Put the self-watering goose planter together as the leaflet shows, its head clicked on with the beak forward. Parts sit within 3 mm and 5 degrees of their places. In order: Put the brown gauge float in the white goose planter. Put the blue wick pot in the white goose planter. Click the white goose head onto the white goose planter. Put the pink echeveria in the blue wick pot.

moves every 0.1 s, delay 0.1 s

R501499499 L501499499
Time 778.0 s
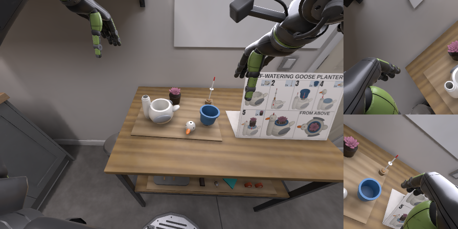C545 R550547328500600500518500598096t515488623i521606624m504606625r487607622l472604602e611523270 L447533362501600501483501401096t515512623i521394624m504394625r487393622l472396602e395530299

hold
R500500499e501498500 L501500498e498498500
Re502495501 Le496496499
Re503493501 Le495494498
Re504492500 Le494492498
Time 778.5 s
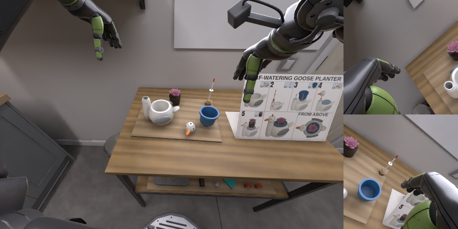C545 R550551328500600500518500598096t515488623i521606624m504606625r487607622l472604602e611525270 L447537362501600500483501401096t515512623i521394624m504394625r487393622l472396602e394532298

Re504491500 Le494491498
Re504490501 Le494490498
Re504491501 Le494491498
R501499499e503491500 Le495491498
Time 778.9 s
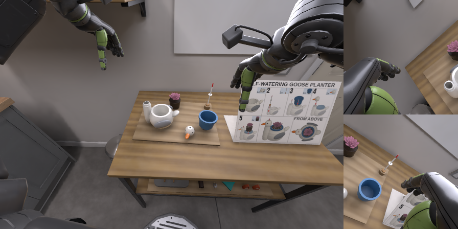C545 R550559328500600500518500598096t515488623i521606624m504606625r487607622l472604602e613529271 L447545362501600501483501401096t515512623i521394624m504394625r487393622l472396602e391536297

R501499498e502493500 L500499498e496493498
R501498498e502495500 L500498498e498495499
Le499497500
hold
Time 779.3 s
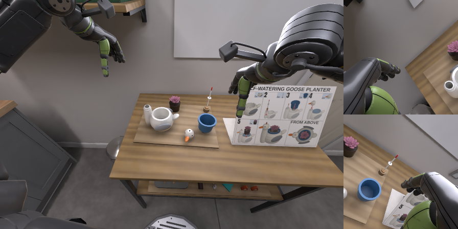C545 R550563328500600500518500598096t515488623i521606624m504606625r487607622l472604602e614530270 L447549362501600500483501401096t515512623i521394624m504394625r487393622l472396602e390537296

hold
hold
Rm500498500
Ri498500500m500481499r500489501l500498501
Ri496500500m500456485r500458494l502476507
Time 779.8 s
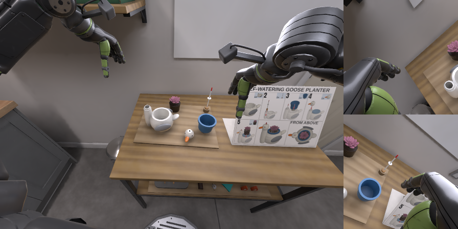C545 R550564328500600500518500598096t515488623i521606624m504605625r487606622l472604602e614530270 L447549362501600500483501401096t515512623i521394624m504394625r487393622l472396602e390538296

Ri495500500m502444462r502436467l506446496
Rm502458456r503448447l507438468
Ri498500500m502481468r502475456l504461454
Rl502488462
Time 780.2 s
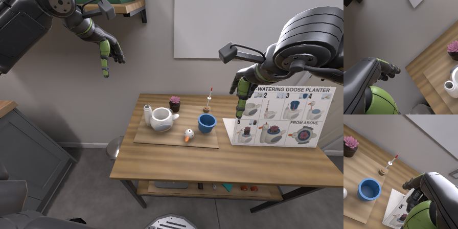C545 R550563328500600500518500598073t515488623i516605624m505548592r489543592l477551599e614530270 L447549362501600500483501401096t515512623i521394624m504394625r487393622l472396602e390538296

Rm500499493
Rt500501500i499499500m500500495r500501495l501501494
R501502507t500511501i499489501 L496501492
R502508520501500500500t500514501l500500499 L489505483
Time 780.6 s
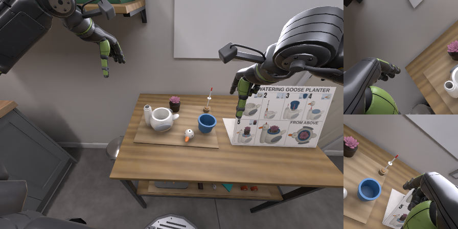C545 R550563328500600500518500598070t515489623i515604624m506544575r490540568l479539560e613531271 L447549362501600501483501401096t515512623i521394624m504394625r487393622l472396602e389538295

R503514532t500514499i500485496 L482510473
R503517541502500500500t500511493i500487489 L477513466
R503518545t500513485i501486483 L474514463
R504519546502500500500t500511485i501489487 L474514462
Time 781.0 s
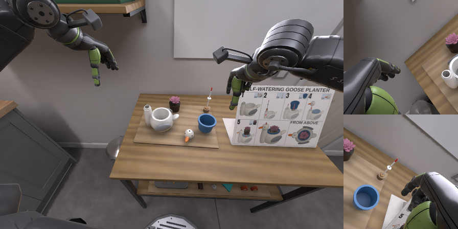C545 R551570344500600501518499598042t515507621i515584618m506544574r490540566l479539560e609535277 L438554350500600501483501401096t515512623i521394624m504394625r487393622l472396602e379543283

R505520546503501500500t501511489i501497493 L478511467
R505520546503501500500t501505495i501497498 L484509474
R505519547503500500500t500504498 L491505484
R505520547503500500500t500505498i500495499m500500499r500500499l500500499 L497501493
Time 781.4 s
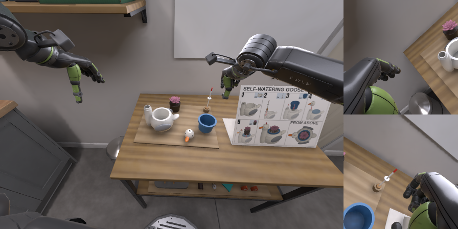C545 R553579364501600503518497598026t516519607i516576607m506544574r490540566l479539560e603541285 L430559338501600501483501401096t515512623i521394624m504394625r487393622l472396602e373548271

R505520547503500500500t500501500i500499500m501500500l501500500
R504520547t501504499i501495499m500500499r500500498l500500499
R504519547503500500500t500498500i500499500m500500501r500501500l500500501
R504519546t500502499i500495499m500500499r500500499l500500499
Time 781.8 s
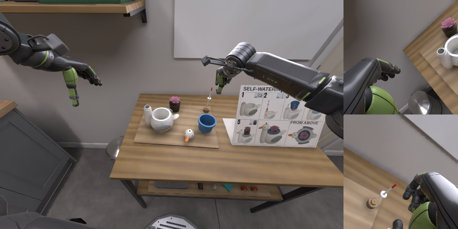C545 R555588384501600505518495598021t517522606i517572607m506544574r490540565l479539559e590547294 L429560337500600501483501401096t515512623i521394624m504394625r487393622l472396602e372548271

R504516540503500500500t500498501i500502501m500500501r500500501l500500501
R503512531i500502501
R502507519
R501502507502501500500t500499500
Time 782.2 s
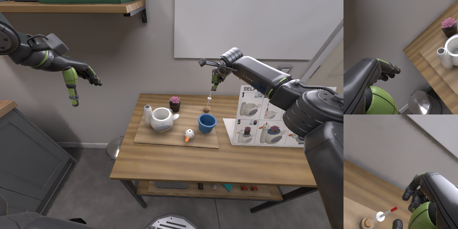C545 R557595400502600507518493598022t517521607i517573608m506544574r490540566l478539560e576551299 L429560337500600501483501401096t515512623i521394624m504394625r487393622l472396602e373548271

hold
hold
hold
hold
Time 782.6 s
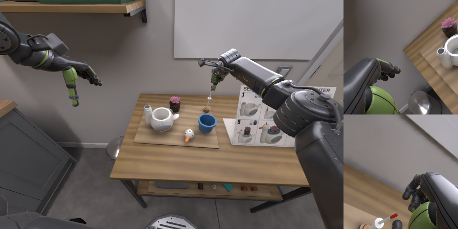C545 R557595401502600509518491598023t517520606i517573608m506544574r490540566l478539560e575551300 L429559337500600501483501401096t515512623i521394624m504394625r487393622l472396602e372548271

hold
R501498497 L501498498
hold
hold
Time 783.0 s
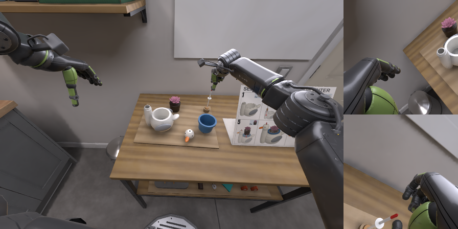C545 R557595401502600509518491598023t517520606i517573608m506544574r490540566l478539560e576551299 L429559337501600501483501401096t515512623i521394624m504394625r487393622l472396602e373548271

hold
R501498498
Rt500505500i500495500
hold
R501499498i500495500
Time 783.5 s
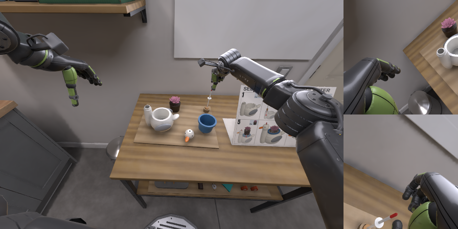C545 R557595401502600509518491598020t517522607i517571608m506544574r490540566l478539560e576551299 L429559337500600501483501401096t515512623i521394624m504394625r487393622l472396602e373548271

Rt501503500i501495500
Ri501495500
hold
Rt500502500i500498500
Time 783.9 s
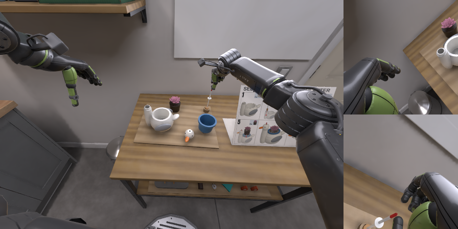C545 R557595401502600509518491598013t517526607i518565608m506544574r490540566l478539560e576551299 L429559337500600501483501401096t515512623i521394624m504394625r487393622l472396602e372548271

Rt500503500
Rt500501500
Rt500502498i500496498m500500499r500500499l501500499
R501501498t500501500i500499500m500500499r500501500l501500500
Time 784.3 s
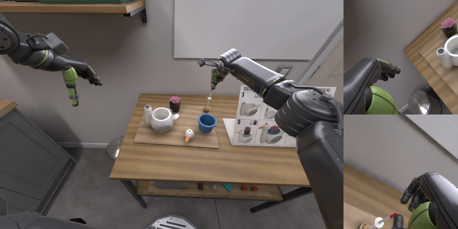C545 R557595401502600509518491598009t517529606i518563608m506543574r490540566l478539560e576551299 L429559337500600501483501401096t515512623i521394624m504394625r487393622l472396602e373548271

R503508497500499500500t500503499i500497499r500500499l501500499
R504516496t500501501i500502501m500500501r500500501l500500501
R503518497m500500501
R501515498500500500500
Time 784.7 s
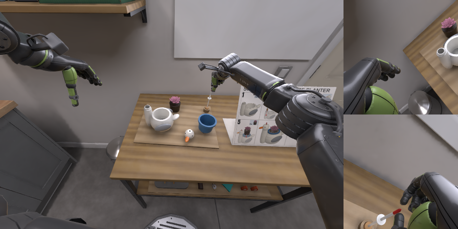C545 R558601400502600509517491598007t517531606i518563608m506543574r490540566l479539560e578554299 L429559337500600501483501401096t515512623i521394624m504394625r487393622l472396602e372548271

R501509498
R500502499l500500499
hold
R500498498
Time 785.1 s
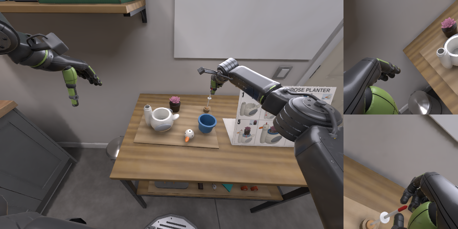C545 R557603401502600508517491598008t517531607i518564608m506543574r490540567l478539560e577555299 L429559337500600501483501401096t515512623i521394624m504394625r487393622l472396602e373548271

hold
hold
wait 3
R502498498
hold
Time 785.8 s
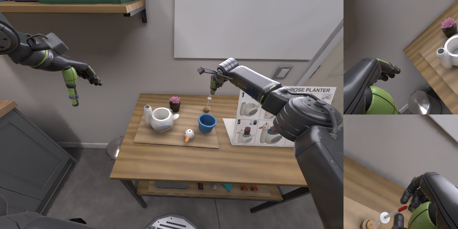C545 R558603400502600508517491598008t517531607i518564608m506543574r490540567l478539559e577555299 L429559337500600501483501401096t515512623i521394624m504394625r487393622l472396602e373548271

hold
R500499498
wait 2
R499500498
hold
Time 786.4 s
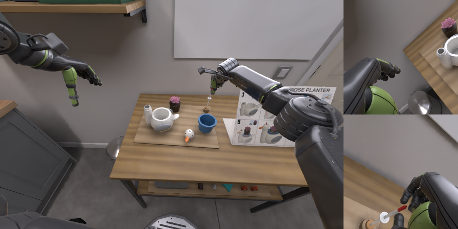C545 R557603400502600508518491598008t517531607i518564608m506543574r490540567l478539559e577555299 L429559337500600501483501401096t515512623i521394624m504394625r487393622l472396602e372548271

hold
hold
Rt500505500i500495500
hold
Ri500495500
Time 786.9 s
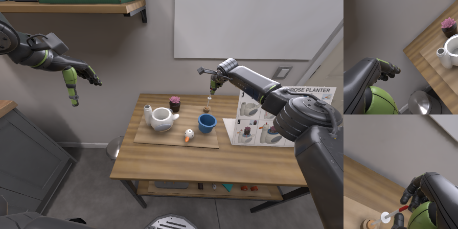C545 R557603400502600508517491598003t517534607i518560608m506543574r490540567l478539559e577555299 L429559337500600501483501401096t515512623i521394624m504394625r487393622l472396602e372548271

Ri501495500
Rt500501500i501495500
Rt500501500i501495500
Rt500502500i500495500
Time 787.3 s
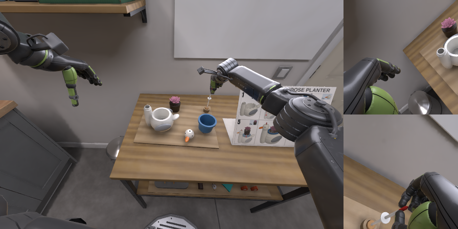C545 R557603400502600508517491598000t517536607i519555608m506543574r490540567l478539559e577555299 L429559337500600501483501401096t515512623i521394624m504394625r487393622l472396602e373548271

Rt500503500
Rt500501499i500498499m500500499r500500499
Rm500500497r500500497l501500498
R501497499t500502498i500497498
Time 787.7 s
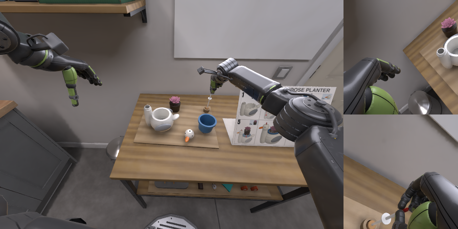C545 R557603400502600508518491598000t517536607i519553608m506543573r490540566l479539559e577555299 L429559337500600501483501401096t515512623i521394624m504394625r487393622l472396602e373548271

R501492498m500500497r500500497l500500498
R500487498m500500498r500501498l500501498
R501490498i500499499r500501498
Ri500499500m500500499
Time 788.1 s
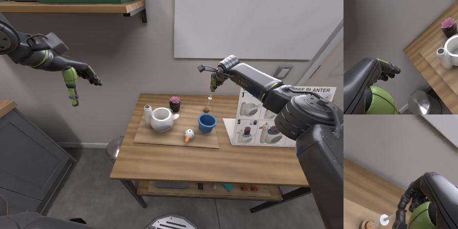C545 R557600401502600509517491598000t517538606i519551607m506544570r490541562l479540556e577553299 L429559337500600501483501401096t515512623i521394624m504394625r487393622l472396602e373548271

hold
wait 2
Rt500498501i499504500m500500501r500500501l500499501
Rt500492501i499512500m500500502r500500502l500499503
Rt500490501i498516500
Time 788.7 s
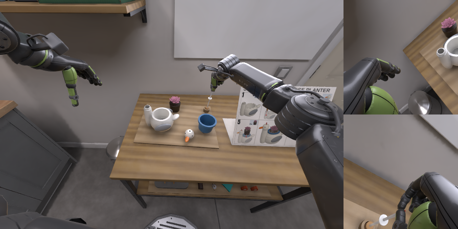C545 R557600400502600508518491598000t517536606i519555607m507544571r490541563l478539557e577553299 L429559337500600501483501401096t515512623i521394624m504394625r487393622l472396602e372548271

Rt500490501m500500502r500500502
Rm500500502r500500502l500500501
Rt500497500m500500503
Rr500499501
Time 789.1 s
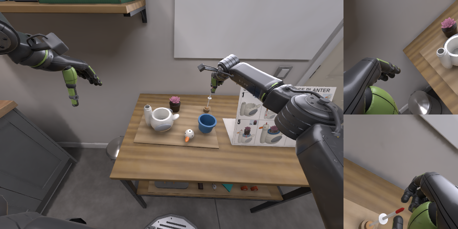C545 R557600400502600508518491598014t517527607i517567608m507543573r490541565l478539559e577553299 L429559337500600501483501401096t515512623i521394624m504394625r487393622l472396602e372548271

hold
hold
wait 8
Rt500504500i500496500
Rt500504499i501496499m500500499l501500500
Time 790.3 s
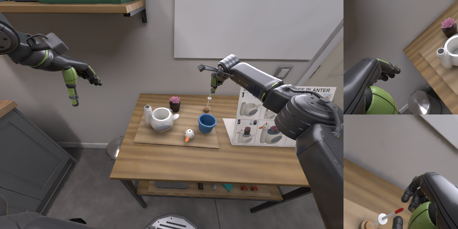C545 R557600400502600508518491598014t517526607i517567608m507543575r490540566l478539559e577553299 L429559337500600501483501401096t515512623i521394624m504394625r487393622l472396602e372548271

Rt500503500i500497500m499500500
Rt500504498i501495498m500500499r500500499
Rt500501500i500500501m500500501r500500501
Rt500503498i501496498m500500499r500500499
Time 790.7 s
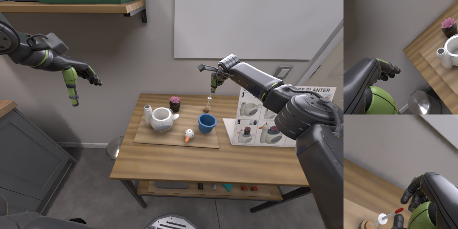C545 R557600400502600508518491598007t517531606i518562607m506543574r490540565l479539559e577553299 L429559337500600501483501401096t515512623i521394624m504394625r487393622l472396602e372548271

Rt500499501i499502501m500500501r500500501
R501504498
R502510498i499502501
R502509499
hold
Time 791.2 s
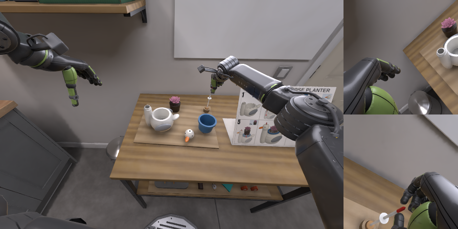C545 R558603400502600508518492598008t517531606i518563608m506543575r490540566l479539559e577555299 L429559337500600501483501401096t515512623i521394624m504394625r487393622l472396602e373548271

R500498498500500500500
hold
Rt500505500i500496500
hold
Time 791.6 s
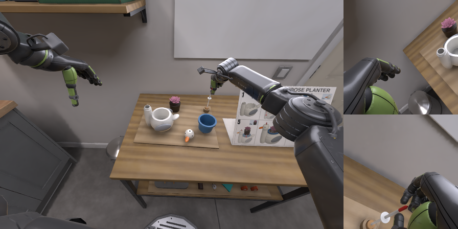C545 R558603400502600508518492598008t517531606i518563608m506543575r490540566l479539559e577555299 L429559337500600501483501401096t515512623i521394624m504394625r487393622l472396602e373548271

Ri500495500
Ri501495500
Rt500501500i501495500
Rt500501500i501495500
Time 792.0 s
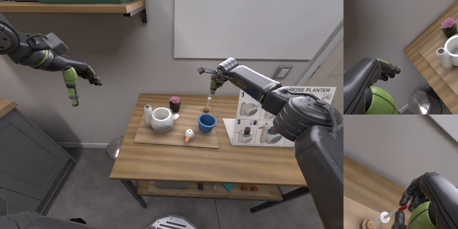C545 R558603400502600508518492598000t517536606i519557608m506543575r490540566l479539559e577555299 L429559337500600501483501401096t515512623i521394624m504394625r487393622l472396602e372548271

Rt500497500i500495500
Rt500498500i500499500
Rt500501499i500500499m500500498r500501498l500500499
R501494498t500502499i500500499m500500497r500500497l500500498
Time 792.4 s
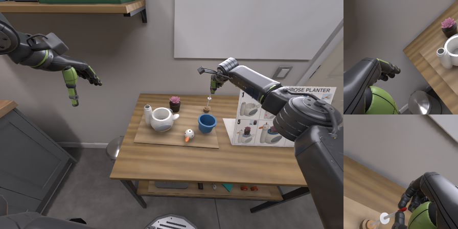C545 R558603400502600508518492598000t517534606i519554608m506543575r490540566l479539559e577555299 L429559337500600501483501401096t515512623i521394624m504394625r487393622l472396602e373548271

R501488498t500503499i500499499
R501489498m500500497r500500497l500500498
R501495498
Rm500500498
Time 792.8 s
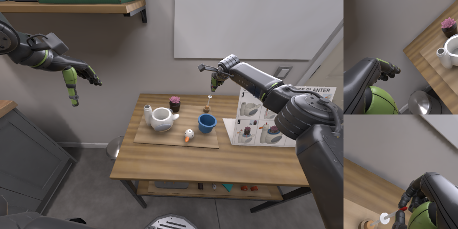C545 R558600400502600508518492598000t517536606i519554607m507543571r490540563l479539557e577553299 L429559337500600501483501401096t515512623i521394624m504394625r487393622l472396602e373548271

Ri500498500
R500498499
R500488498
R500477497500499500500
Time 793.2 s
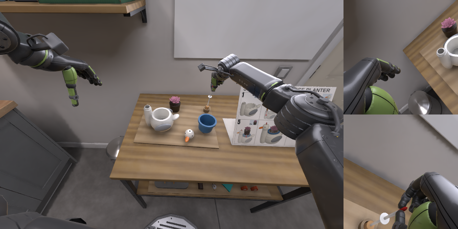C545 R557598400502600508518492598000t517536606i519554608m507543570r490540562l479539556e577552299 L429559337500600501483501401096t515512623i521394624m504394625r487393622l472396602e372548271

R493470495500496500500
R482469492500493500500
R468473488500491500500
R457480485500489500500
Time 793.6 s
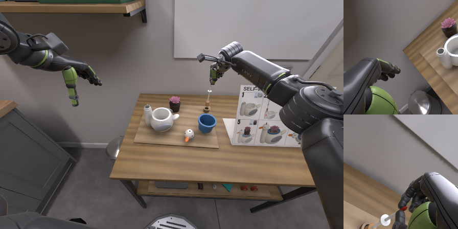C545 R552587399502600508511492599000t517536606i519554608m507543570r490540562l479539556e577548299 L429559337500600501483501401096t515512623i521394624m504394625r487393622l472396602e372548271

R452483483500488500500
R452483483499488500500
R452483483499488500500
R452483483500488500500
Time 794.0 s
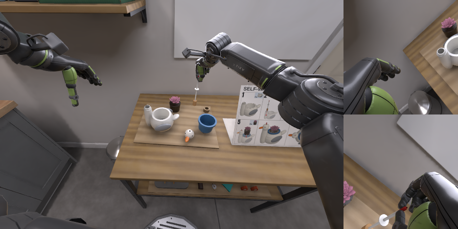C545 R529580392500600508491492599000t517536606i519554608m507543570r490540562l479539556e573543300 L429559337501600501483501401096t515512623i521394624m504394625r487393622l472396602e373548271

R453484483500488500500
R452483483500488501500
R452483483500488501500i500498499
R452484483499488500500e471489500
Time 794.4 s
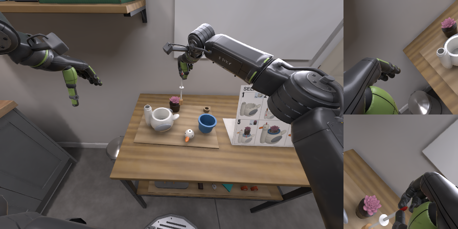C545 R507573386499600508474492596000t517536606i519553608m507543570r490540562l479539556e564539301 L430559337500600501483501401096t515512623i521394624m504394625r487393622l472396602e373548271

R453484484499488500500e468488499
R452483484500488500500
R452483483500488500500
R453484483500488500500
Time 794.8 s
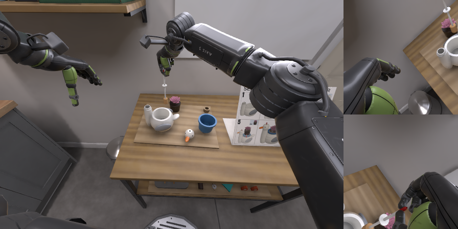C545 R489567380498600507459493591000t517536606i519553608m507543570r490540562l479539556e554535300 L430559337500600501483501401096t515512623i521394624m504394625r487393622l472396602e373548271

R457486484500489501500
R463490486500490501500e464493492
R475500490500493501500
R487509494501495500500
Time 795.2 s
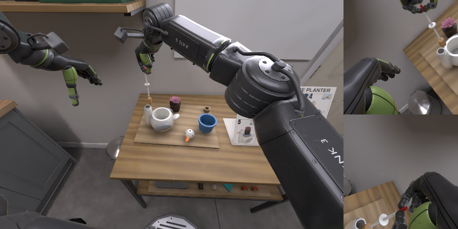C545 R470562375497600506445493583000t517536606i519553608m507543570r490540562l479539556e538532298 L430559337501600501483501401096t515512623i521394624m504394625r487393622l472396602e373547272

R496509497
hold
hold
hold
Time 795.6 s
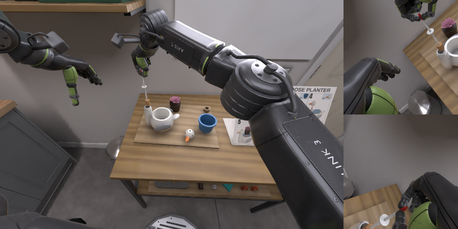C545 R469565374497600506443493582000t517536606i519553608m507543570r490540562l479539556e537533298 L430559337500600501483501401096t515512623i521394624m504394625r487393622l472396602e373547271

R501499497
hold
R502501499501500501500
R503505500503500503500
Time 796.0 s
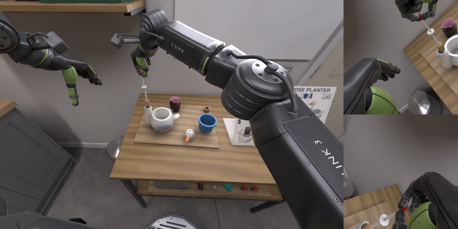C545 R469565374496600507443492582000t517536606i519553608m507543570r490540562l479539556e538534298 L430559337501600501483501401096t515512623i521394624m504394625r487393622l472396602e373547272

R503510500503500504500
R503513499
R501518498
R500523498
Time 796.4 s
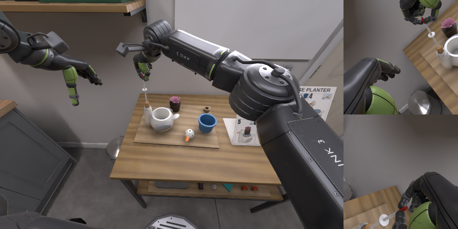C545 R469571375493599509443488581000t517536606i519553608m507543570r490540562l479539556e543537300 L430559337500600501483501401096t515512623i521394624m504394625r487393622l472396602e373547271

R501529498
R501532498
R502534498
R502534499
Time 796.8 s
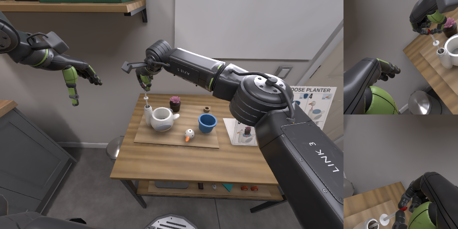C545 R469585375493599509443489581000t517536606i519553608m507543570r490540562l479539556e546543301 L430559337501600501483501401096t515512623i521394624m504394625r487393622l472396602e373547271

R502531499
R500526498500501500500
R500520498
R501514498
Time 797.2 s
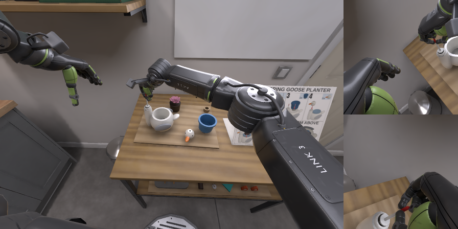C545 R469597375493599509444489582000t517536606i519553608m507543570r490540562l479539556e546549302 L430559337500600501483501401096t515512623i521394624m504394625r487393622l472396602e373547271

R502509498
R501503498
hold
hold
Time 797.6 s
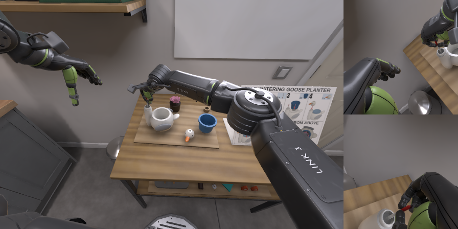C545 R469600375493599509444489582000t517536606i519553608m507543569r490540562l479539556e546551302 L430559337500600501483501401096t515512623i521394624m504394625r487393622l472396602e373547271

hold
R501500499
R501503499
R502504498
R502504498
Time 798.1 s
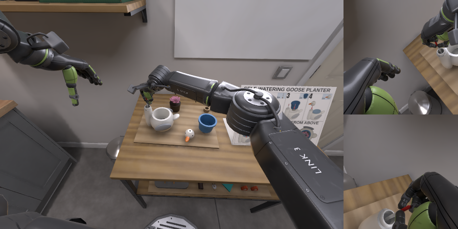C545 R469601375493599509444489582000t517536606i519553608m507543569r490540562l479539556e546551302 L430559337500600501483501401096t515512623i521394624m504394625r487393622l472396602e373547271

hold
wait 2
R501499499t500501500
Rt501500500i500499500
Rt500498500i500502500
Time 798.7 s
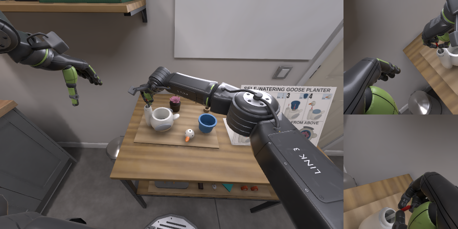C545 R469602375493599509444489582000t517536606i519553608m507543569r490540562l479539556e546552302 L430559337500600501483501401096t515512623i521394624m504394625r487393622l472396602e373547271

R501496498t500495500i500505500
R501486498t499490500i498514499m500500501r500500501l500500501
R502474497t499489500i498515500m500500502r500500502l500500502
R508466492t499493500m500500504
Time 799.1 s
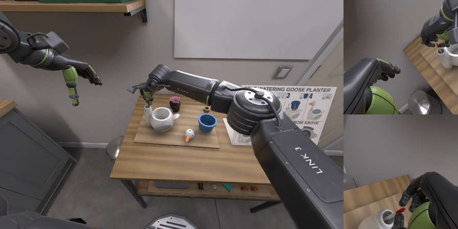C545 R469597374493599509444489582012t517527606i518565608m507543570r490540563l479539557e546549302 L430559337500600501483501401096t515512623i521394624m504394625r487393622l472396602e373547271

R515465486500501500500r500500502l500500502
R528473477499503499500i500501500r500500502e535489500
R538482469499503499500e548495498
R543487466499503499500m500500501
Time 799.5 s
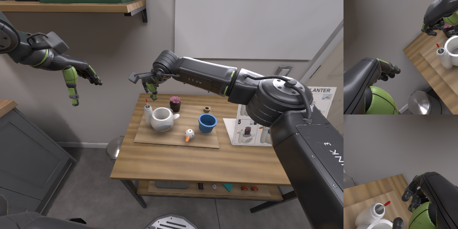C545 R480586366494599509446489584017t517524606i517570608m507543574r490540565l478539559e562543302 L430559337501600501483501401096t515512623i521394624m504394625r487393622l472396602e373547271

R543488465499503499500 L503500499
R542488464499503499500 L514505501
R542488464498502499500 L527511504
R542488465498502499500 L539516506500500501500
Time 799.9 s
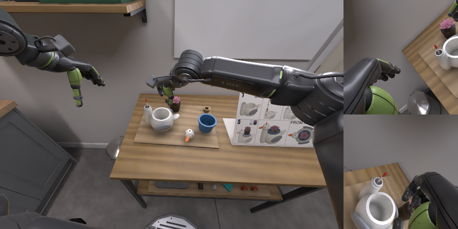C545 R497581351495600508450490586017t517524606i517570608m507543574r490540566l478539559e583538296 L435562338500600501483501401096t515512623i521394624m504394625r487393622l472396602e375547275

R542488465498503499500 L546518508e516494531
R543488465498503499500 L549520508e521493534
R543489464498503499500 L549519507e524495535
R542488464498503499500 L549520507e527499536
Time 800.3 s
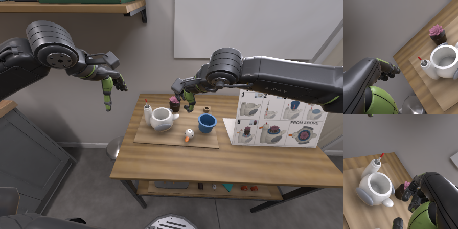C545 R514576337496600507453492588017t517524606i517570608m507543574r490540566l478539559e600535285 L455570342500600500483500401096t515512623i521394624m504394625r487393622l472396602e383544289

R541488464498502499500 L548520507e532499536
R541488464498502498500 L548520508e535500535
R542489465498503498500 L548520508e537502533
R542488465498503499500 L548520508e540504531
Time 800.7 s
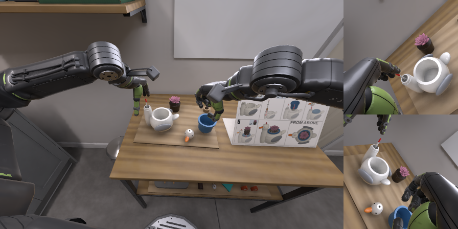C545 R531571322498600506457494590017t517524606i517570608m507543574r490540566l478539559e615534270 L475579346500600500483500401096t515512623i521394624m504394625r487393622l472396602e397544305

R542489464498503499500 L548520508e541505528
R542488464498503499500 L548520507e542506525
R541488465498502499500 L548520507e544506522
R541487465498502499500 L547520508
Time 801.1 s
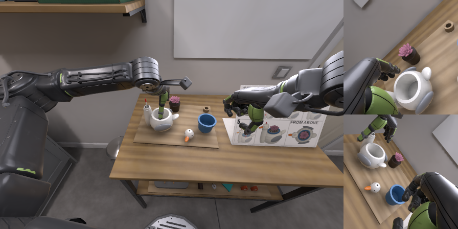C545 R549567307499600504461496592017t517524606i517570608m507543574r490540566l478539559e626536250 L496588350500600500483500401096t515512623i521394624m504394625r487393622l472396602e415546316

R541488465498503499500 L547520508
R540488465498503499500 L547520508
R538488466498502499500 L547520509
R532490471498502499500 L546520509
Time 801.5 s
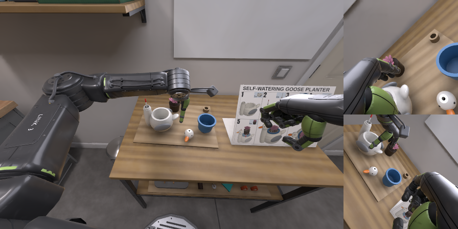C545 R566562293500600502465498594017t517524606i517570608m507543574r490540566l478539559e632544228 L517597354500600500483500401096t515512623i521394624m504394625r487393622l472396602e435551321

R524492478 L546520508e548510503
R512495489 L545520509501500500500e549507500
R503497496 L544519509
L536516507
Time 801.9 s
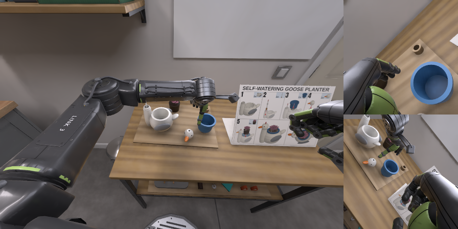C544 R573560287500600501466499594017t517524606i517570608m507543574r490540566l478539559e632547220 L537606358499600500483500401096t515512623i521394624m504394625r487393622l472396602e456555322

L526510505
L513505503
R497499499
hold
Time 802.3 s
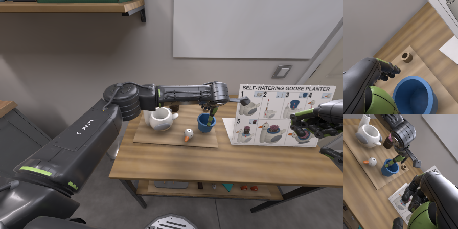C545 R573559287500600501466499594017t517524606i517570608m507543574r490540566l478539559e632546220 L544609360499600500483500401096t515512623i521394624m504394625r487393622l472396602e464557320

hold
L499499499
hold
hold
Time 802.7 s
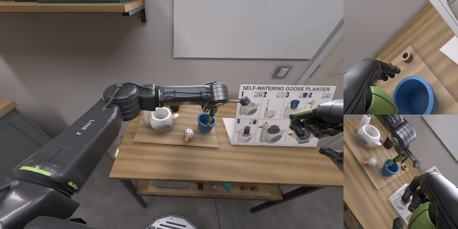C545 R573560287500600501466499594017t517524606i517570608m507543574r490540566l478539559e632547220 L544609360499600500483500401096t515512623i521394624m504394625r487393622l472396602e464557320

R498499500
hold
hold
hold
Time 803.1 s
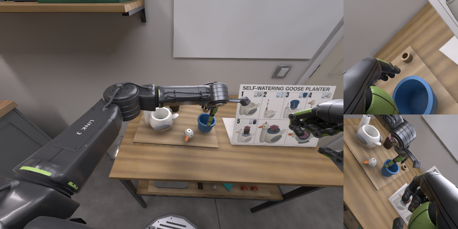C545 R573560287500600501466499594017t517524606i517570608m507543574r490540566l478539559e632546221 L544609360499600500483500401096t515512623i521394624m504394625r487393622l472396602e464557320

hold
Lr500502500
Li501500500m501500500r500520501l501508504
Li502500500r501552487l503537506
Lm502500500r502563458l507561486
Li502500500r502543447l506555457
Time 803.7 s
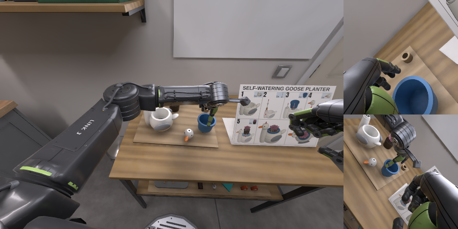C545 R573560287500600501466499594017t517524606i517570608m507543574r490540566l478539559e632546221 L544609360499600500483500401096t515512623i523395624m505394625r488445608l474434608e464557320

Lr502515460l505527453
Lr501502486
Lr500500498l500499491
L499500500r500500498
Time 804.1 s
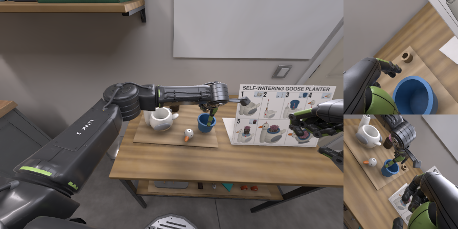C545 R573560287500600501466499594017t517524606i517570608m507543574r490540566l478539559e632546221 L544609360499600500483500401096t515512623i524395624m506394625r490461570l479461561e464557320

L499507501500500499500r500499496l500500499
L498514502l500500499
L498517502
L498515500
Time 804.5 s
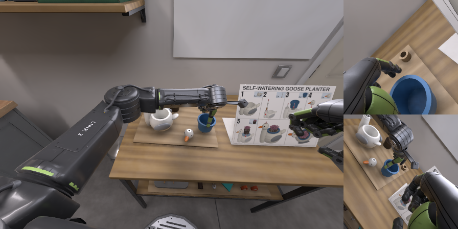C545 R573560287500600501466499594017t517524606i517570608m507543574r490540566l478539559e632546221 L544615361500600500484500401096t515512623i524395624m506394625r490460566l479461560e464560320

L499508499
hold
L499499499
hold
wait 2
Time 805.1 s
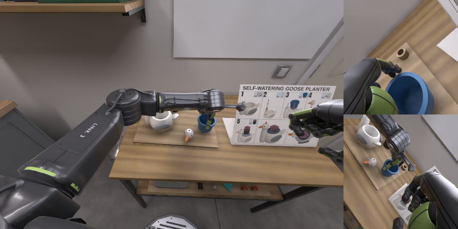C545 R573560287500600501466499594017t517524606i517570608m507543574r490540566l478539559e632546221 L544617361500600500483500401096t515512623i524395624m506394625r490460566l479461560e464562319

L498499499
L497498499
hold
hold
hold
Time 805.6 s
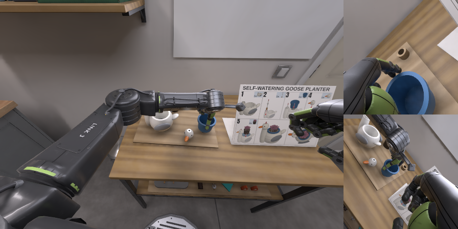C545 R573560287500600501466499594017t517524606i517570608m507543574r490540566l478539559e632546221 L544617361500600500483500401096t515512623i524395624m506394625r490460566l479461560e464562320

Lt500495501i500508501m500505500
hold
Li500507501m500505500
Lt500493500i500505500m500505500
Lt500498500i499500500m500505500
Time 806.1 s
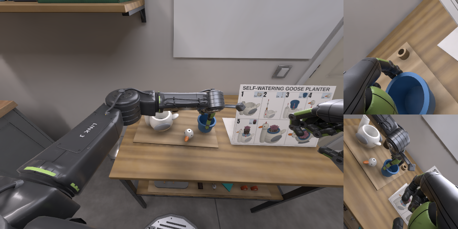C545 R573560287500600501466499594017t517524606i517570608m507543574r490540566l478539559e632546221 L544617361500600500483500401091t515507624i524402625m506400625r490460566l479461560e464562320

Li500499500m500505500
Lm500505500
Lt500488502i500506501m500503500r500500499l500500499
Lt500478502i500510501m500506500r500500497l500500497
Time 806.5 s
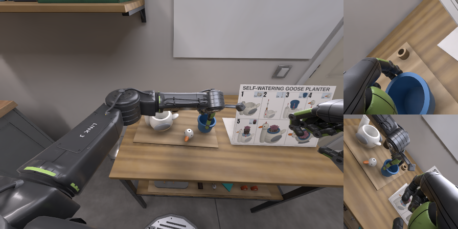C545 R573560287500600501466499594017t517524606i517570608m507543574r490540566l478539559e632546221 L544617361500600500483500401089t515507624i524402625m506403625r490460566l479461560e464562320

Lt500471501i499513501m500510500l501500497
L499491500t501474501m500511500r500500497
L499478500i499513501m500512500r500500497l501499497
L498463499i499514502e498479501
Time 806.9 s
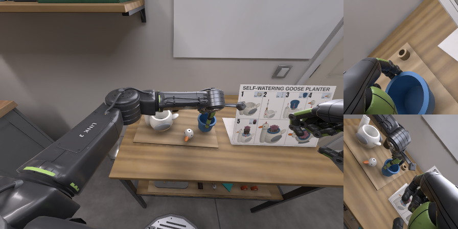C545 R573560287500600501466499594017t517524606i517570608m507543574r490540566l478539559e632546221 L544613361500600500484500401086t515504624i524402625m506403625r490460562l479461556e463560320

L498453499r500500497e498473502
L492450501r500500497l500500498e493473501
L480456503e482478502
L467463506i499514501r500499497l500500498
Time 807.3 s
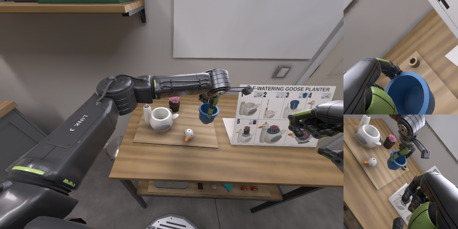C545 R572560287500600501466499594017t517524606i517570608m507543574r490540566l478539559e632546221 L540594362500600500483500401086t515504624i524402625m506403625r490460559l479460553e459549321

L456477508
L449489508
L448493509r499499499l500499499
L449495509e455499497
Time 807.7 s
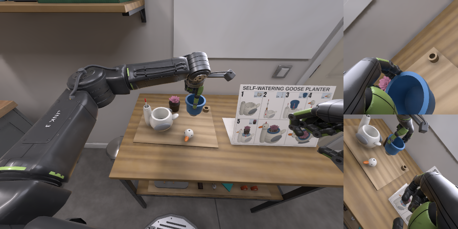C545 R572560287500600501466499594017t517524606i517570608m507543574r490540566l478539559e632546221 L523588365500600501483501401086t515504624i524403625m506403625r490459557l479460552e446547322

L449495508500501500500e455497494
L449494508r500499499l500499499
L448494509
L450500509499500500500
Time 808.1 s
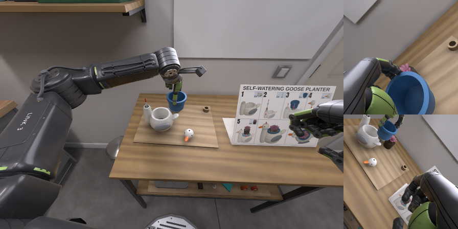C545 R573560287500600501466499594017t517524606i517570608m507543574r490540566l478539559e632547220 L499585369500600501483501402086t515504624i524403625m506403625r490458556l478458551e422547318

L454511508
L465520505
L481524502
L494519500e495507498
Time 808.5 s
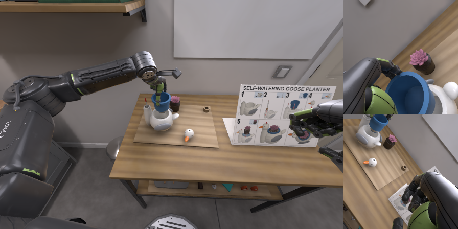C545 R573560287500600501466499594017t517524606i517570608m507543574r490540566l478539559e633547220 L485593372500600500483500402086t515504624i524403625m506403625r490458556l478458551e411552314

L499509499e500502500
L500501499e500499500
hold
hold
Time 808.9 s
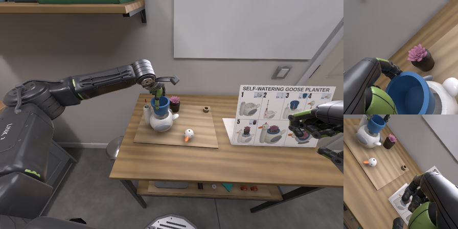C545 R573560287500600501466499594017t517524606i517570608m507543574r490540566l478539559e632547220 L484596372500600500483500402086t515504624i524403625m506403625r490458556l478458551e410553314

L499507497
L499516496
L499525497499499501500
L499527499
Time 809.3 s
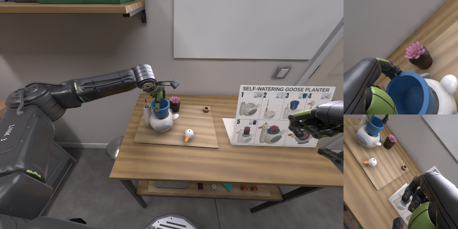C545 R573560287500600501466499594017t517524606i517570608m507543574r490540566l478539559e633547220 L484603371500600500483500401086t515504624i524403625m506403625r490458556l478458551e410556314

L499526499500500500500
L499521499
L499515499
L499511499
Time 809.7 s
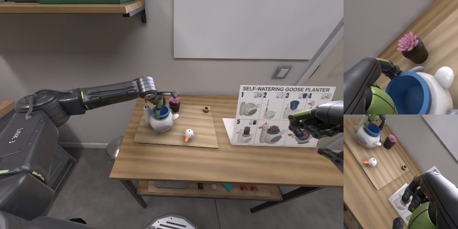C545 R573560287500600501466499594017t517524606i517570608m507543574r490540566l478539559e633547220 L484612372499600499483499401086t515504624i524403625m506403625r490458556l478458551e411561314

hold
L499501499
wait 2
L499500499t501488501i499507501m500506500
Lt499500500i500501500m500501500
Lt500502500i500498500m500498500
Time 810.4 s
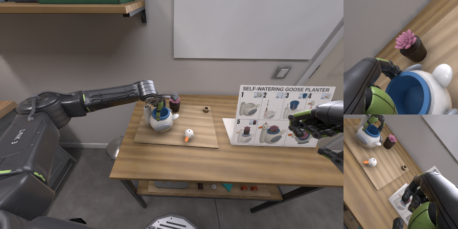C544 R573560287500600501466499594017t517524606i517570608m507543574r490540566l478539559e633547220 L484614372500600500483500401088t515505624i524402625m506403625r490458556l478458551e411562314

L499497499t500503500i500495500m500495500
L499487499t500507499i500494500m500490500r500501502l500501501e500491501
L500476499500499500500i500494499r500503503l501503503
L506470495500494500500t500504499m500496500r500502506l500501504
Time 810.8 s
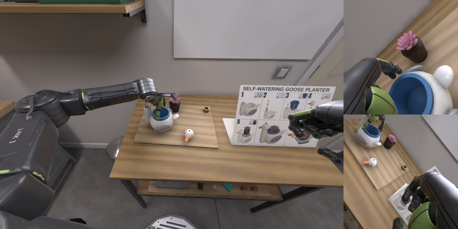C545 R573560287500600501466499594017t517524606i517570608m507543574r490540566l478539559e633547220 L484609371499600500484500401096t515512623i524395625m506394625r490459558l478459552e410559314

L514470491500489500500l500501503
L524477486500486500500t501499500r500500503l501500506
L531486482500484500500r500500502
L535491480500483500500r500500502e542494514
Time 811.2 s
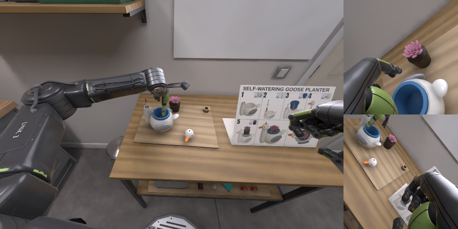C545 R573560287500600501466499594017t517524606i517570608m507543574r490540566l478539559e633547220 L494600366500600500503500400096t515512623i524396625m506393625r490460562l479461558e421555318

L535492480501482501500r500500502e544492511
L533492481501482501500r500500502
L531495481500483500500r500500502
L528498483500483500500e544497503
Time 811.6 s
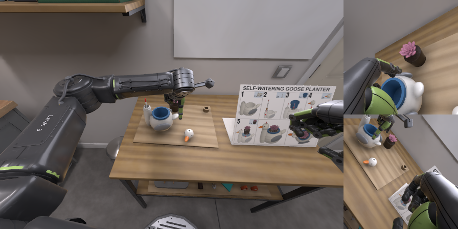C545 R573560287500600501466499594017t517524606i517570608m507543574r490540566l478539559e632547220 L508597358500600500529500404096t515512623i524396625m506393625r490460565l479461559e439552322

L525505485500483500500e540490500
L523515486500483500500e539491498
L520526487500484500500e538503497
L514536491501486500500e530515497
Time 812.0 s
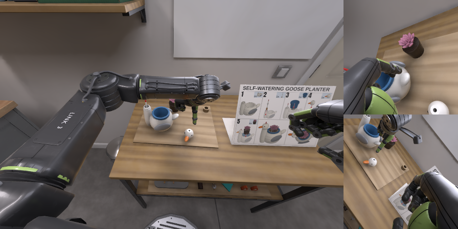C544 R573560287500600501466499594017t517524606i517570608m507543574r490540566l478539559e632547220 L519604352500600500552500415096t515512623i524396625m506394625r490460566l479461559e456551322

L507544495501488500500e521525496
L501539497500491500500e514524497
Re500501500 L499527498500494499500
L498515498500497500500
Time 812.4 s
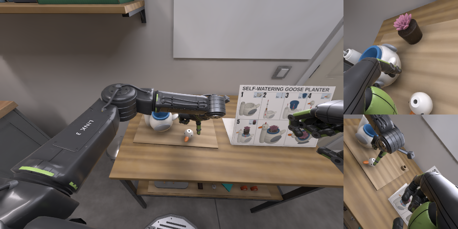C545 R572560287500600501466499594017t517524606i517570608m507543574r490540566l478539559e632546221 L521620351500600500564500423096t515512623i524396625m506394625r490460566l479461559e462559320

L499503499
hold
hold
hold
hold
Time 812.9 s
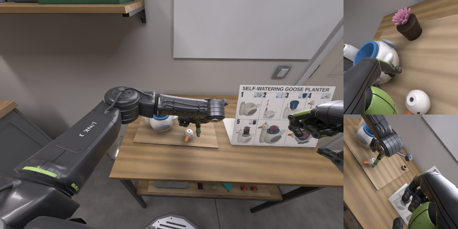C545 R573560287500600501466499594017t517524606i517570608m507543574r490540566l478539559e632547220 L521621351499600500564501423096t515512623i524396625m506394625r490460566l479461559e463560320

hold
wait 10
L500507500t500484502i500511501m500511500
L500516500500500499500i500512501m500512500
L500519499t499491501i500511500m500512500
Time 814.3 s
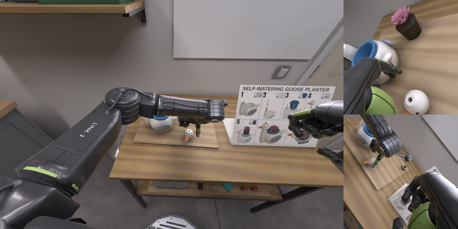C544 R573560287500600501466499594017t517524606i517570608m507543574r490540566l478539559e632547220 L521625351500600500564500423082t516501624i524405626m506402625r490460566l479461559e463562320

L499518499t499495500i500501499
L499516499i500503500m500505500
L499515499t500494500i500501500m500502500
L499509499t501486500i499507501m500506500r500499498l500500498
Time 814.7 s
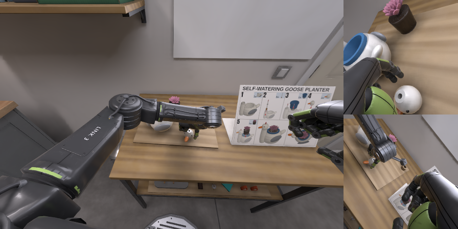C545 R573560287500600501466499594017t517524606i517570608m507543574r490540566l478539559e632547220 L521632351500600500564500423072t515496624i524409626m506409625r490460566l479461559e464567319

Lt500496500i500501500m500502500r500499500l500501500
Lt500503500r500500501
Ll500500501
Lt500497500i500503500m501505500
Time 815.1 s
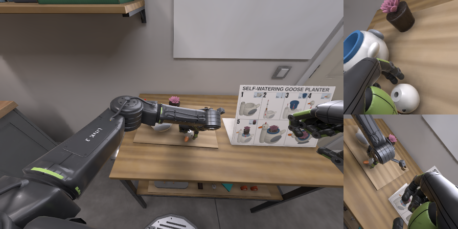C545 R573560287500600501466499594017t517524606i517570608m507543574r490540566l478539559e632547220 L521633351500600500564500423068t515494625i524410626m506411625r490460566l479461559e464567319

Lt500496500
Lm500505500
Lt500496500i500503500m500505500
Li500503500m500505500
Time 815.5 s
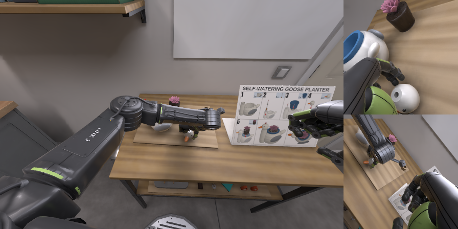C545 R573560287500600501466499594017t517524606i517570608m507543574r490540566l478539559e632547220 L521633351500600500564500423059t515489625i524414626m506417625r490460566l479461559e464567319

Li500503500m500505500
Lt500497500i500504500m500505500
Lt500496500m500505500
Li500504500m500505500
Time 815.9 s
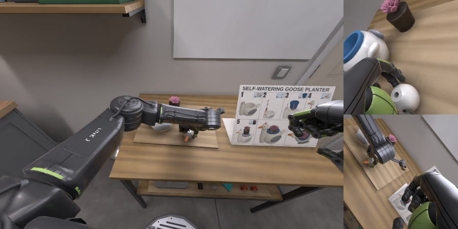C545 R573560287500600501466499594017t517524606i517570608m507543574r490540566l478539559e632547220 L521633351500600500564500423049t515486625i524419626m506424625r490460566l479461559e464567319

Lt500501500i500505500m500505500
Li500505500m500500499
Li500506500
Li500506500m500499500
Li500507500
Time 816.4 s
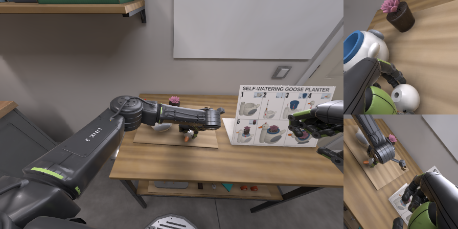C545 R573560287500600501466499594017t517524606i517570608m507543574r490540566l478539559e632547220 L521633351500600500564500423047t515487625i524425626m506424625r490460566l479461559e464567319

Lt500493499i500504499m500502500
L499499499t501478496i499510497m500509497r500500497l500500498
Lt503466491i498515495m499515495
Lt503464490i498518495m499515495r500500497l501500497
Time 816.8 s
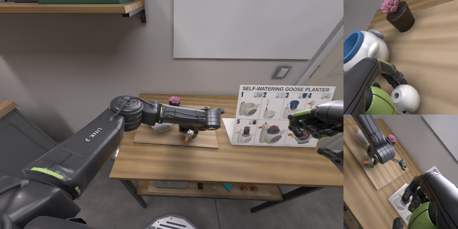C545 R573560287500600501466499594017t517524606i517570608m507543574r490540566l478539559e632547220 L521633351500600500564500423043t515484624i524427625m507426625r490460565l479461558e464567319

L499496500t504464490i498520495m499517495r500500497
L499482500500502500500r500500497l501499498
L498466500500505500500t503467491i498518495m500515495r500500497l501499498
L494454501500509500500t503474494i498514497m500511497r500500497l500500498e484473506
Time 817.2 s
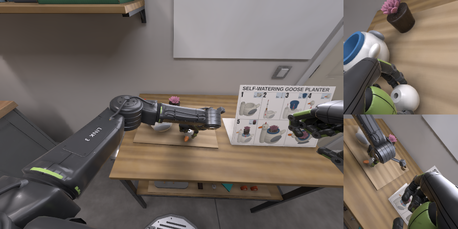C545 R573560287500600501466499594017t517524606i517570608m507543574r490540566l478539559e632547220 L521629351500600500563500422041t515484624i524429625m506427625r490460561l479460556e462564320

L489450503500513500500t503470492i498515496m500512496l500500498e478467507
Re499500500 L481457506500516500500t504466491i497517496m500514496r500499497l500500498
L474468509500518500500t504463489i497519495m500516495l500499498
L468473512500519499500l500499498
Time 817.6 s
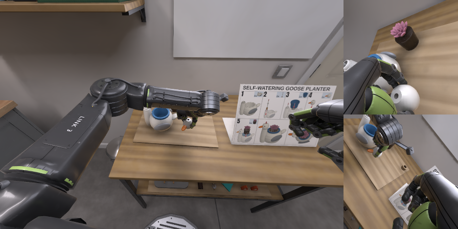C545 R572560287500600501466499594017t517524606i517570608m507543574r490540566l478539559e632546220 L516610354500600501546501411041t515484624i524428625m506427625r490460558l479460553e449551322

L465478513499519500500r499499499
L465477513500519500500r499499499l500499499
L466477513500519500500
L465477513500519499500
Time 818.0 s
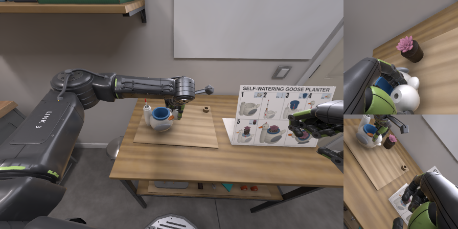C545 R573560287500600501466499594017t517524606i517570608m507543574r490540566l478539559e632547220 L502601359500600501518501402041t515484624i524428625m507427625r490458557l478459551e428546320

L465477513500518499500r500498499
L465477513500518500500
L465476513500519500500e462493482
L465476514500519500500e465493481
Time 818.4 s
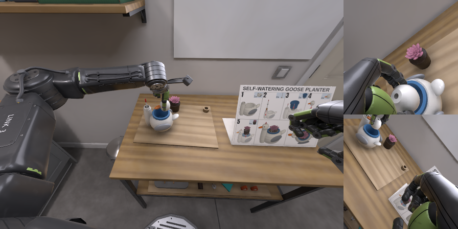C545 R573560287500600501466499594017t517524606i517570608m507543574r490540566l478539559e633547220 L488591365501600500491500400041t515484624i524428625m507427625r490457556l478458551e410544313

L465477514500519500500
L465478513500519499500
L467480512500519499500
L475493509500516500500
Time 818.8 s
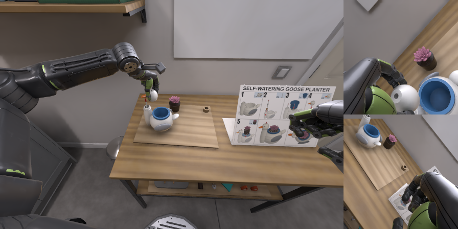C545 R573560287500600501466499594017t517524606i517570608m507543574r490540566l478539559e633547220 L473582371501600500464501407041t515484624i524428625m507427625r490457556l478458551e399543306

L485506506500512500500
L493508502500506500500
L498502500501502500500
hold
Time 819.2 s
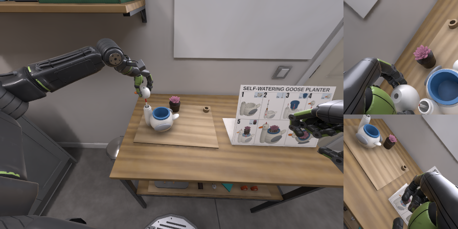C545 R573560287500600501466499594017t517524606i517570608m507543574r490540566l478539559e633546220 L467583374501600500450500413041t515484624i524428625m507427625r490457556l478458551e396546304

hold
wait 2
L500499498
hold
hold
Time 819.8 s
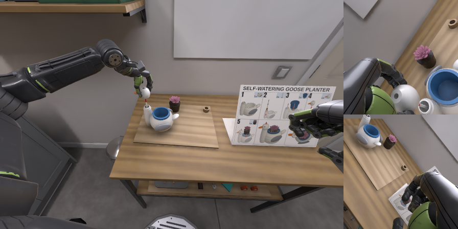C545 R573560287500600501466499594017t517524606i517570608m507543574r490540566l478539559e633546220 L468583374501600501450501413041t515484624i524428625m507427625r490457556l478458551e396546304

hold
L500503498499499502500
L500507498499497504500
L500511498
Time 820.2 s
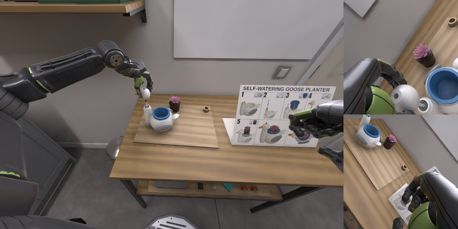C545 R573560287500600501466499594017t517524606i517570608m507543574r490540566l478539559e633546220 L468585373498600499452499412041t515484624i524428625m507427625r490457556l478458551e397546305

L499514498500499502500
L499521499
L499525499e499507500
L499524499e498506499
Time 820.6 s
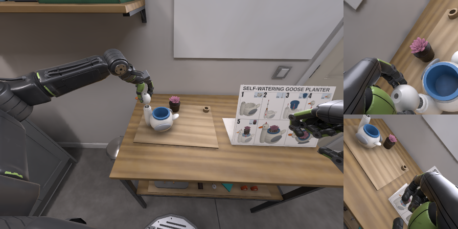C545 R573560287500600501466499594017t517524606i517570608m507543574r490540566l478539559e633547220 L468594373496600499453498412041t515484624i524428625m507427625r490457556l478458551e397549305

L499519498
L500515498
L500511499500500499500
L499512499
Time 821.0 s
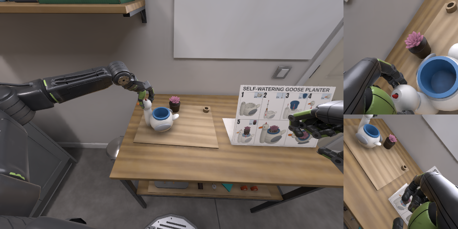C544 R573560287500600501466499594017t517524606i517570608m507543574r490540566l478539559e633547220 L468601374497600500453498412041t515484624i524428625m507427625r490457556l478458551e397551305

L499514499
L499514499
L499511499
L499505498t506463489i498518495m499515495
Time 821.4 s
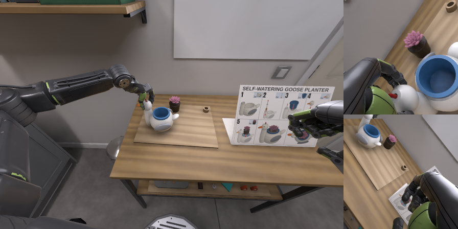C544 R573560288500600501466499594017t517524606i517570608m507543574r490540566l478539559e633547221 L468602374498600500453499412041t514484624i524429625m507428625r490457556l478458551e397552306

L499501498
L499499499
L499497499
L500496498
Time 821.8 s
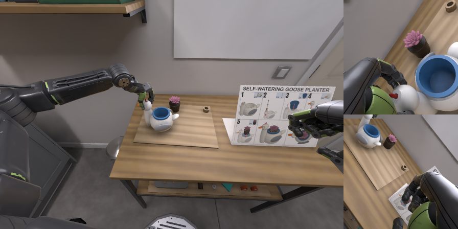C545 R573560287500600501466499594017t517524606i517570608m507543574r490540566l478539559e633547220 L467602374497600499453498412041t515484624i524429625m506428625r490457556l478458551e397552305

hold
hold
L500498499t503471493i498514497m500512496
Lt501490499i499505499m500504499
Lt500501500i500499500m500499500
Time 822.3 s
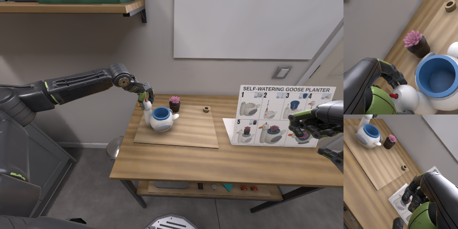C545 R573560287500600501466499594017t517524606i517570608m507543574r490540566l478539559e633547220 L468602373497600499453498412041t515484624i524428626m506427625r490457556l478458551e397552305

L500497499t500503500i500497500m500497500
Lt500505500i500495500m500495500
L499495499t500514499i500482499m500483500r500502503l501502502
L499487499t500518499i500478499m500479500r500504505l501503503
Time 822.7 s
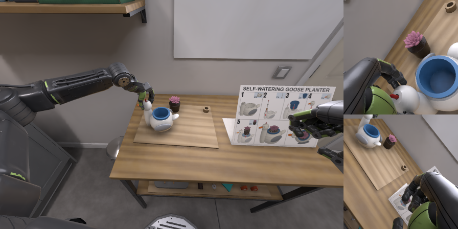C545 R573560287500600501466499594017t517524606i517570608m507543574r490540566l478539559e633547220 L468601373497600499453498412050t515489625i524424626m506423625r490457556l478458551e397551305

L499477499t500513500i500483500r500501505l500501504
L500471499t500505500r500501503l500501503
L501471500m500498500r500500502
L507474505500496500500r500500502l500500502e510486506
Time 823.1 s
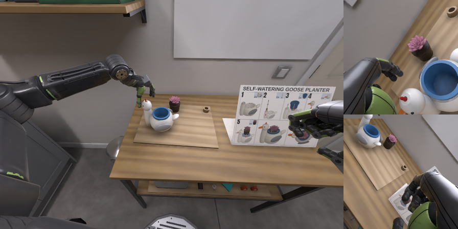C545 R573560287500600501466499594017t517524606i517570608m507543574r490540566l478539559e633547220 L468592373497600499453498412085t515503624i524404626m506404625r490459561l478461555e397548305

L513483512500492500500r500500502l500500502
L523500520500489500500r500500502
L530516525501488500500r500500502l501500502
L533524527501487500500r500500502
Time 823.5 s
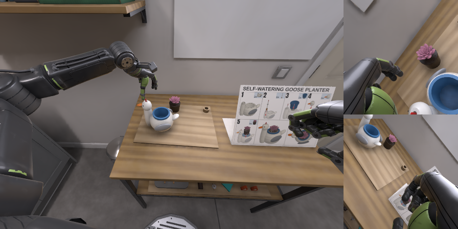C544 R573560287500600501466499594017t517524606i517570608m507543574r490540566l478539559e633547220 L475588380498600499464498407084t515503624i524404626m506403625r490460564l478461557e409546313

L533525528501487499500r500500502l501500502
L533524528501487499500
L533524528502487499500l500500501e551511515
L533523528502488500500e557510512
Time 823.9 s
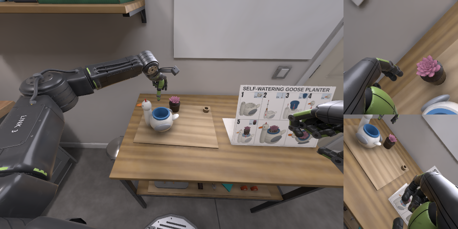C545 R573560287500600501466499594017t517524606i517570608m507543574r490540566l478539559e633547220 L489599392499600498482498402084t515503624i524404626m506404625r490460566l479461559e429550320

L531523527502488500500
L526519523502490499500
L519514516502492499500
L509507508
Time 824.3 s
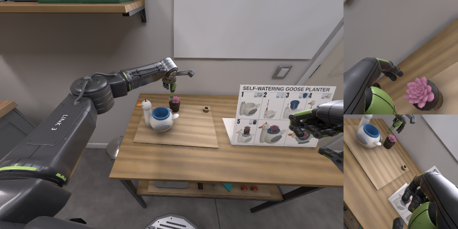C545 R573560287500600501466499594017t517524606i517570608m507543574r490540566l478539559e632546220 L502607403500600499498499400084t515503624i524404626m506404625r490460566l479461560e450555322

hold
hold
L498499499500500500500
hold
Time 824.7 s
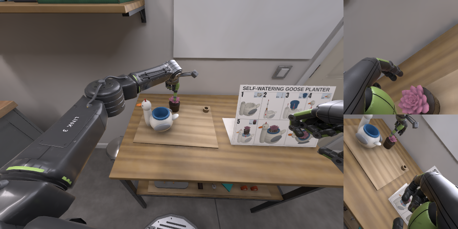C545 R573560287500600501466499594017t517524606i517570608m507543574r490540566l478539559e632546220 L503609405500600500500500400084t515503624i524404626m506404625r490460566l479461560e452555322

hold
L499507499
L498515498
L498518498
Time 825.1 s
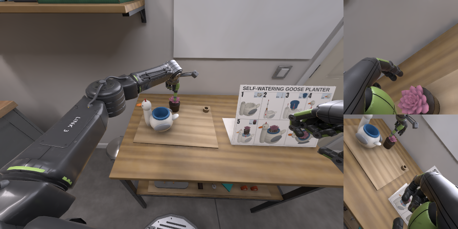C545 R573560287500600501466499594017t517524606i517570608m507543574r490540566l478539559e632546220 L504611405500600500500500400084t515503624i524404626m506404625r490460566l479461560e452557322

L498517499
L499516499
L499514498
L499507499
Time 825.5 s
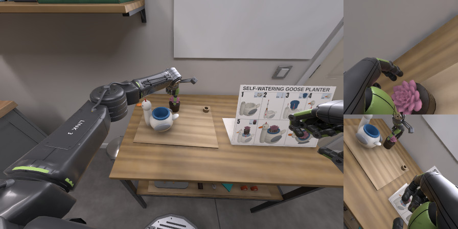C545 R573560287500600501466499594017t517524606i517570608m507543574r490540566l478539559e632546220 L503619404500600500500500400084t515503624i524404626m506404625r490460566l479461560e453561321

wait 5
L498499499
hold
hold
hold
Lt500494500i500504500m500505500
hold
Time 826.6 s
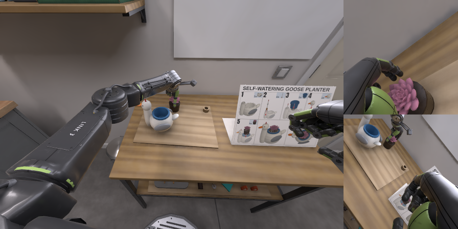C545 R573560287500600501466499594017t517524606i517570608m507543574r490540566l478539559e632546220 L503620405500600500500500400084t515503624i524404626m506404625r490460566l479461560e454562321

Lt500494500i500504500m500505500
Lt500494500i500504500m500505500
Lt500494500i500504500m500505500
Lt500494500i500504500m500505500
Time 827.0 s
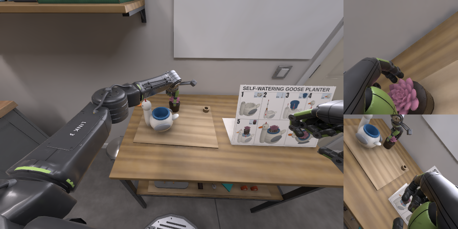C545 R573560287500600501466499594017t517524606i517570608m507543574r490540566l478539559e632546220 L503620405500600500500500400070t515495624i524409626m506410625r490460566l479461560e454562321

Lt500495500i500504500m500505500
Lt500495500i500504500m500505500
Lt500495500i500504500m500505500
Lt500496500i500504500m500505500
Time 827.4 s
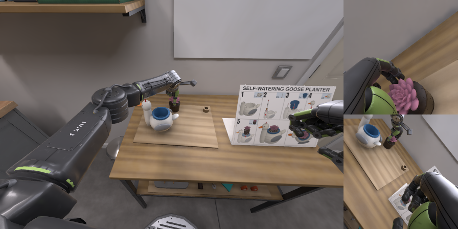C545 R573560287500600501466499594017t517524606i517570608m507543574r490540566l478539559e632546220 L503620405500600500500500400058t515488624i524414626m506417625r490460566l479461560e454562321

Lt500501500i500504500m500505500
Li500504500m500505500
Li500505500m500505500
Li500505500m500505500
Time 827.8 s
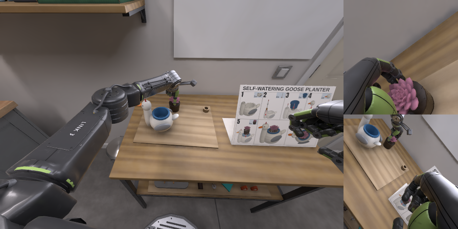C545 R573560287500600501466499594017t517524606i517570608m507543574r490540566l478539559e632546220 L503620405500600500500500400053t515489624i524419626m506423625r490460566l479461560e454562321

Li500505500m500505500
Li500506500m500502500
Li500506500m500499500
Li500506500
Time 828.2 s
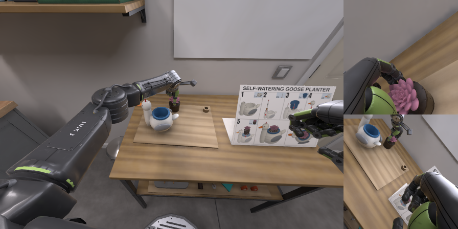C545 R573560287500600501466499594017t517524606i517570608m507543574r490540566l478539559e632546220 L503620405500600500500500400048t515489624i524426626m506426625r490460566l479461560e454562321

Li500503500
Lt500494500i500502499m500503499l500500499
Lt501490500i499503499m500505499r500500497l501500497
hold
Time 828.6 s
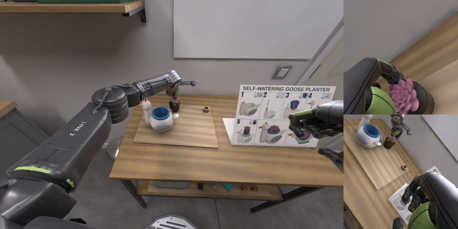C545 R573560287500600501466499594017t517524606i517570608m507543574r490540566l478539559e632546220 L503620405500600500500500400046t515488624i524428625m506426625r490460566l479461559e454562321

L499490499501501500500i499504499m500504499r500500497
L499475499501503500500i500505499m500504499r500500497l500500497
L498459498500505500500t500493499e491478501
L497449497500508500500r500500497e489473501
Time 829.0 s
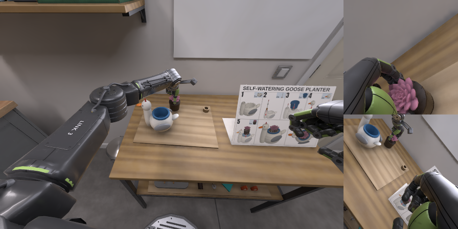C545 R573560287500600501466499594017t517524606i517570608m507543574r490540566l478539559e632546220 L503614404500600501498501400043t515486624i524429625m506427625r490460562l479461556e451557322

L495449492500511500500r500500497l500499498e481475500
L490455485500513499500e471478500
L485466475499515499500e459485497
L480478467499517500500t500495500r500499499l500499499e452492494
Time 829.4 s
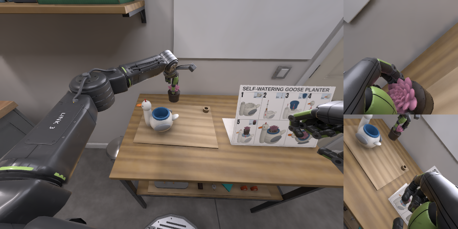C545 R573560287500600501466499594017t517524606i517570608m507543574r490540566l478539559e632546220 L501594400500600501481501402041t515485624i524430625m506428625r490460559l479460553e438547321

L477485462499518500500e449496490
L475490458499519500500e448499486
L476491457499519499500r499499499e452500484
L476491457499518499500
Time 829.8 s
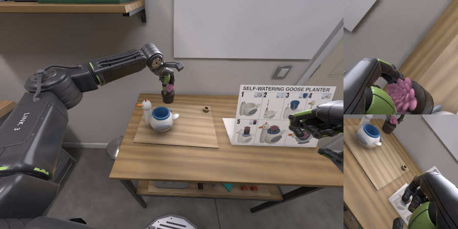C545 R573560287500600501466499594017t517524606i517570608m507543574r490540566l478539559e633547219 L492589384500600501455501410041t515485624i524430625m506428625r490459558l478459552e416546316

L479499464499516500500
L486509476499513500500
L494513487499508500500
L498508495499504500500
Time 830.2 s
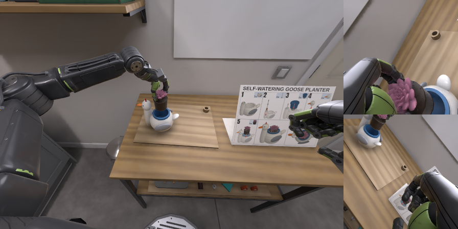C544 R573560287500600501466499594017t517524606i517570608m507543574r490540566l478539559e633547220 L485590372500600501438501422041t515485624i524430625m506428625r489458557l478459552e405549311

hold
L499499499
hold
hold
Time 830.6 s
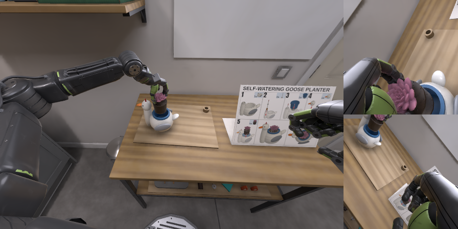C545 R573560287500600501466499594017t517524606i517570608m507543574r490540566l478539559e633547220 L484592371500600500436500423041t515485624i524430625m506428625r489458557l478459552e405549311

L500505500
L501512500501499500500
L501519500
L499522499
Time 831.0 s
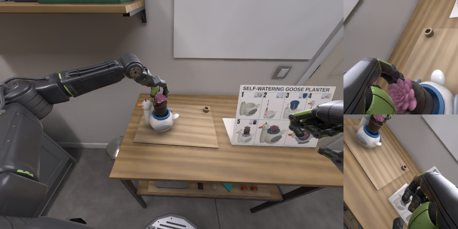C545 R573560287500600501466499594017t517524606i517570608m507543574r490540566l478539559e633547220 L485594371500600501436501423041t515485624i524430625m506428625r489458557l478459552e405551311

L499525498
L499525498e500509500
L499520499e500505500
L499512499
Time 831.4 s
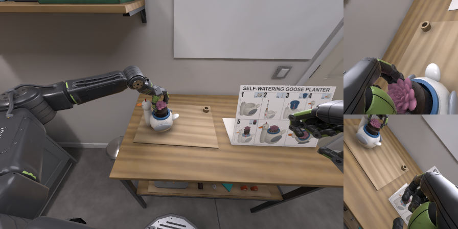C545 R573560287500600501466499594017t517524606i517570608m507543574r490540566l478539559e633547220 L485606371500600501437501423041t515485624i524430625m506428625r489458557l478459552e405555311

L500508499
L500507499
L499505499
hold
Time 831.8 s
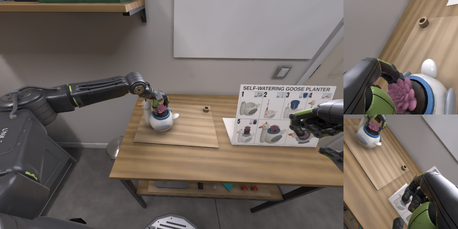C545 R573560287500600501466499594017t517524606i517570608m507543574r490540566l478539559e633546220 L485610371500600501437501423040t515485624i524430625m506428625r489458557l478459552e405557311

Lt501493499i500504500m500504499r500499500
hold
L499499499t500495500i500503500m500503500
Lt500499500i499501500m500501500r500501500
L499500499t500502500i500499499m500498500
L499499499t500503500i500497500m500496500
Lt500505500i500495500m500494500
L500497499t500516500i500479500m500482500r500500502l501501502
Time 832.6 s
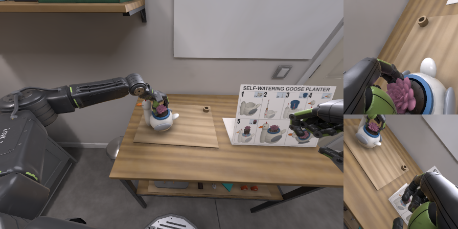C545 R573560287500600501466499594017t517524606i517570608m507543574r490540566l478539559e633546220 L485611371500600501437501423044t515486624i524428625m506427625r490459558l478459552e405557311

Lt500517500i500476500m500478500l501502503
L500497499t500512500r500501506l500501506
Ll500501504
L499497499r500501505l500500503
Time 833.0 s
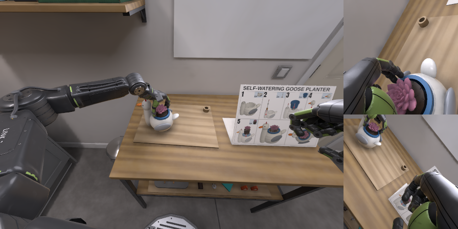C545 R573560287500600501466499594017t517524606i517570608m507543574r490540566l478539559e633546220 L485610371500600501437501423083t515503624i524404625m506405625r490459562l478461557e405556311

L499496499r500500502l501500502
L499487499r500500502
L499478499
L499467498
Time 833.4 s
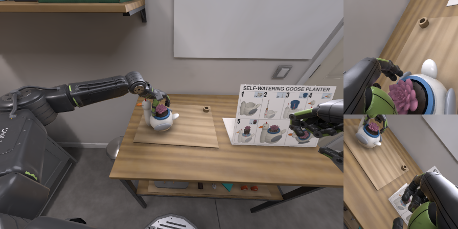C545 R573560287500600501466499594017t517524606i517570608m507543574r490540566l478539559e633546220 L485608371500600501437501423084t515503624i524404625m506404625r490460565l479461559e405556311

L498461495
L495456485
L492456475e488480491
L490455471e485479488
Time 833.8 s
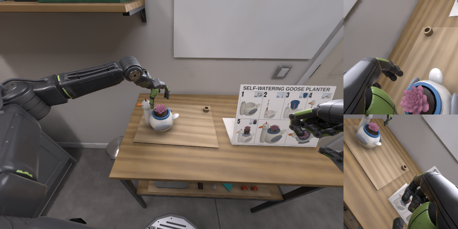C545 R573560287500600501466499594017t517524606i517570608m507543574r490540566l478539559e632546220 L484590367500600502437501423084t515503624i524404625m506404625r490460566l479461559e401547308

L490457471e487480488
L492465475
L494473481
L497485490
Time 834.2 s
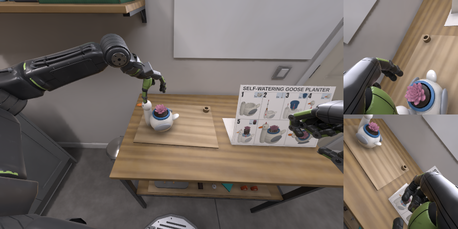C544 R573560287500600501466499594017t517524606i517570608m507543574r490540566l478539559e633547220 L480574356500600502437502423084t515503624i524404625m506404625r490460566l479461559e397541304

hold
hold
hold
hold
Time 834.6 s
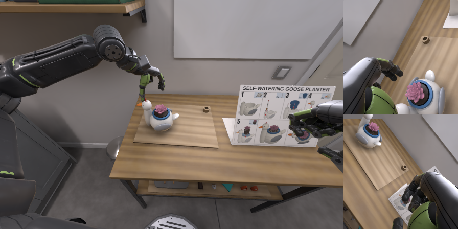C545 R573560287500600501466499594017t517524606i517570608m507543574r490540566l478539559e633546220 L480572355500600501437501423084t515503624i524404625m506404625r490460566l479461559e397541304

hold
hold
hold
hold
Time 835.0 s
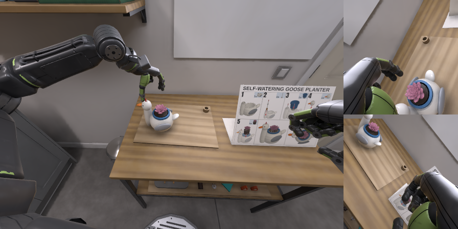C544 R573560287500600501466499594017t517524606i517570608m507543574r490540566l478539559e633546220 L480572355500600501437501423084t515503624i524404625m506404625r490460566l479461559e397541304

hold
hold
hold
hold
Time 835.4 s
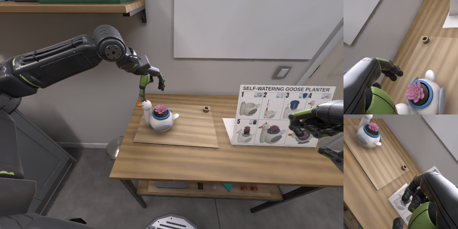C545 R573560287500600501466499594017t517524606i517570608m507543574r490540566l478539559e633546220 L480572355500600501437501423084t515503624i524404625m506404625r490460566l479461559e397541304

done
